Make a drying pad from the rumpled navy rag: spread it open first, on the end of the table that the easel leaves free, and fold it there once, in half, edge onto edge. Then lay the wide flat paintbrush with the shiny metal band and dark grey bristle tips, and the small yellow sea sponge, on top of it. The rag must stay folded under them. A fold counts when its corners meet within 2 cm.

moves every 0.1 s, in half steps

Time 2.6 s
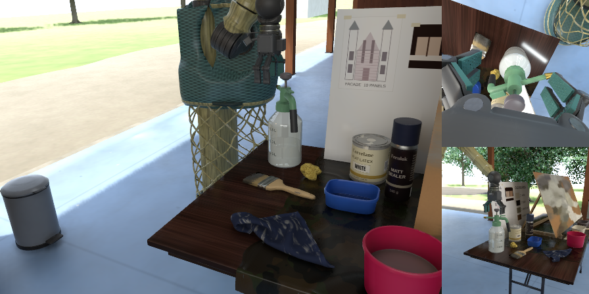C521 R534564557500600500549500587112e572433644

hold
R483494480
R456488448e473496447
R440486425e471502425
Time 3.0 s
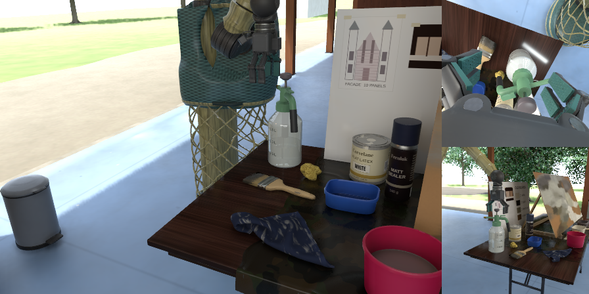C521 R527562550500600500549500587112e569432639

R439490418e497522419
R453498417e503530417
R470512412e490528411
R486528409e489530412
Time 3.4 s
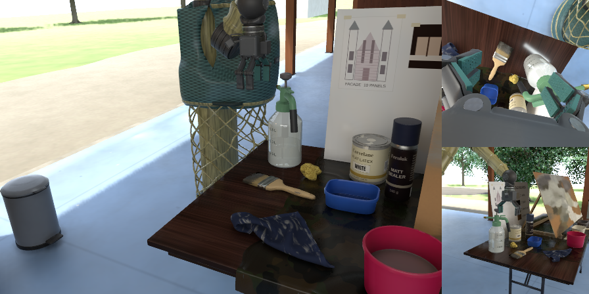C521 R518563530500600500549499587112e567437620

R503542411498502501500e497538416
R517550415e501544421
R523552418497502500500
R523552418
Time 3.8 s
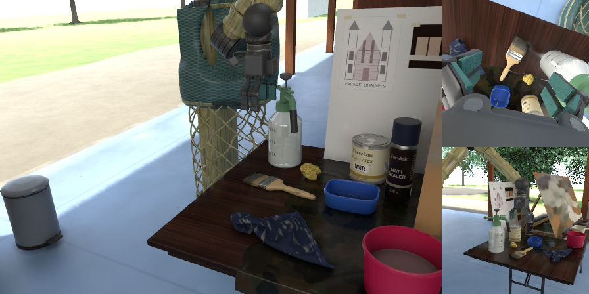C521 R521574511500600500550500586112e567447601

R523552418499502498500e502554431
R524554417e499556430
R524554417497502500500e499558433
R523552418e498560436
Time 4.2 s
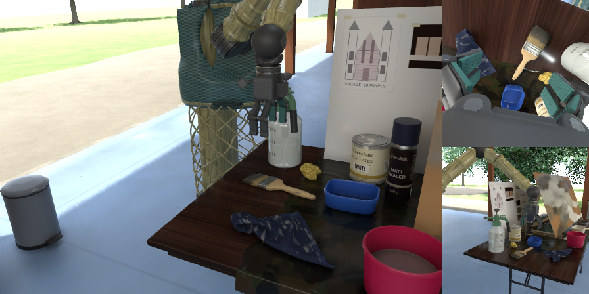C521 R526585492500600500551500586112e567460585

R523552418497502500500e497564437
R524552417e494566440
R524552417499502498500e492570441
R524552417e491572442
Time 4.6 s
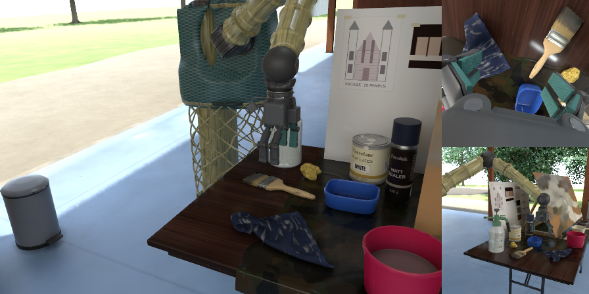C521 R530597474500600501553499585112e566475572

R523552418e489574444
R518538440497502500500e491556461
R511516475
hold
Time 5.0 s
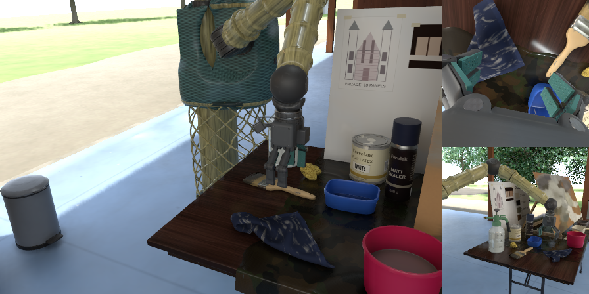C521 R533604463500600501553500585112e565487563

R504494507
hold
hold
hold
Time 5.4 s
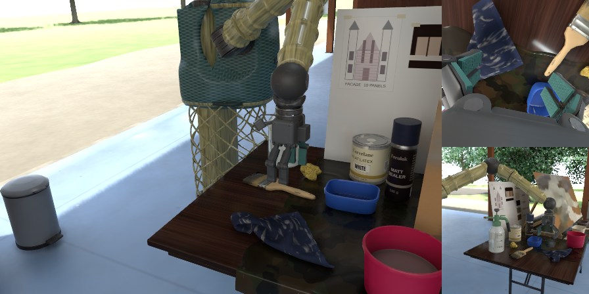C521 R533603464500600499553501585112e565486564

R502500499
hold
hold
hold
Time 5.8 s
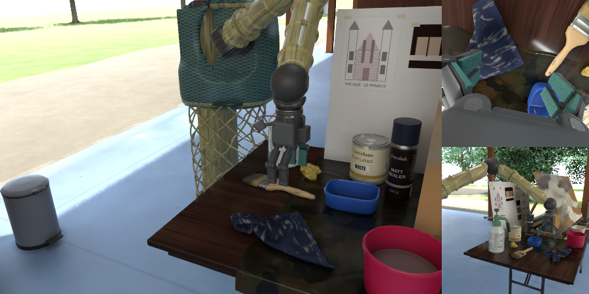C521 R533603463500600500553500585112e565486564

R501496504
R503504503500500500475
R511528507497496503500
R520552512494494505460
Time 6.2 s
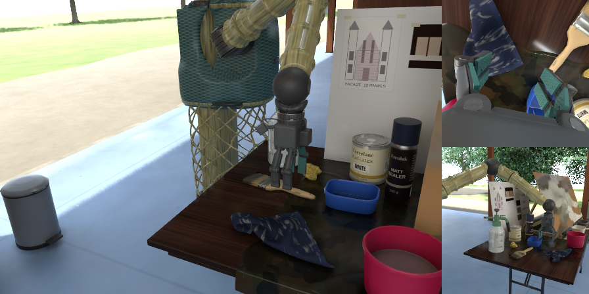C521 R535607464499600498552502586080e566488564

R525562518491494505471e528522505
R524564519491494505474e522518505
R520562514493494504500e520524502
R516562510493496504500e517528499
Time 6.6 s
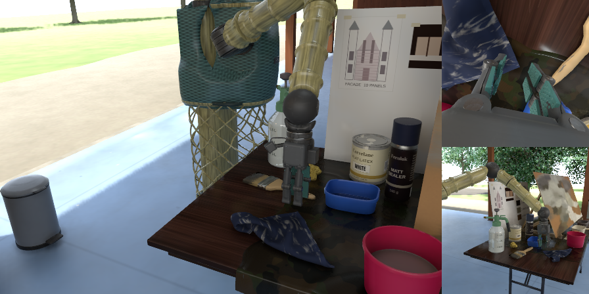C521 R540622467496600492548509587044e572493565

R511562507e511534491
R504556505e501532486
R500536503e495520488
R500514500500498500487e496508495
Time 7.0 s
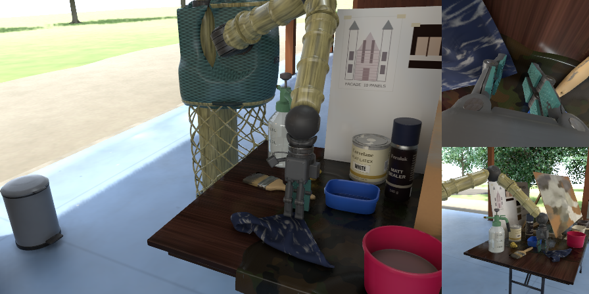C521 R541631468495599491547510588044e573499562

R498514494
R492514488498500501473
R489514481
R489512481498502501490
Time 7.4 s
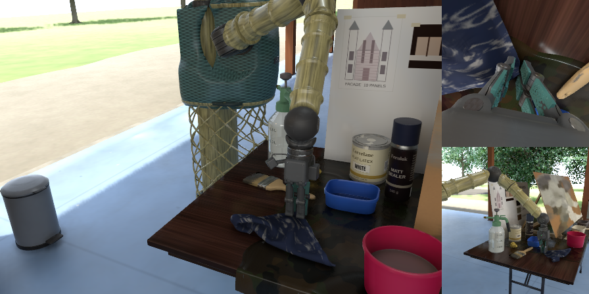C521 R540631466496599491547510588012e572500561

R494512490498502501492
R495510494498500501495
R496510498501500502500
hold
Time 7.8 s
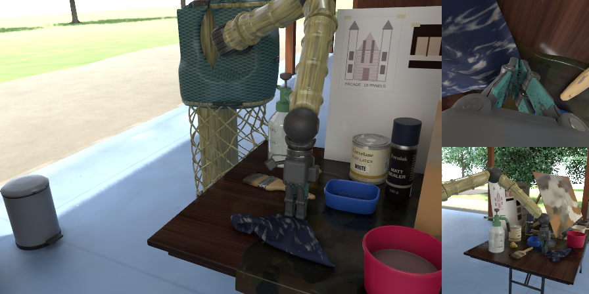C521 R540631464495599491547511588004e571501561

hold
R499464498499500496500
R496420498499500490500e473432512
R493392501499498490500e466414518
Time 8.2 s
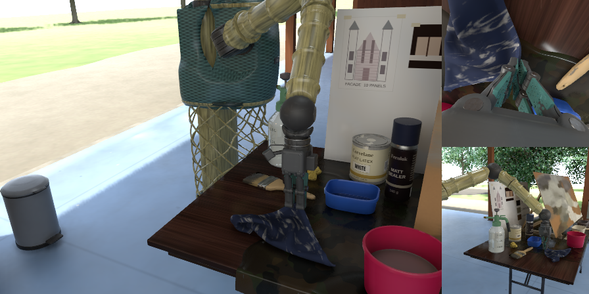C521 R538620464499600490547509588004e569494562

R488392510498496491500e470418523
R489406515496484495500e474424528
R483424520494472502500e475430529
R476434521494466505500e473432530
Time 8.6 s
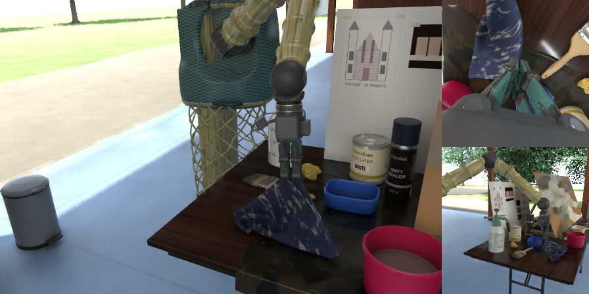C521 R535601467503599487533512594004e563477568

R474434525494466505500e470430533
R475434529493466504500
R476434531493466504500
R474434528492466506500
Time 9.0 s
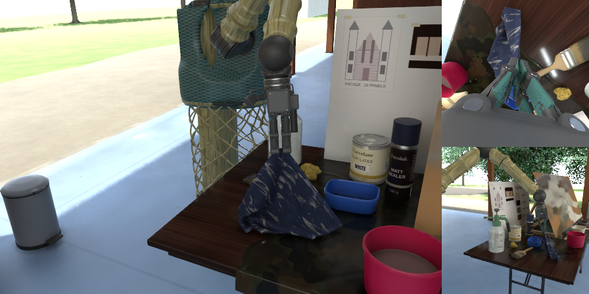C521 R529587474504598482507518598004e555461576

R474434528492466506500e455434540
R475434529493466504500e457438542
R472434529493466504500e478450542
R473438530494466505500e485456544
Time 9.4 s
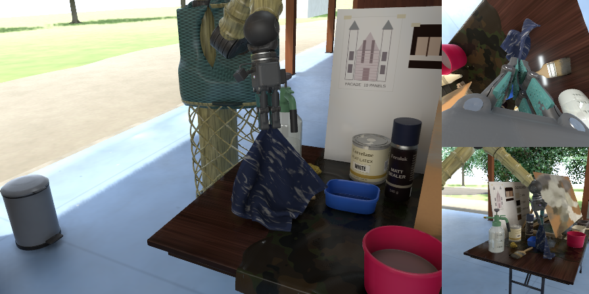C521 R523573480506597477481524595004e547448585

R473440533494468505500e488458547
R458436543491480502500e484454555
R450434555490494498500e492452565
R447434561490500498500
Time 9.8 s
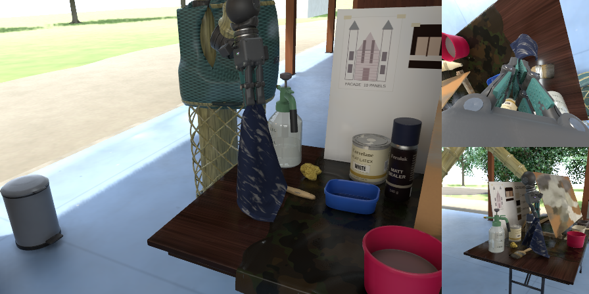C521 R513559490509595471469531590004e544437598

R445436562489500499500e483454570
R444440563490500498500e491460570
R442440565490500498500e506470566
R444438563490500498500e516476562
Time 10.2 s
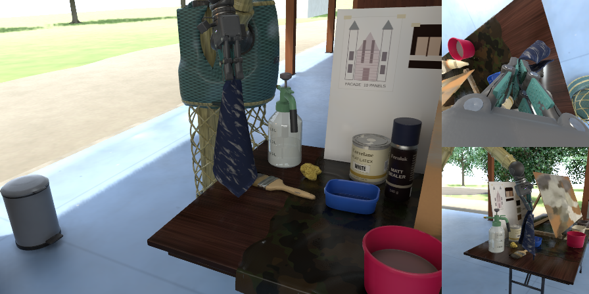C521 R500546504511592463470539587003e541428614

R447442558490500498500e528488552
R467466536e526498528
Re514502507
hold
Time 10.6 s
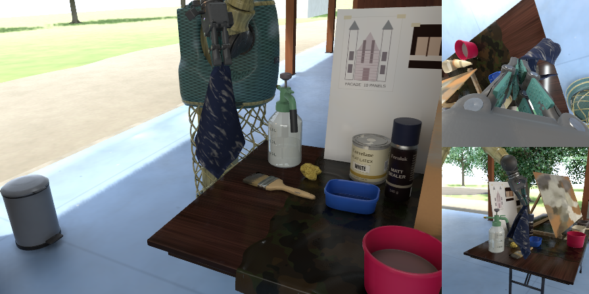C521 R495540511511591460470542586003e544426621

R502502499500500500500
hold
hold
hold
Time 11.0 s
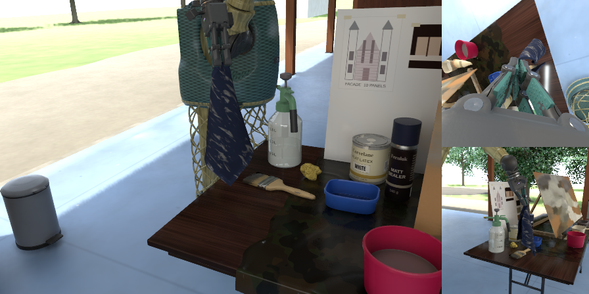C521 R495540511512591459470542586003e544426621

hold
R499500498
R499500498
hold
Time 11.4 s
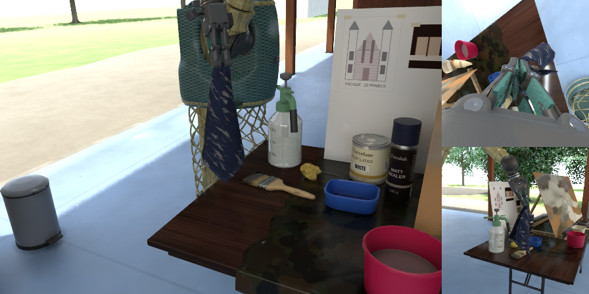C521 R494540510511591459470542586003e544426621

R500500500
hold
hold
hold
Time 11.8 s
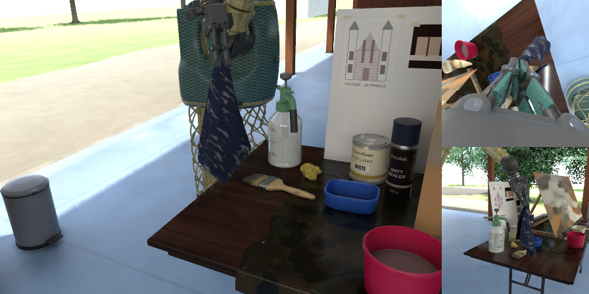C521 R494540510511591459470542586003e544426620

hold
hold
hold
hold
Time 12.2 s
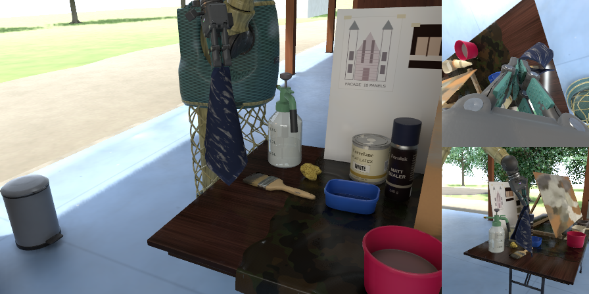C521 R494540510511591459470542586003e544426620

hold
hold
hold
hold
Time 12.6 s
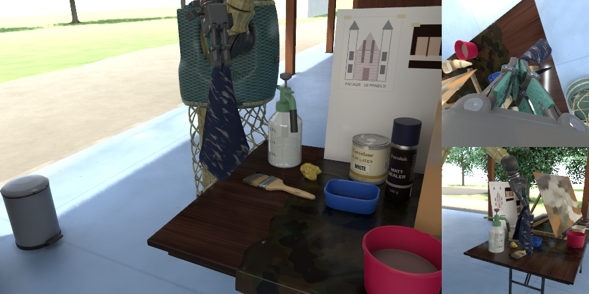C521 R494540510511591459470542586003e544426620

hold
hold
hold
hold
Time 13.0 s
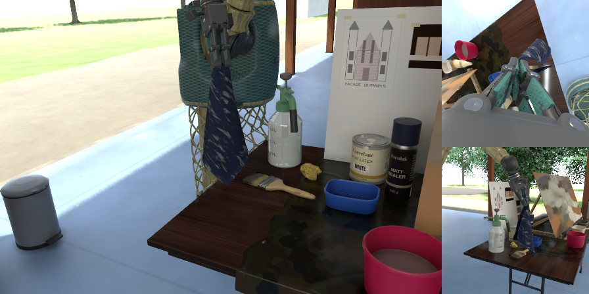C521 R494540510511591459470542586003e544426620

hold
hold
hold
hold
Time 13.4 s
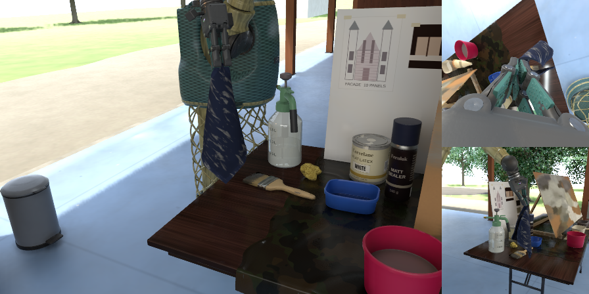C521 R494540510511591459470542586003e544426620

hold
hold
hold
hold
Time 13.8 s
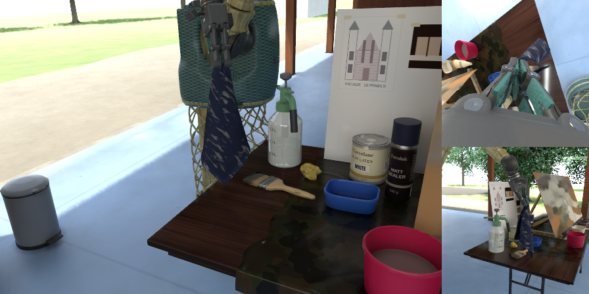C521 R494540510511591459470542586003e544426620

hold
hold
hold
hold
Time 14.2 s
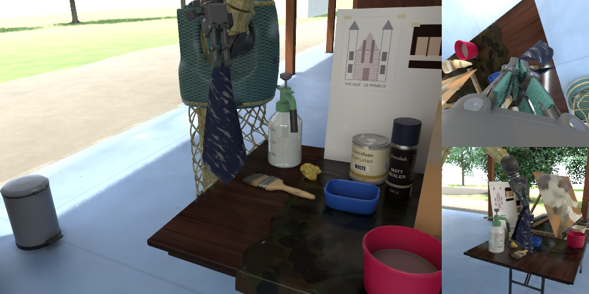C521 R494540510511591459470542586003e544426620

hold
hold
hold
hold
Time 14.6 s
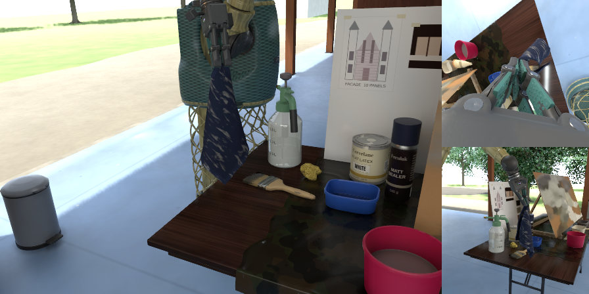C521 R494540510511591459470542586003e544426620

hold
hold
hold
hold
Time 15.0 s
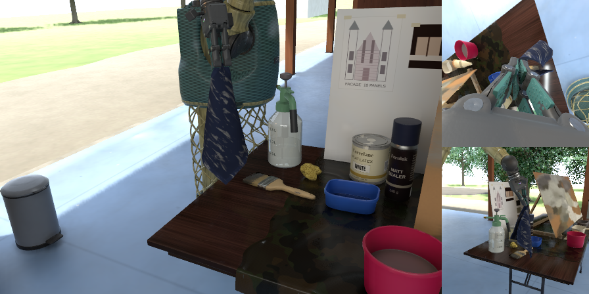C521 R494540510511591459470542586003e544426620

hold
hold
hold
hold
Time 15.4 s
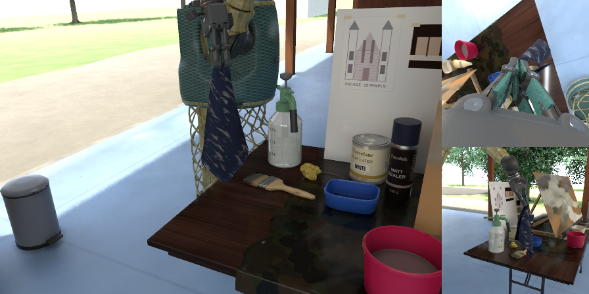C521 R494540510511591459470542586003e544426620

hold
hold
hold
hold
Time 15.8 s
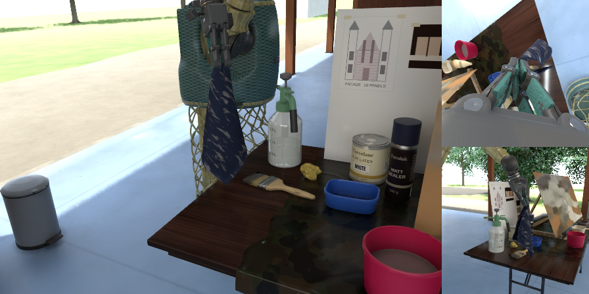C521 R494540510511591459470542586003e544426620

hold
hold
hold
hold
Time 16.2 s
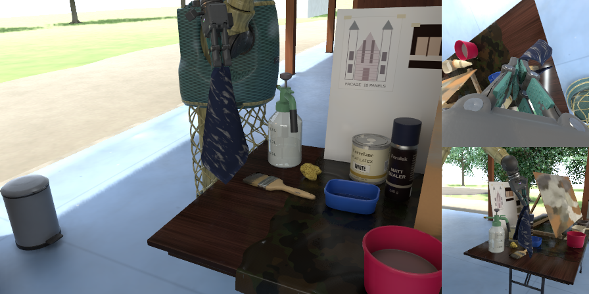C521 R494540510511591459470542586003e544426620

hold
hold
hold
hold
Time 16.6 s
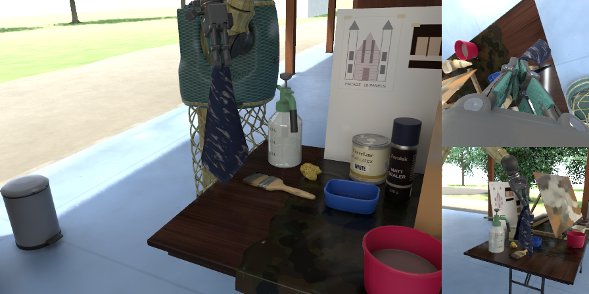C521 R494540510511591459470542586003e544426620

hold
hold
hold
hold
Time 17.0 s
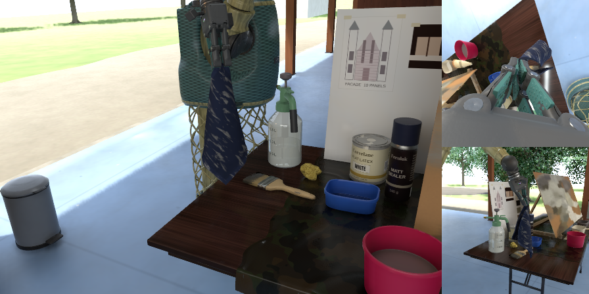C521 R494540510511591459470542586003e544426620

hold
hold
hold
hold
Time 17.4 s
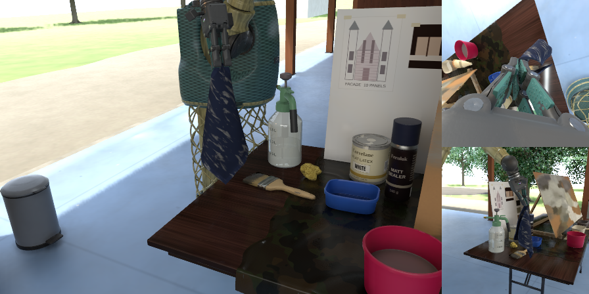C521 R494540510511591459470542586003e544426620

hold
hold
R462502477510494505500
R423504452519488510500
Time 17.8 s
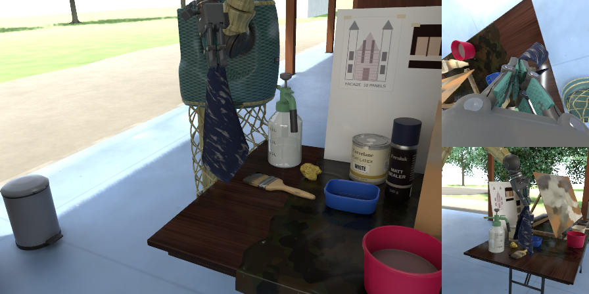C521 R489540507510593464466537587003e544427617

R407508437524486513500
R410508440524486513500e469546398
R412502446523486512500e460546403
R412500449522486513500e473564397
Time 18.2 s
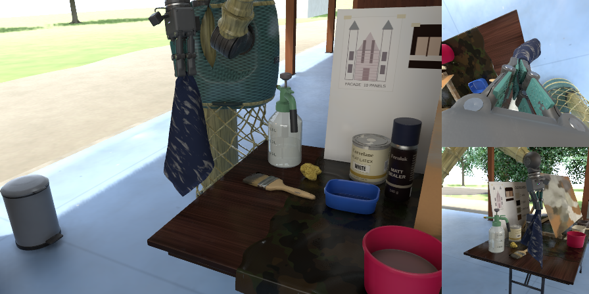C521 R468542494504599484454517587003e537437594

R414502447522486513500e485578395
R415510443522486513500e469576401
R415526449522486513500e455568412
R419542463520488514500e470580415
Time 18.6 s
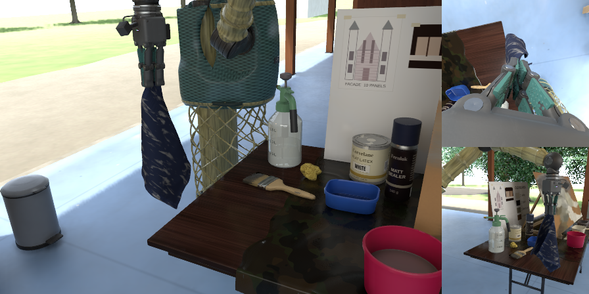C521 R449546482495600501444496583003e530454572

R442568484513494512500e499584428
R467590501506498510500
R480598514502500509500
R486596520502500509500e497556463
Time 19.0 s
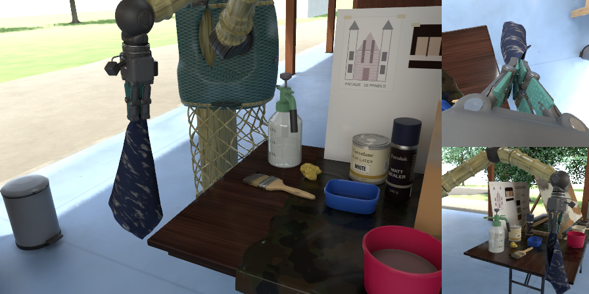C521 R440568480488599508444487582003e531468560

R491594518502500509500e491562458
R497596515502500509500e486570452
R503600513502500509500e481578450
R506602508501500507500e477584448
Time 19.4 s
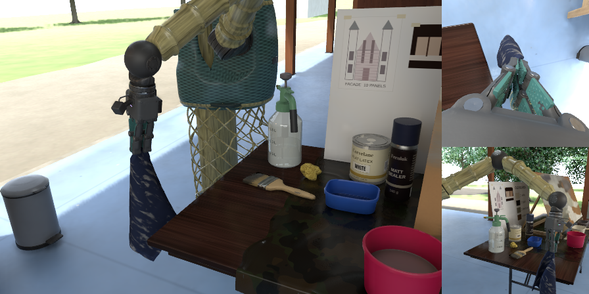C521 R440591481482598510444482581003e533477555

R507604502502500506500e476592447
R509606498502500506500e473596447
R515608493502500506500e476600450
R524602488501500504500e483600455
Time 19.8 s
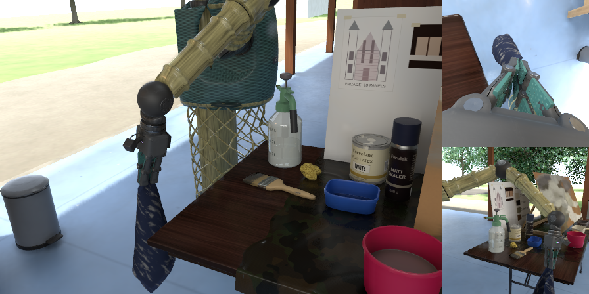C521 R442614480478597512445477581003e533492548

R546586474501500502500e494592465
R568564463e504580473
R577542458e511566483
R579526460499500498500e510556487
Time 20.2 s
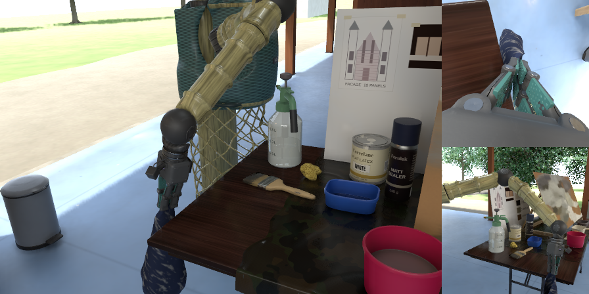C521 R457626472477597513446476581003e539504545

R571516466497500497500e502548487
R568508469496498495500e495538488
R569504468498494494500
R571502466498490491500
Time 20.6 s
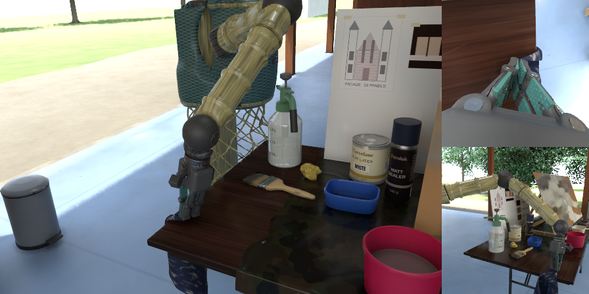C521 R472628464480597511443480579003e544507546

R576502462498486491500
R579502460498482491500e481536484
R580502461499480490500e477534482
R582502464499478490500e481534484
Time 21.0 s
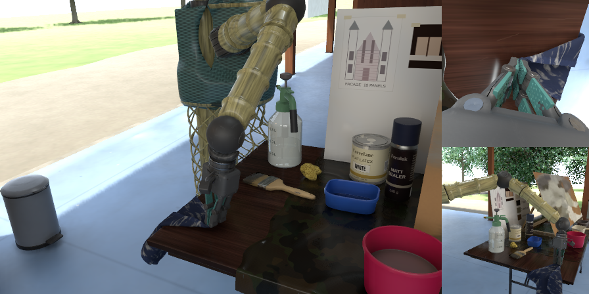C521 R489628455486599508431484571003e546508546

R586504472498476491500e491532486
R590506479498472491500e500524494
R596504490498470491500e503512497
R597502497498468491500
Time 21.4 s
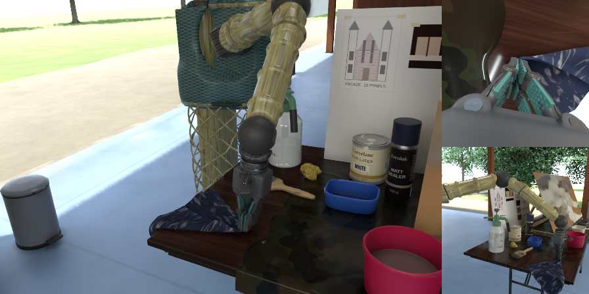C521 R510628451490599504417489554003e550507548

R598500501498468491500
R598502501498468491500
R598504501499470490500
R597504500499470490500
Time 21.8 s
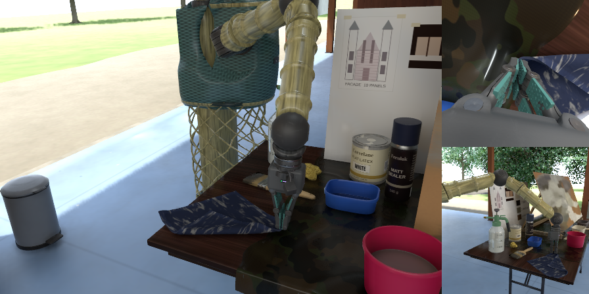C521 R532628451496600501406496533003e556505551

R597504500498468491500e531520508
R588506499499470493500
R553506497499482496500
hold
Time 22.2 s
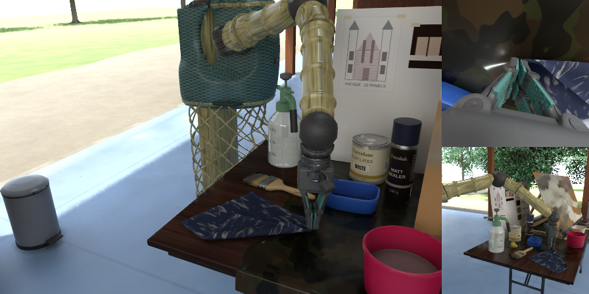C521 R547629451499600500401499516003e562508553

R497498500500500497500
hold
hold
R509496516500494500500
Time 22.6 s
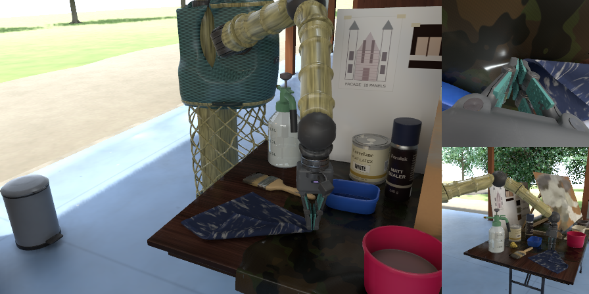C521 R547629451500600500401500515003e561508552

R515496530500486500500
R518498534500484500500
R519498531500486500527
R510496518500490500500
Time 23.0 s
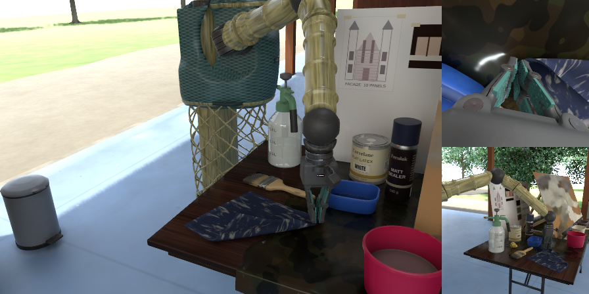C521 R551628457500600500400500505007e564503555

R501498504
R499496498
R498484501500502500510
R487450503e491466508
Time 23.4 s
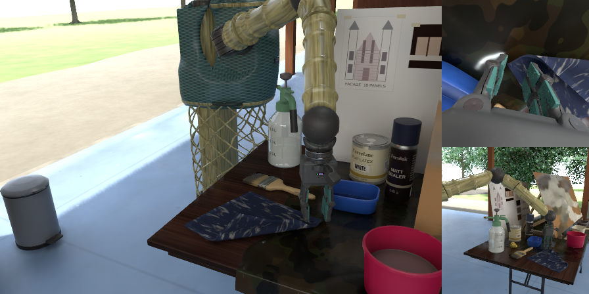C521 R550626457500600500400500504040e564502556

R473424505498504501503e485448513
R465436506500526500500
R463464505500550500500
R460486502501560502500
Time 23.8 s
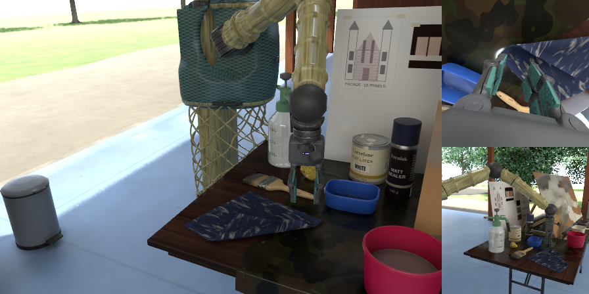C521 R543614458500600500404500529042e563494559

R456492503501562502505e507504502
R454488505500562500500e502502499
R454484507500562500500e504506499
R455488506501560502500e504510499
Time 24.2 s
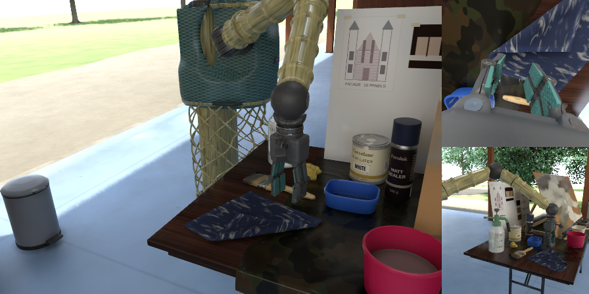C521 R532612459500600500429500570047e564495559

R456490503500560503505e504508499
R453490503498562501500
R453488506500560500500
R454486507500560500500
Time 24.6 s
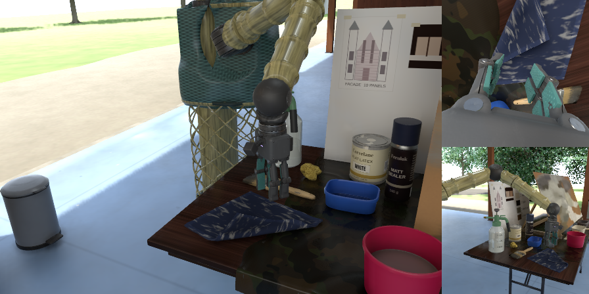C521 R522610460500600500468500595052e564497558

R455488506500562500505
R454488505500560500500e499512496
R454488505501560502500e496510495
R454488505500562503500e498512494
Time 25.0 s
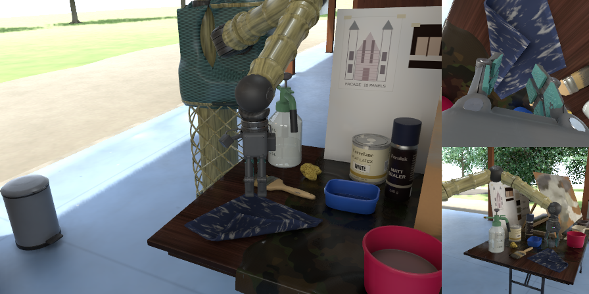C521 R513608461500600500509500600057e564499557

R457488505498558501500
R475494505500534500500
R491496502500510500503
R501498502
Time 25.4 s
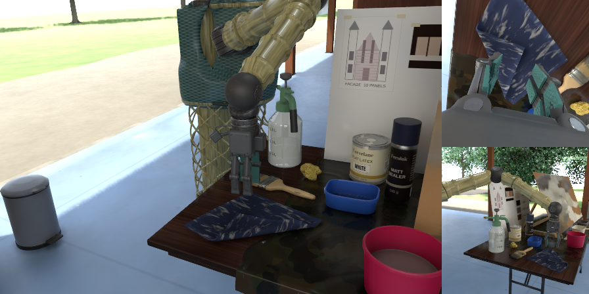C521 R507607461500600500536500593060e564501556

hold
hold
hold
hold
hold
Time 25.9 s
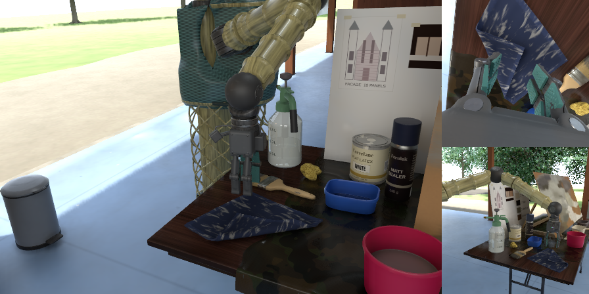C521 R507607461500600500536500593060e564501556

R500496503
hold
R500496503
hold
hold
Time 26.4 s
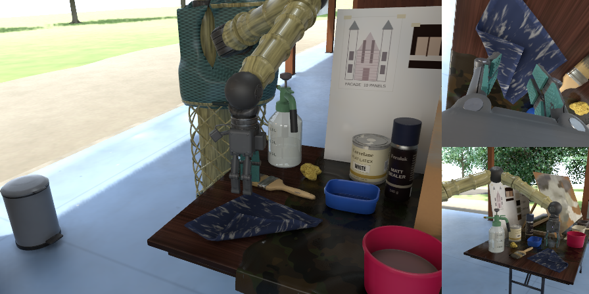C521 R507607462500600500536500593060e564500556

R502536506500506500483
R505572506500510500477
R504580505500510500500e501544486
R504566505500506500500e497534487
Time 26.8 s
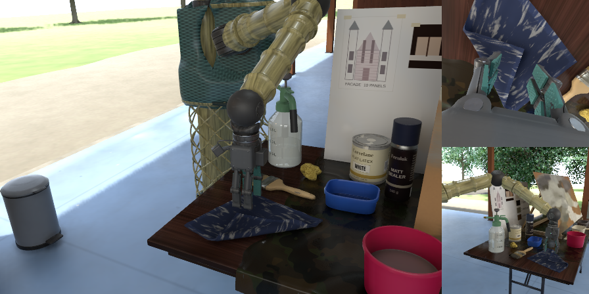C521 R508619462500600500541500591060e565508554

R500554506e497530490
R501544504e495526491
R501526504
R501512504500502500489
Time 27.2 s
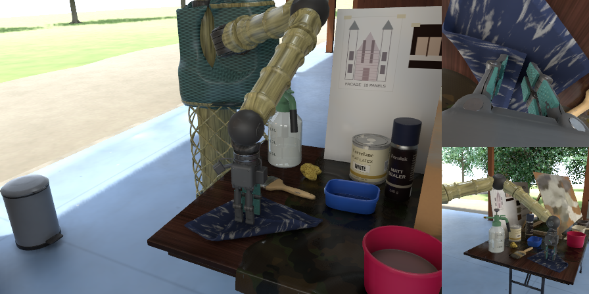C521 R508629463500600500542500591037e564513553

R499502498
R496500493500500500486
R492500488
R493502485500500500497
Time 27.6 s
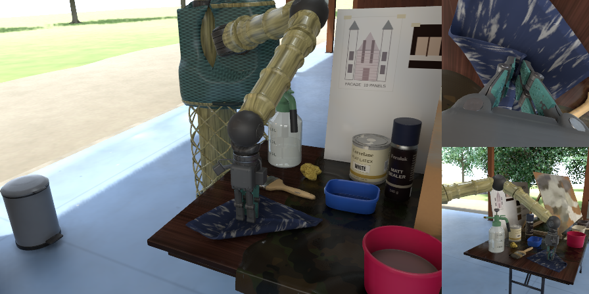C521 R508629462500600500542500591013e563515551

hold
hold
hold
R500498503500500500494
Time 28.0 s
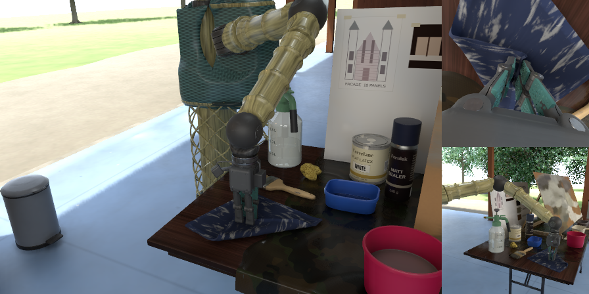C521 R507630460500600500542500591013e562515551

R498500501500500500494
hold
hold
R500498500
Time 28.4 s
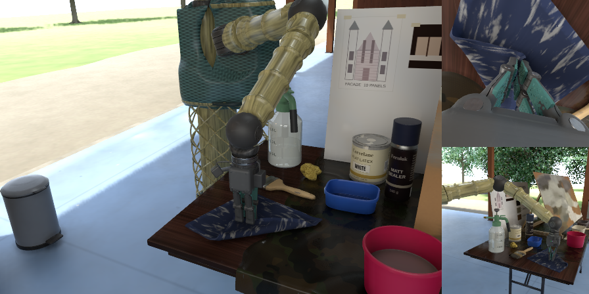C521 R507630460500600500542500591006e562516551

hold
hold
hold
hold
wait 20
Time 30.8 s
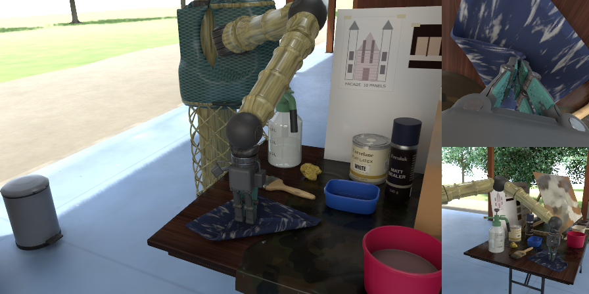C521 R507630460500600500542500591006e562516551

hold
hold
hold
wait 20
R502476487
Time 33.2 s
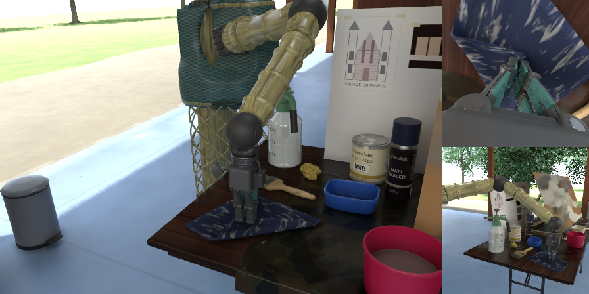C521 R507629460500600500542500591006e562516551

R506452474499496498500
R508454469497486500500
R504466471496474501500
R503474469496468501500e481484496
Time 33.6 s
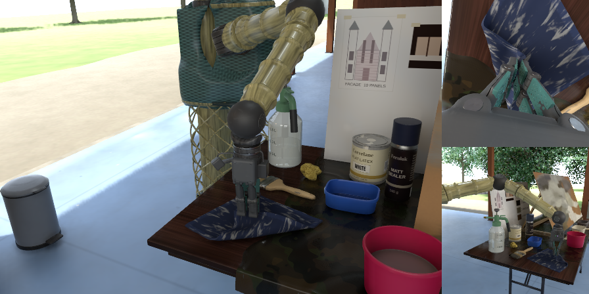C521 R508620452500600498530502596006e560513550

R504478468496466501500
R504482468493466501500
R504486468493466501500
R504492471494466502500
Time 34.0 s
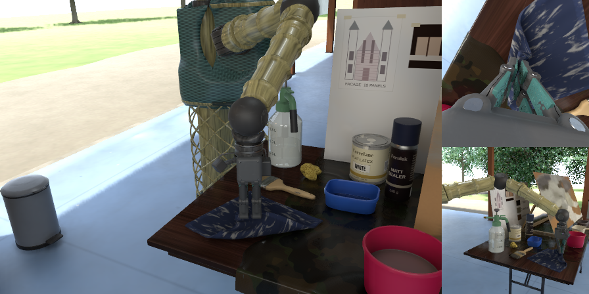C521 R508618445500600494504506600006e556511549

R504496471494466502500
R504502471494466502500
R503506469494466502500
R501508470494468502500e471510488
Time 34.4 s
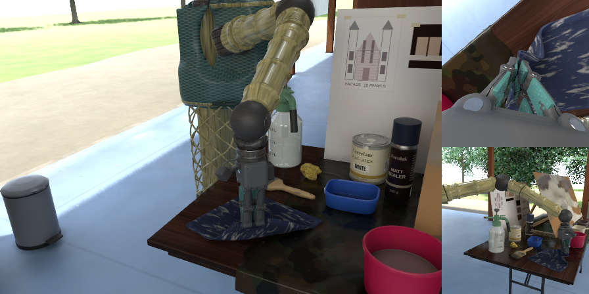C521 R509619437499600490478509597006e552514547

R502510472494468502500
R507516471494466502500
R508522467494466505500
R510524468494466505500
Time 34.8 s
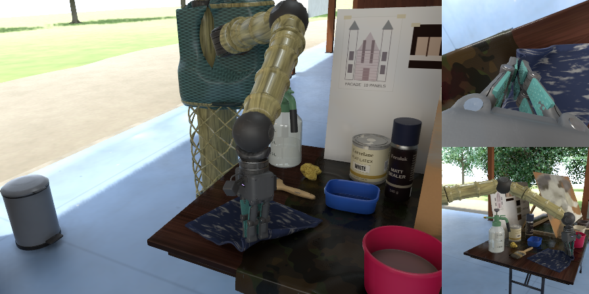C521 R510624430499599487453511588006e547518544

R508524472494470505500
R504512486494482502500
hold
R505492506
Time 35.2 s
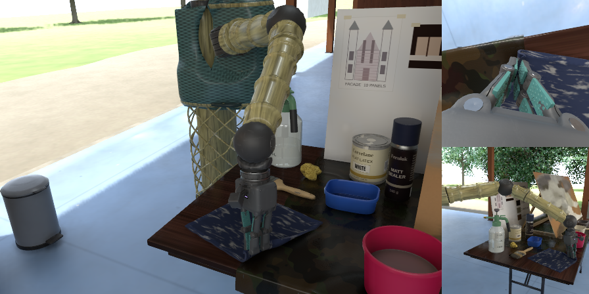C521 R510627426500599484444513582006e546520543

hold
hold
R505492509500500500524
R504492507
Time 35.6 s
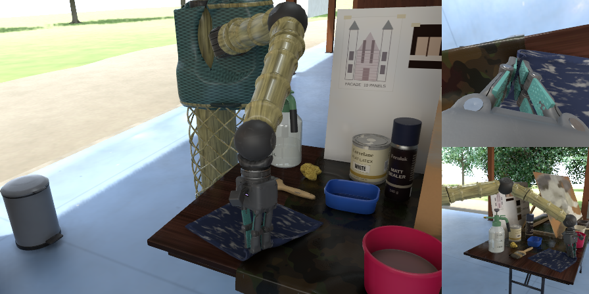C521 R511626426500599484444513582015e548517544

R502492506
R504486505500500500518
R506456508501498502500e470514486
R512426511504496502525
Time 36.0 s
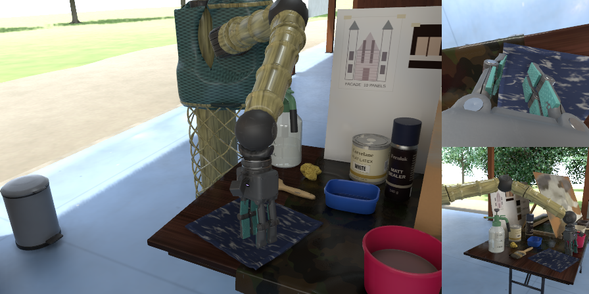C521 R511618427499599485443512581046e548513545

R526420525510490499500
R539432537516484500536
R546440542520480502500
R545446541520480502500
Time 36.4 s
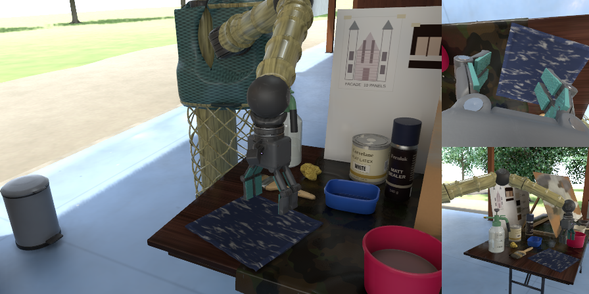C521 R519602434500600496433503574090e553503550

R528470526513488502500
R509494508506496500500
hold
hold
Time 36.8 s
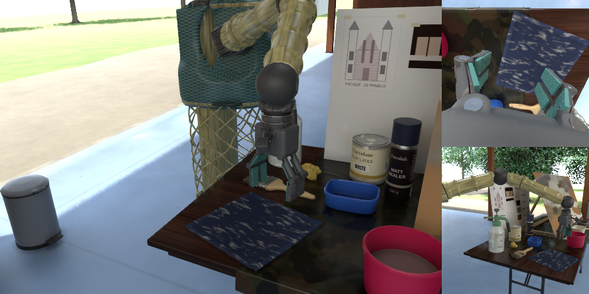C521 R522598438499600500431500572090e553503550

hold
hold
R512544490503502500481
R535568492504502505462e504562483
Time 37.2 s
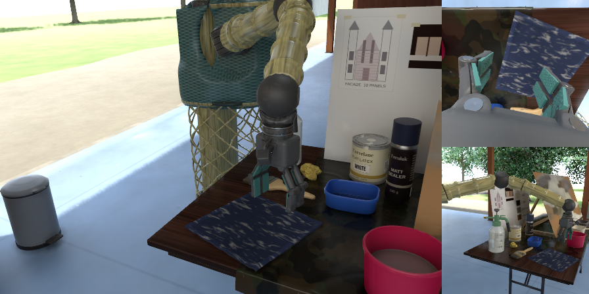C521 R524606435499600502431498573075e551509547

R543578492505502506500
R542570494504502505481
R531564500503502503500
R521558503501502502500
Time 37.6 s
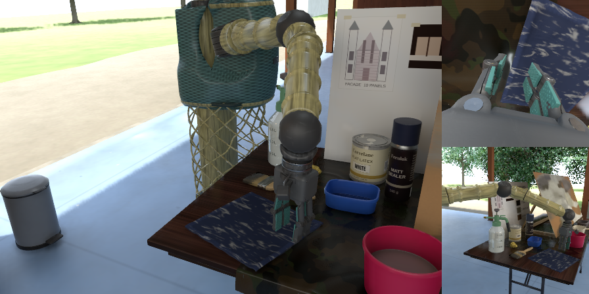C521 R531623433495600505433493574044e553524545

R512552505
R505544506
R502528506
R501512507500500500486
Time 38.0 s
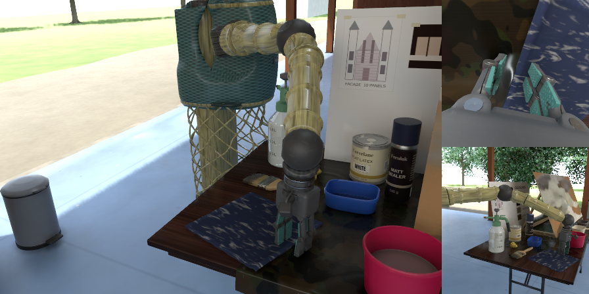C521 R532631432495600505433493574044e554530545

R498508510500500500500
R493508514500500500471
R489508515e473516489
R489508512500500500491e477514488
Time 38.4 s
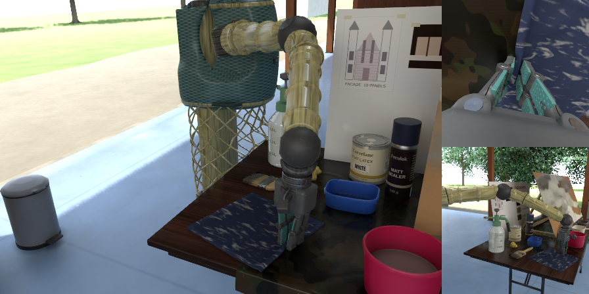C521 R531630436495600505433493574012e554529545

R490508506502500499492
R492510499
R492510496
hold
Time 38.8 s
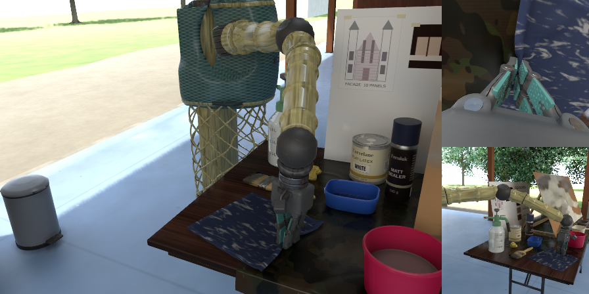C521 R530631436495600505433493574006e551531544

R498506501
hold
hold
R492480509492500494500
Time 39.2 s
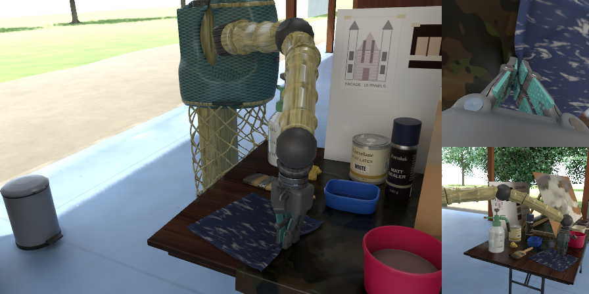C521 R529631436496600505433494574006e551531544

R484456519483500486500
R478444529479500481500
R471444537476500481500
R466454547476500481500
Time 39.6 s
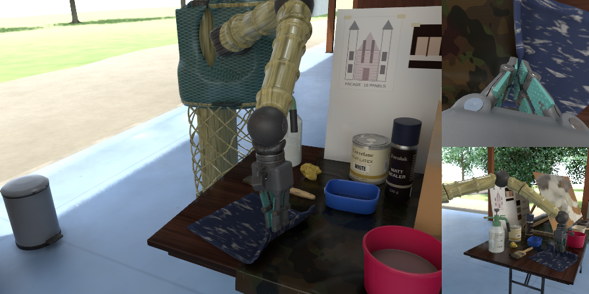C521 R523621442511599488433516573006e552507549

R461468556476500478500e443402514
R455478559476500478500e440426509
R453486556475500479500e437446503
R453494553476500478500e422456498
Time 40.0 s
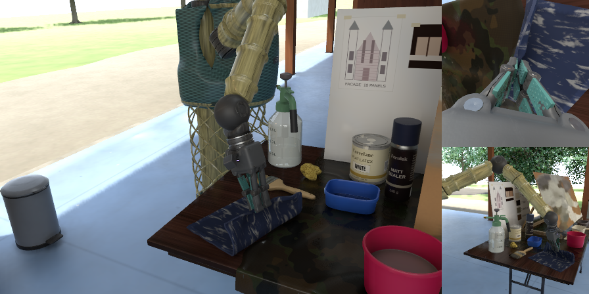C521 R514617453525593472437537569006e541485553

R452502551476500478500e415468493
R449510548476500478500e400476490
R451518544476498478500e382480490
R450524543476498478500e380490491
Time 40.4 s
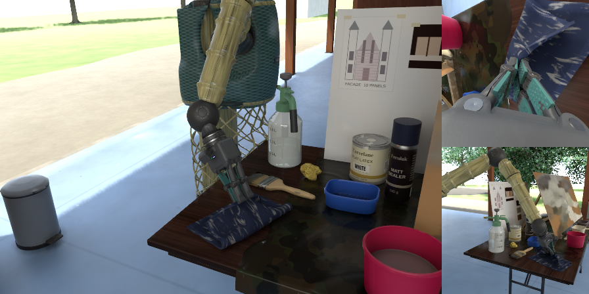C521 R503619465541579454447562558006e519477553

R451522544476500478500e396502491
R461518544481500484500e421512491
R469518544488500489500
R474520543491498492500
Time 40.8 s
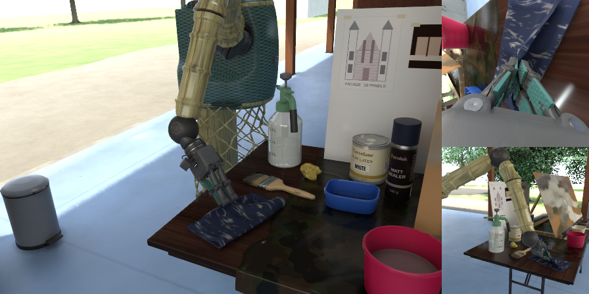C521 R494626474550568446455574550005e502477551

R475520539492498494500
R486510527495500497500
hold
hold
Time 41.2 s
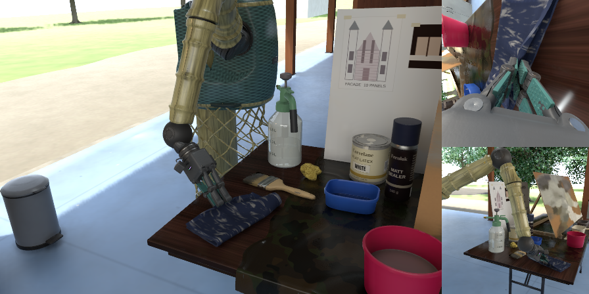C521 R491628477551565444456576548005e498479551

hold
hold
hold
R503502503
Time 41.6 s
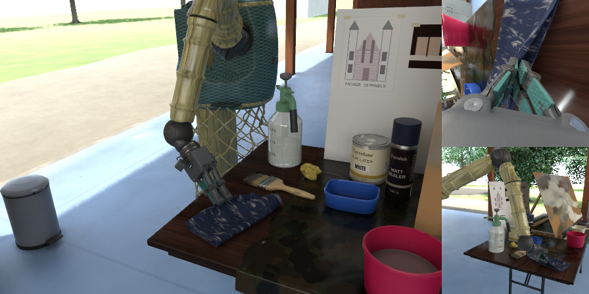C521 R491627478551565443456576548005e499478551

R503504503
hold
hold
hold
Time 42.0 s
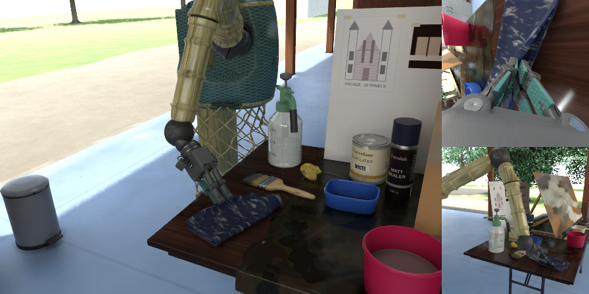C521 R492627479551565443456576548005e498479551

R499504498499500498524
R499500498
R499498498
R500492497501500502515
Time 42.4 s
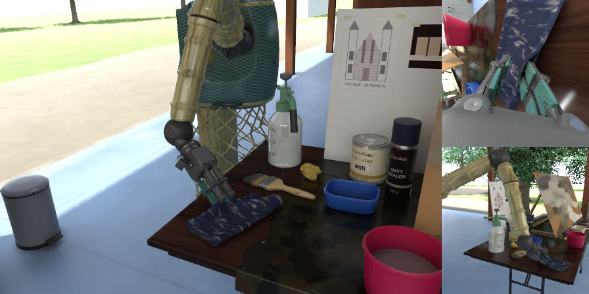C521 R491627478551564443457577547033e497480550

R499466493505500503500
R499442490511500509517
R498454491522500520500
R500480494534500531516
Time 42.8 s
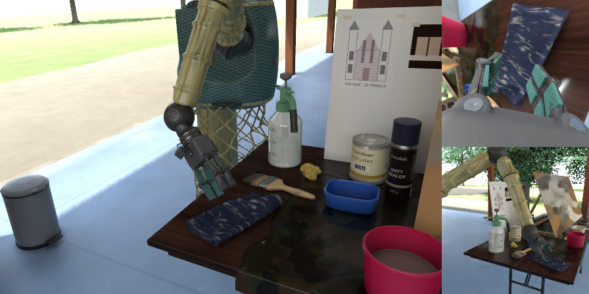C521 R490618476544576453449565557061e508473554

R501496492538500536500
R499502490538500536517
R498504488538500536500e599560484
R497506487538500536518e578568481
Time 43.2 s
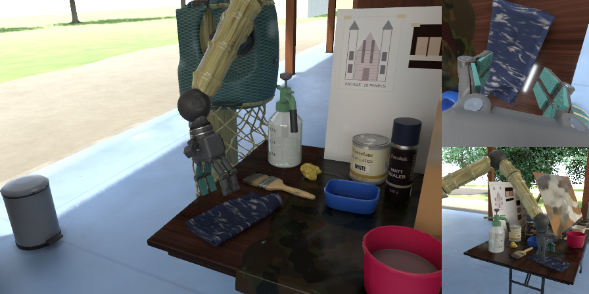C521 R490618473520595478436530570089e532478555

R494508484541500536500e568578479
R491512484540500535500e557584478
R493510485525500523500e534558484
hold
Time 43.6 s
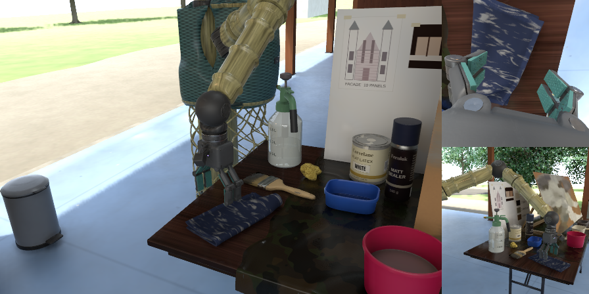C521 R489619470500600500432499574100e545492551

hold
hold
hold
hold
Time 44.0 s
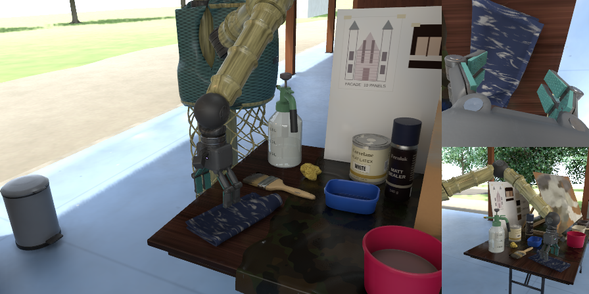C521 R488620469500600500432500574100e546491552

R503490510
R503490510
R505490509
hold
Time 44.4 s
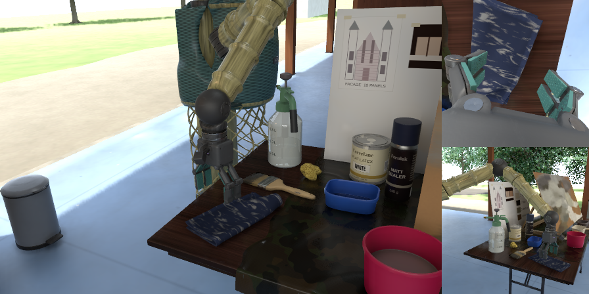C521 R489618471500600500432500574100e547488554

R500500503
hold
hold
hold
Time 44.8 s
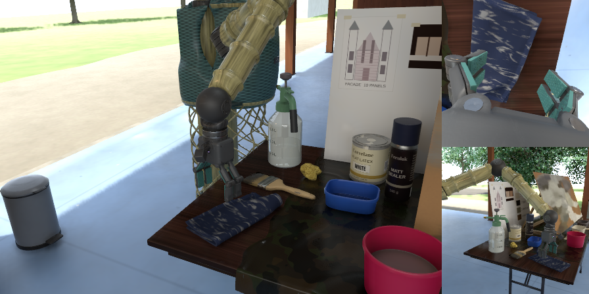C521 R489617472500600500432500574100e546490553

R498500494e494506492
R496488495e496488495
R497470500e497470497
R501452504e500458500
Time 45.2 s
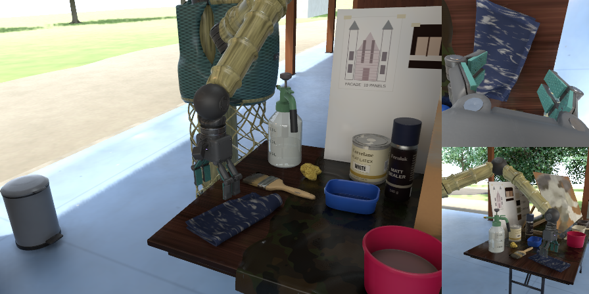C521 R488613470500600500432500574100e546487552

R504440507e500454503
R504444507e497462500
R505456506e495472494
R505458506e494476490
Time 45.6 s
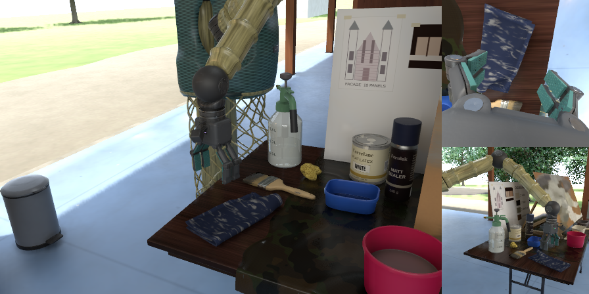C521 R488603471500600500433500574100e547476554

R504454505e491476489
R501462504e488480486
R500464503e487480485
R500462500e486476486
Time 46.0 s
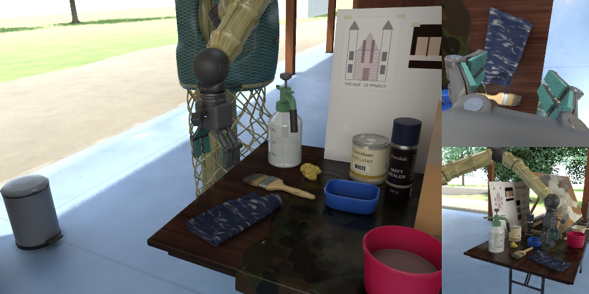C521 R489594471500600500432500574100e547467554

R499464498e488476489
R497472497e490480488
R496488495e491486489
R496500495
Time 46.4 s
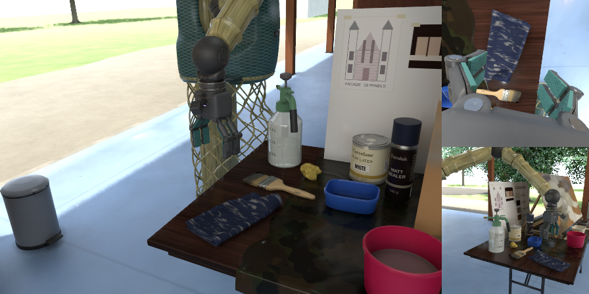C521 R489588471500600500432500574100e546461552

hold
hold
hold
hold
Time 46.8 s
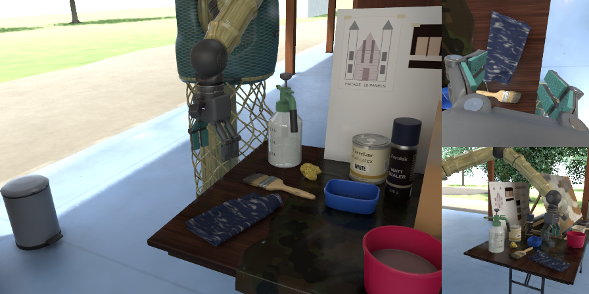C521 R488589470500600500432500574100e546461552

R522504526500478500500
R540516542500454500500
R547520547498446501500e492482506
R546520548498446501500e486484502
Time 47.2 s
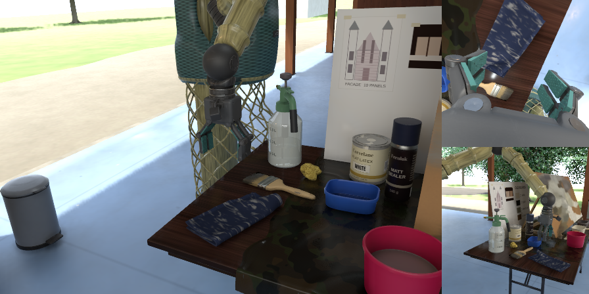C521 R496593478500600500412500548100e547455556

R544522546500446500500e482492497
R545524544500446500500e479496494
R543528542500448500500e478498492
R541530539502448499500e478500492
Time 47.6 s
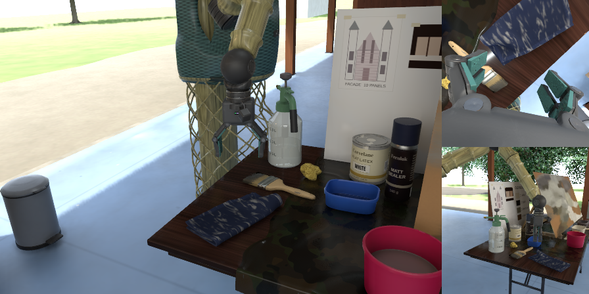C521 R506598488500600499400500508100e545449558

R538532539502446499500e478500492
R537532534502446499500e478494495
R537532534503448500500e489494499
R539530537502448499497e505498503
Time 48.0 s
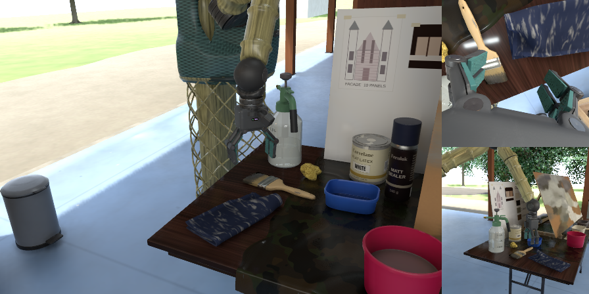C521 R515605496500600500406500467100e542448558

R546522542500448500500e514498507
R546520545500448500500e518500506
R544520546500448500500e506502500
R540520545500450500500e500504497
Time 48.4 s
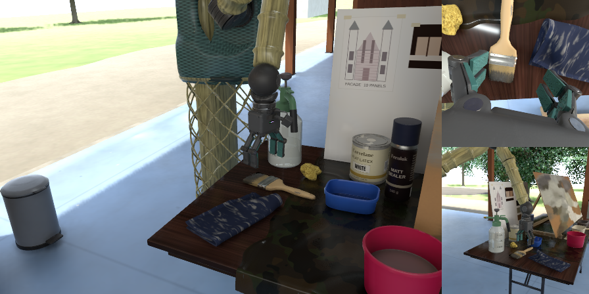C521 R525611505499600500426499432097e545447559

R525514526500470500500e502508496
R506506508502490499500e499506496
hold
hold
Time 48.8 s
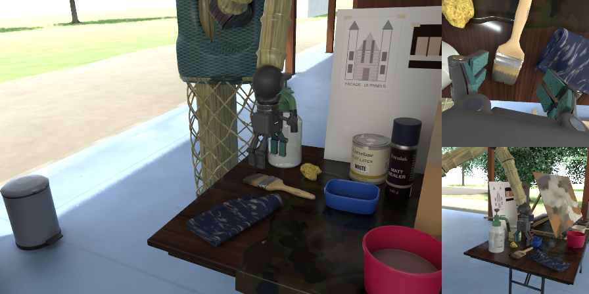C521 R526612507500600500433500426097e545448559

R500498500
hold
R506510510498500501497
R511540519
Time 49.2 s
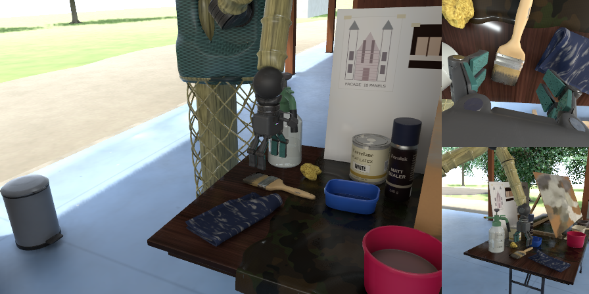C521 R527614508499600500433500426095e545448559

R512562521
R507568515
R506560510
R505548509
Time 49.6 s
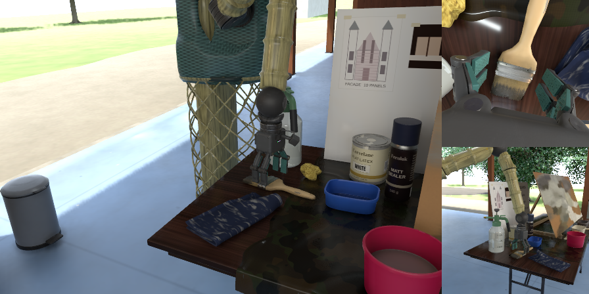C521 R529629511499600500433500426094e545458553

R504530505499500498496
R501514504
hold
hold
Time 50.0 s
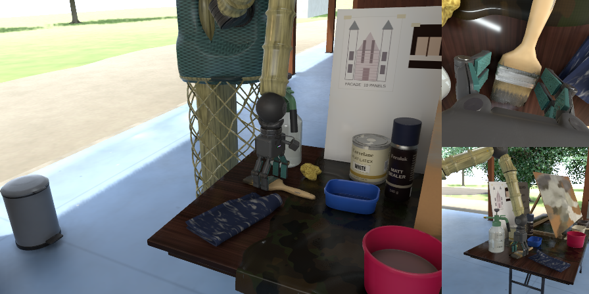C521 R529632511500600500433500426090e543462551

R500500500500500500460
R500500500500500500460
R501498502500500500460
R501498502500500500490
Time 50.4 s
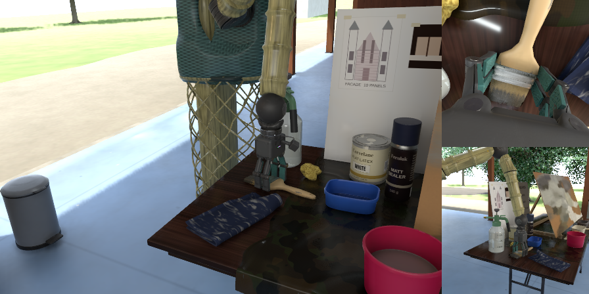C521 R529632511500600500433500426075e543462551

R501496502500500500490
R500484500500500500490
R500466500
R501444502
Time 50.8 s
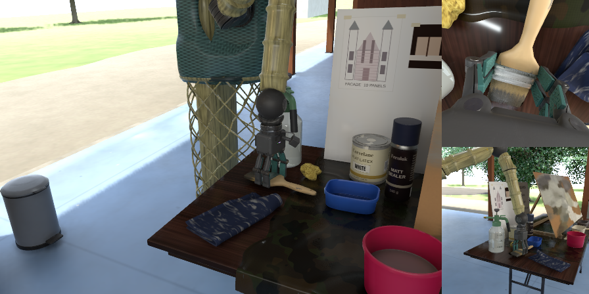C521 R529627511500600500433500426075e544459552

R500432503e507446530
R501452502
hold
R499500498
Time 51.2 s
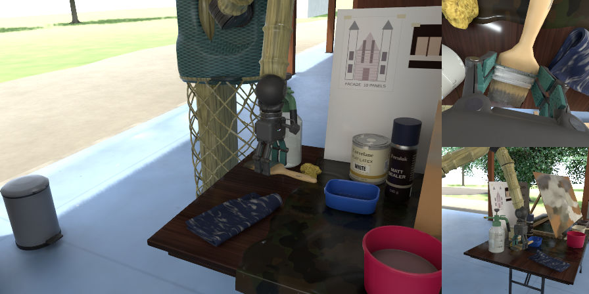C521 R529619511500600500433500426075e545452556

hold
hold
hold
hold
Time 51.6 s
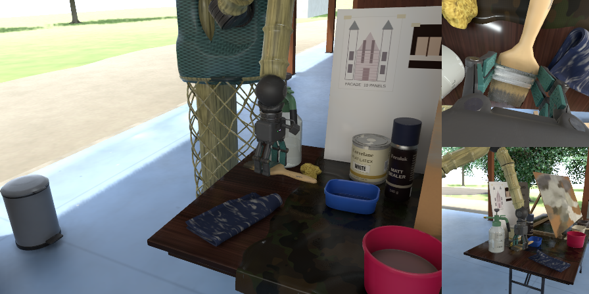C521 R529619511500600500433500426075e545452556

R499502498
R496504495
hold
R498498501
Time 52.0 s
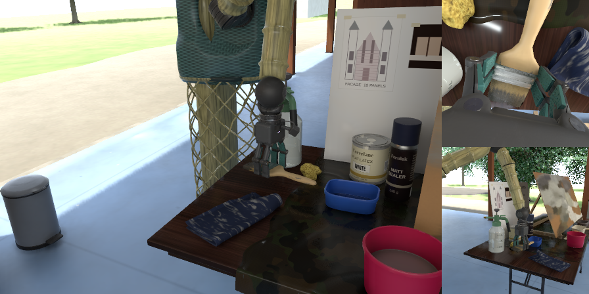C521 R529620510500600500433500426075e545453556

hold
hold
R494494490500516500500
R488488476500532500500
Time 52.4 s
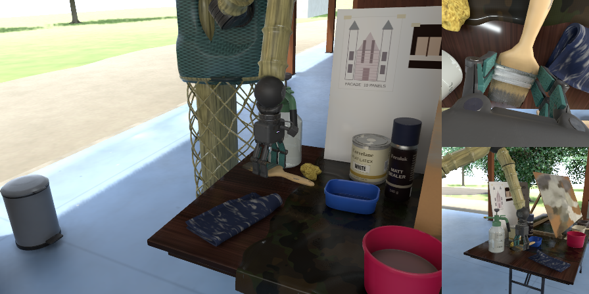C521 R528619509500600500427500432075e545453556

R487486472500536500500
R488484473498534501500
R487486475498534501500
R487486475497536500500
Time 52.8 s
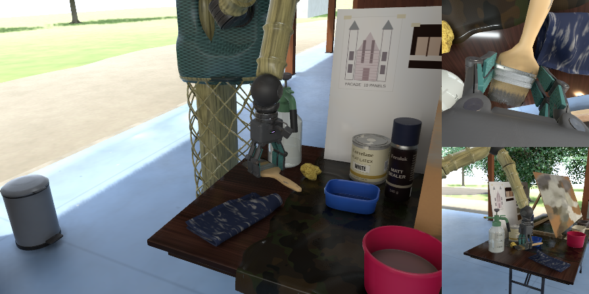C521 R525617502500600500411500454075e551455557

R485486473497536500500
R487488475500534500500e516514500
R487488475500534500500e514516498
R487490472500534500500e517518499
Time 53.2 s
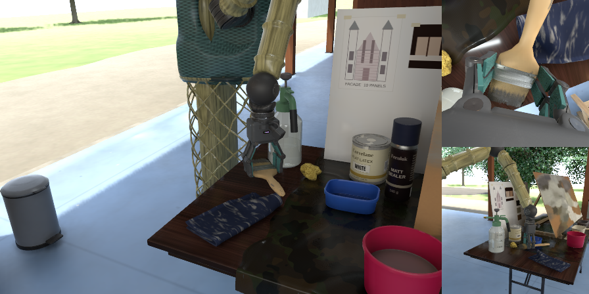C521 R522614496500600500402500480075e554458557

R485494473498534501500e517524496
R485496473498536501500e519524497
R485498473500536500500e513526494
R485498470500534500500
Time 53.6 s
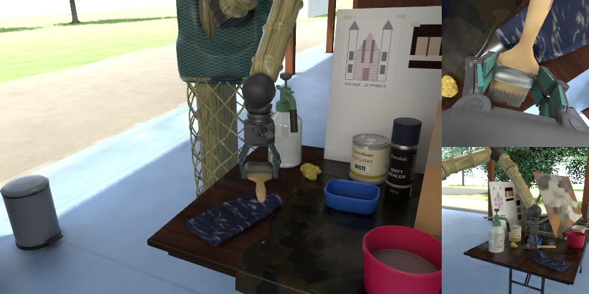C521 R518614490500600500400500508075e558464556

R484502469498534501500
R483506467497536500500
R483510467499536498500
R481512469500534500500
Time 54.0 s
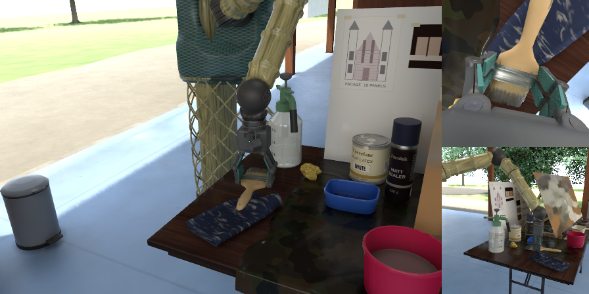C521 R514616482500600500406500534075e560472554

R481512469500534500500
R483514467498536501500
R483514470498534501500e493538485
R484518472499534498500
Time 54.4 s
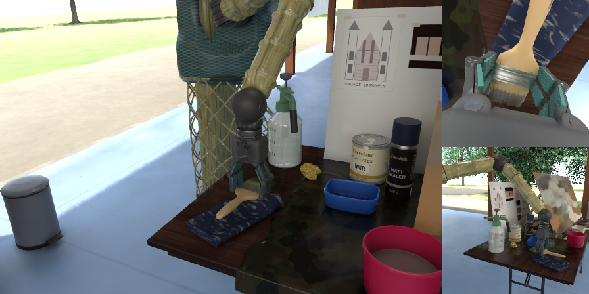C521 R510620475500600500419499558075e560481551

R486524478499526498500
R491532484498518501500
R495538491
R497538500
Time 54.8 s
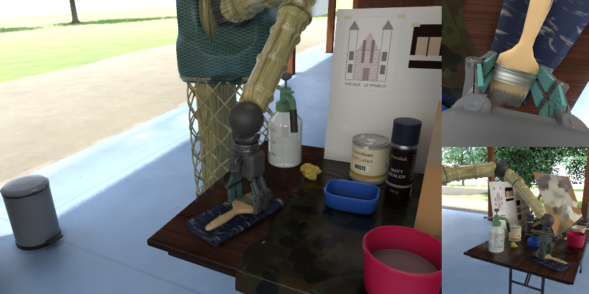C521 R508628471499600500426499567075e558490548

R500522503499500498500
hold
hold
hold
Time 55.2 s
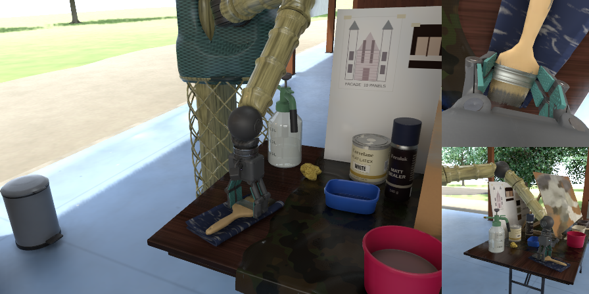C521 R509630472500600500426500567075e557492547

R501500502500500500521
hold
R498496501
hold
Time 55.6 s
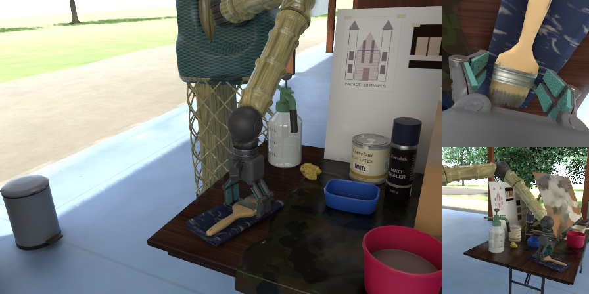C521 R508630472500600500426500567096e557492547

hold
R501494502
R501490502
R501484502
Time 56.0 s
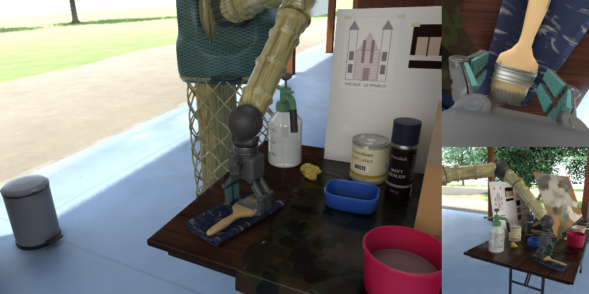C521 R509628472500600500426500567096e558491547

R501474502
R501460502e504472507
R507450505503498500500e506464510
R532450525510490497500
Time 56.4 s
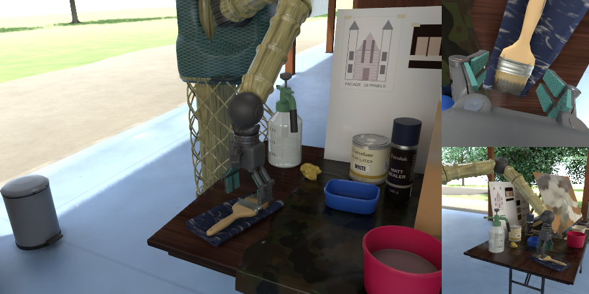C521 R510619473501600502425500566096e559486549

R560456546518480493500
R572460554522474489500
R576460556524474488500
R575466557524474488500e517468520
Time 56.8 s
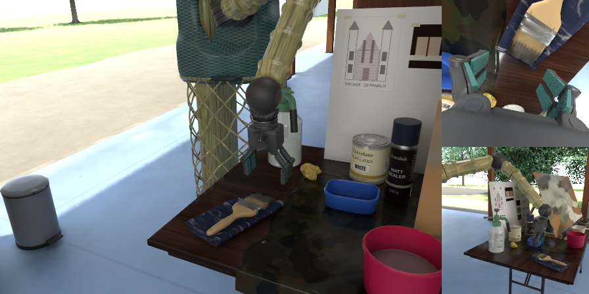C521 R526611484507598518414497550096e564477554

R576474556525474489500e518476519
R577482558523476491500e523486518
R582488559522476489503
R580494561522476489500
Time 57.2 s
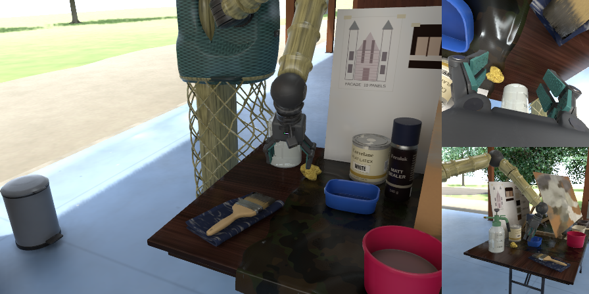C521 R543607497509593535406496533099e569473559

R579500559522476489500
R579506559522478489500
R575508557521480490500e518508509
R545504535513488494500e508506504
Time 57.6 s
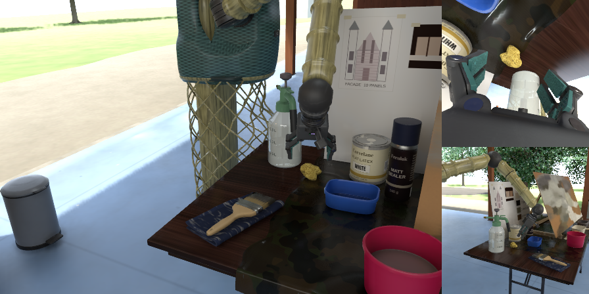C521 R559609509508586550401499517099e575474562

R513500512
R500500503
hold
hold
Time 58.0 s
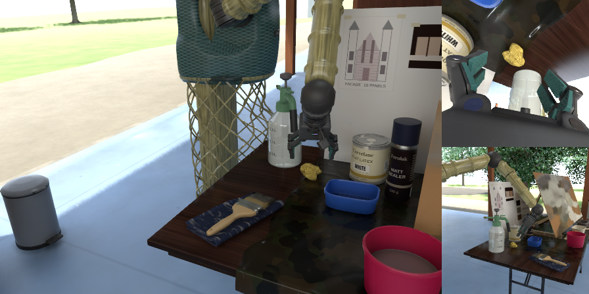C521 R559609509508586551401500516099e576474562

hold
hold
R500500500
hold
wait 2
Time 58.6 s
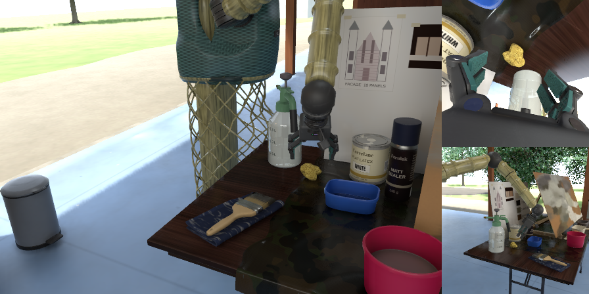C521 R559609509508586551401500516099e576475562

R505530522500500500491
R509560542500500500489
R509562542
R507550533
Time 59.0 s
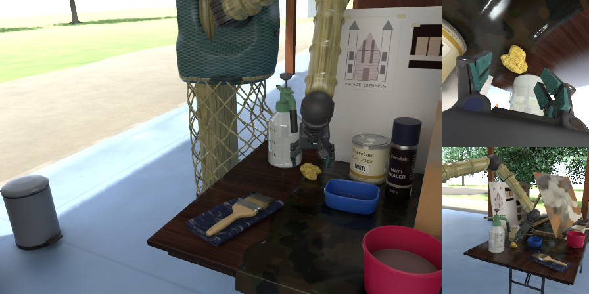C521 R561619515508585551401500516088e578480562

R505544530e504516499
R505538527
R500522516
R501506504
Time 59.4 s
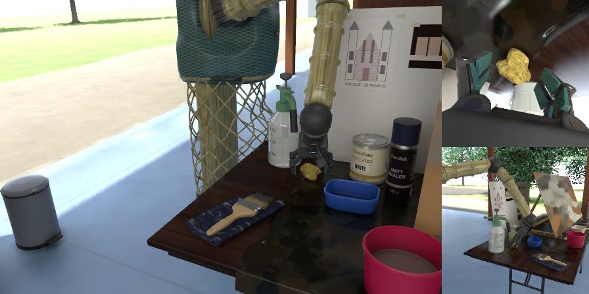C521 R561627521508586551401500516088e579484562

R501498502
R500498503500500500460
R501498502500500500460
R500498500500500500460
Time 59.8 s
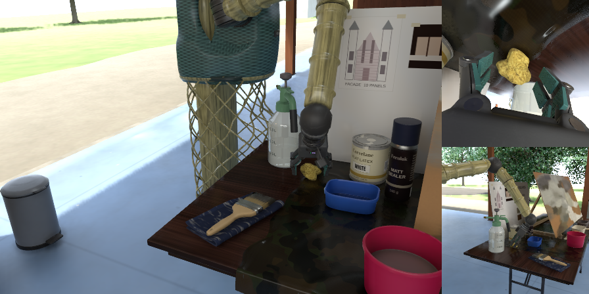C521 R562627521508586551401500516075e579484562

R500498500500500500460
R501498502500500500490
R501498502500500500494
hold
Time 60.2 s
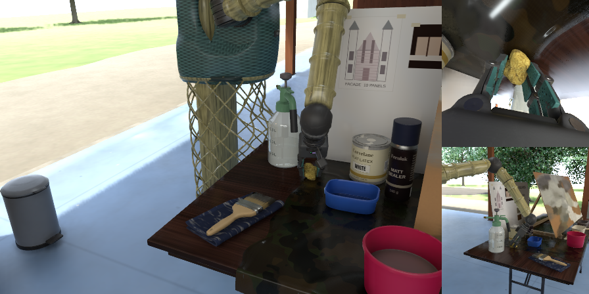C521 R562627521508585551401500516035e579484562

R498500501
R500496500
R499480490
R496464480
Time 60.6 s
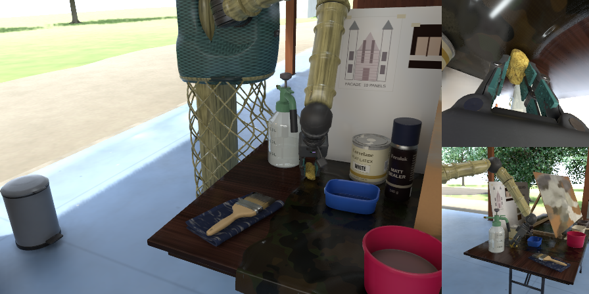C521 R562625520508585551401500516030e579483562

R495456475
R496458477
R500474487
hold
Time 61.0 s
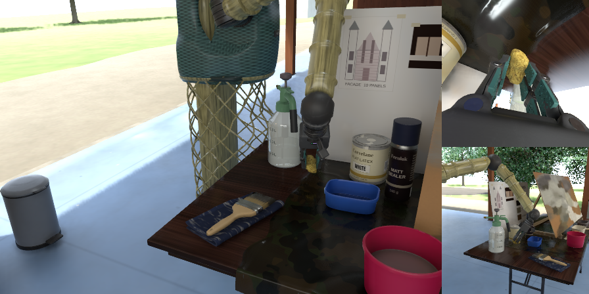C521 R561617515508586551401500516030e578479562

hold
hold
R462492474499488498500
R424484447497474500500e463510471
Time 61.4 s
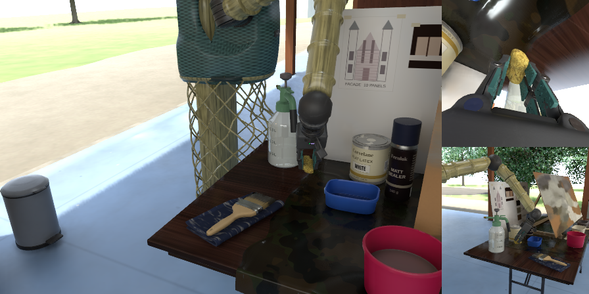C521 R555616511505586551400500510030e577479561

R409482436500470500500
R410484437500472500500
R412484439500472500500
R413486440497470500500e473528478
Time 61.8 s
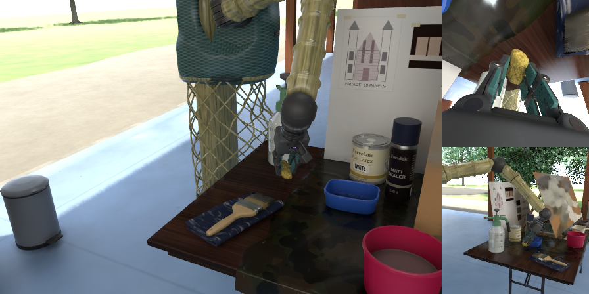C521 R535613497494586551401500488030e567484554

R410490440497470500500e480540480
R412494439498472501500e483552480
R412498439500472500500e479560478
R412502439499470498500e472554479
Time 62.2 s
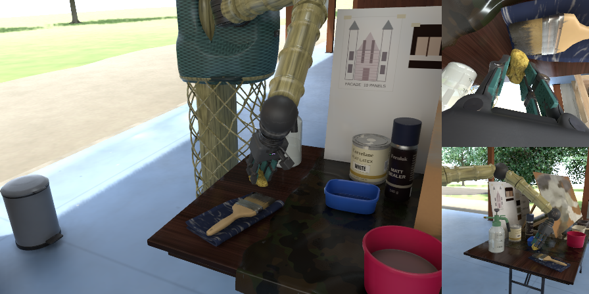C521 R515612483483586548406501466030e562494549

R410506440497470500500e472562479
R410508440498472501500e461558478
R412510439498470501500e457564476
R413514440497470500500e456564479
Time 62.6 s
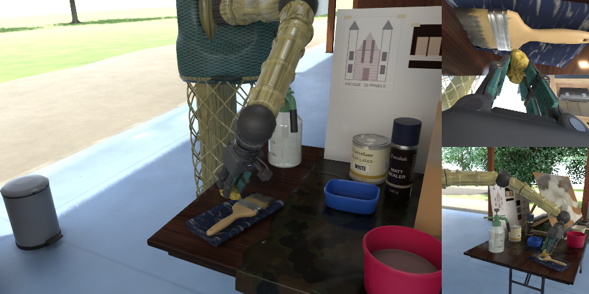C521 R495614469473586543416500446030e553508544

R425522448497474500500e452558480
R440532459497480500500
R466540479497488500500
R490542498
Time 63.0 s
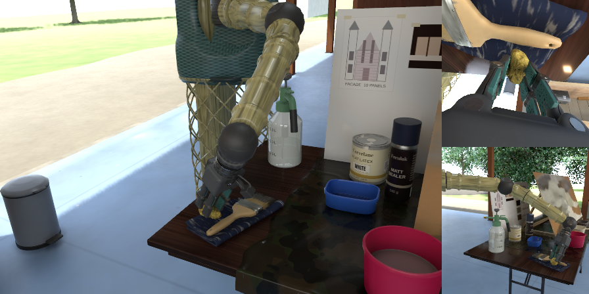C521 R484622460468586539423501436030e544519541

R504524505
hold
R508490512
hold
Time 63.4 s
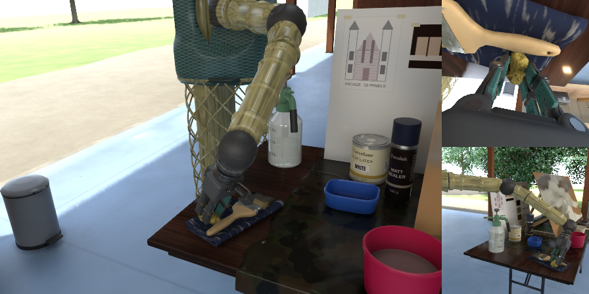C521 R484625460468587539423500436030e547518542

hold
hold
hold
R504500507
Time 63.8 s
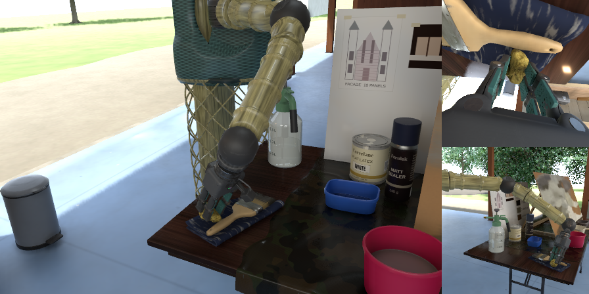C521 R484623461468587538423500436030e550515543

hold
hold
hold
R501506502502500499540
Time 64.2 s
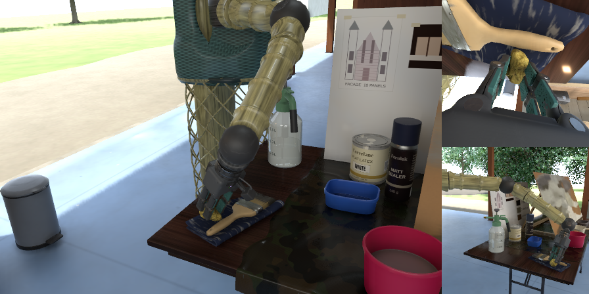C521 R485623461468587538423500436030e549516542

R501506502502500499540
R501504502500500500540
R501498502500500500531
R501486502
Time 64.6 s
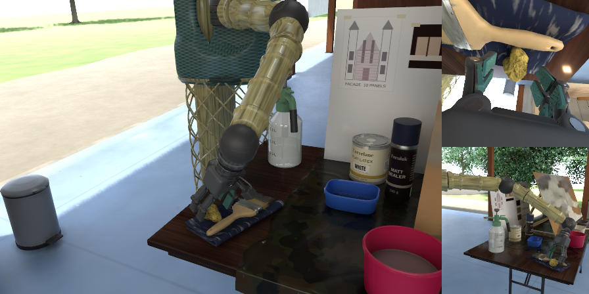C521 R485622461468587538423500436075e548516542

R501472502
R501454502
R505442503497502500507
R525452521490510495500
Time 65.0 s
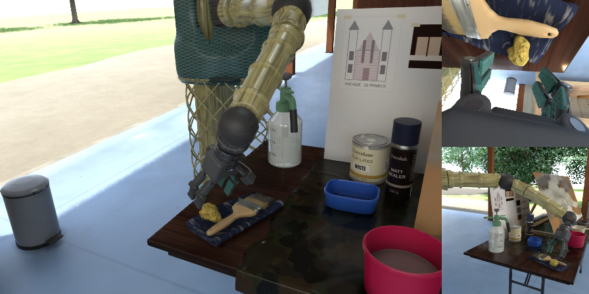C521 R485611461470588537422499437082e550510543

R544464539481518490507e519446510
R554468549475522489500e526436515
R555466550475524489508e524440519
R555468550475524489500e517446517
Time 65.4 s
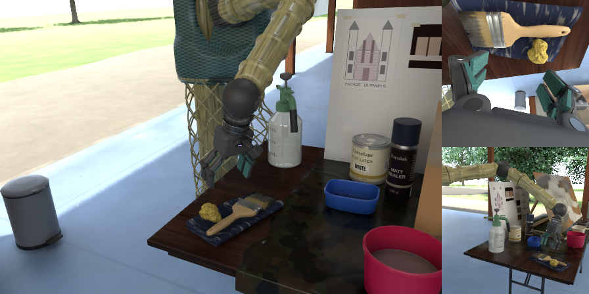C521 R496605471483596524412497452097e562489550

R554470549477524488508
R553470547477524488500
R550472544477524488508
R550476541477524488500
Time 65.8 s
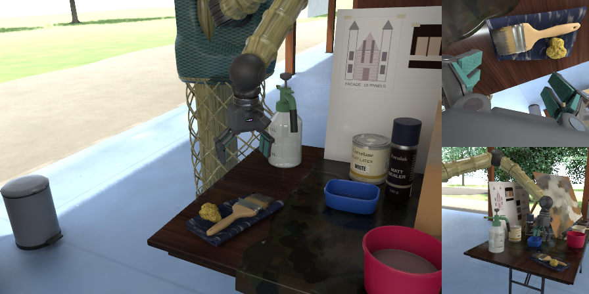C521 R508597482495600507405497470112e569471559

R545480535480522488500
R523492518488512492500
R500506497497504497500
hold
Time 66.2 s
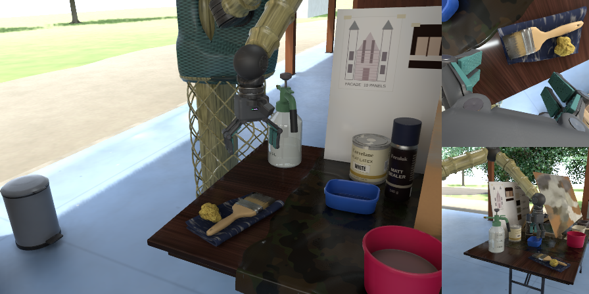C521 R513596485500600500402500478112e570464563

hold
R504492507
hold
hold
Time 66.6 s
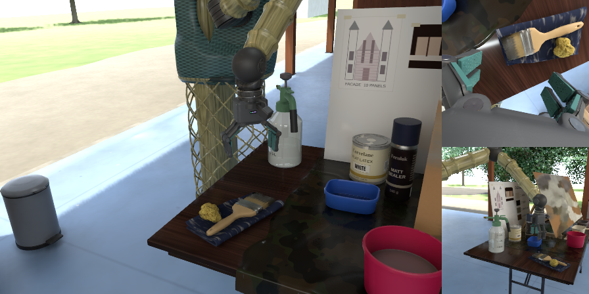C521 R512596485500600500402500478112e571463564

hold
hold
hold
hold
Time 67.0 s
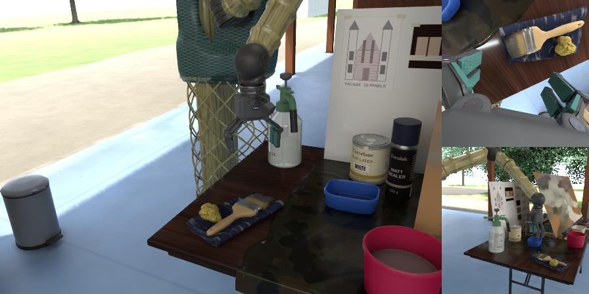C521 R514594487499600499402499478112e571463563

hold
hold
hold
hold
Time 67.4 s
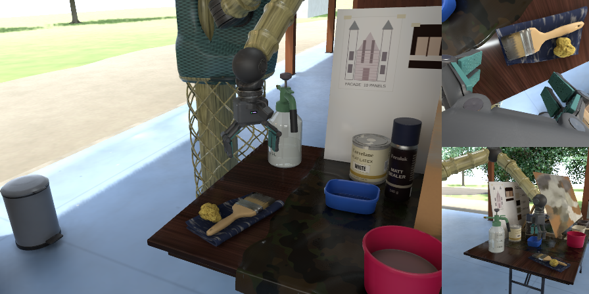C521 R513596485500600500402500478112e570464562

R504492507
hold
hold
hold
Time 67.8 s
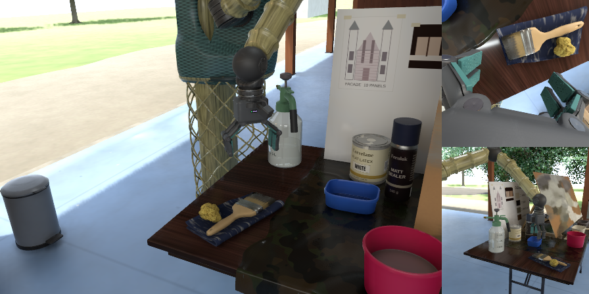C521 R513596485500600500402500478112e570464563

done
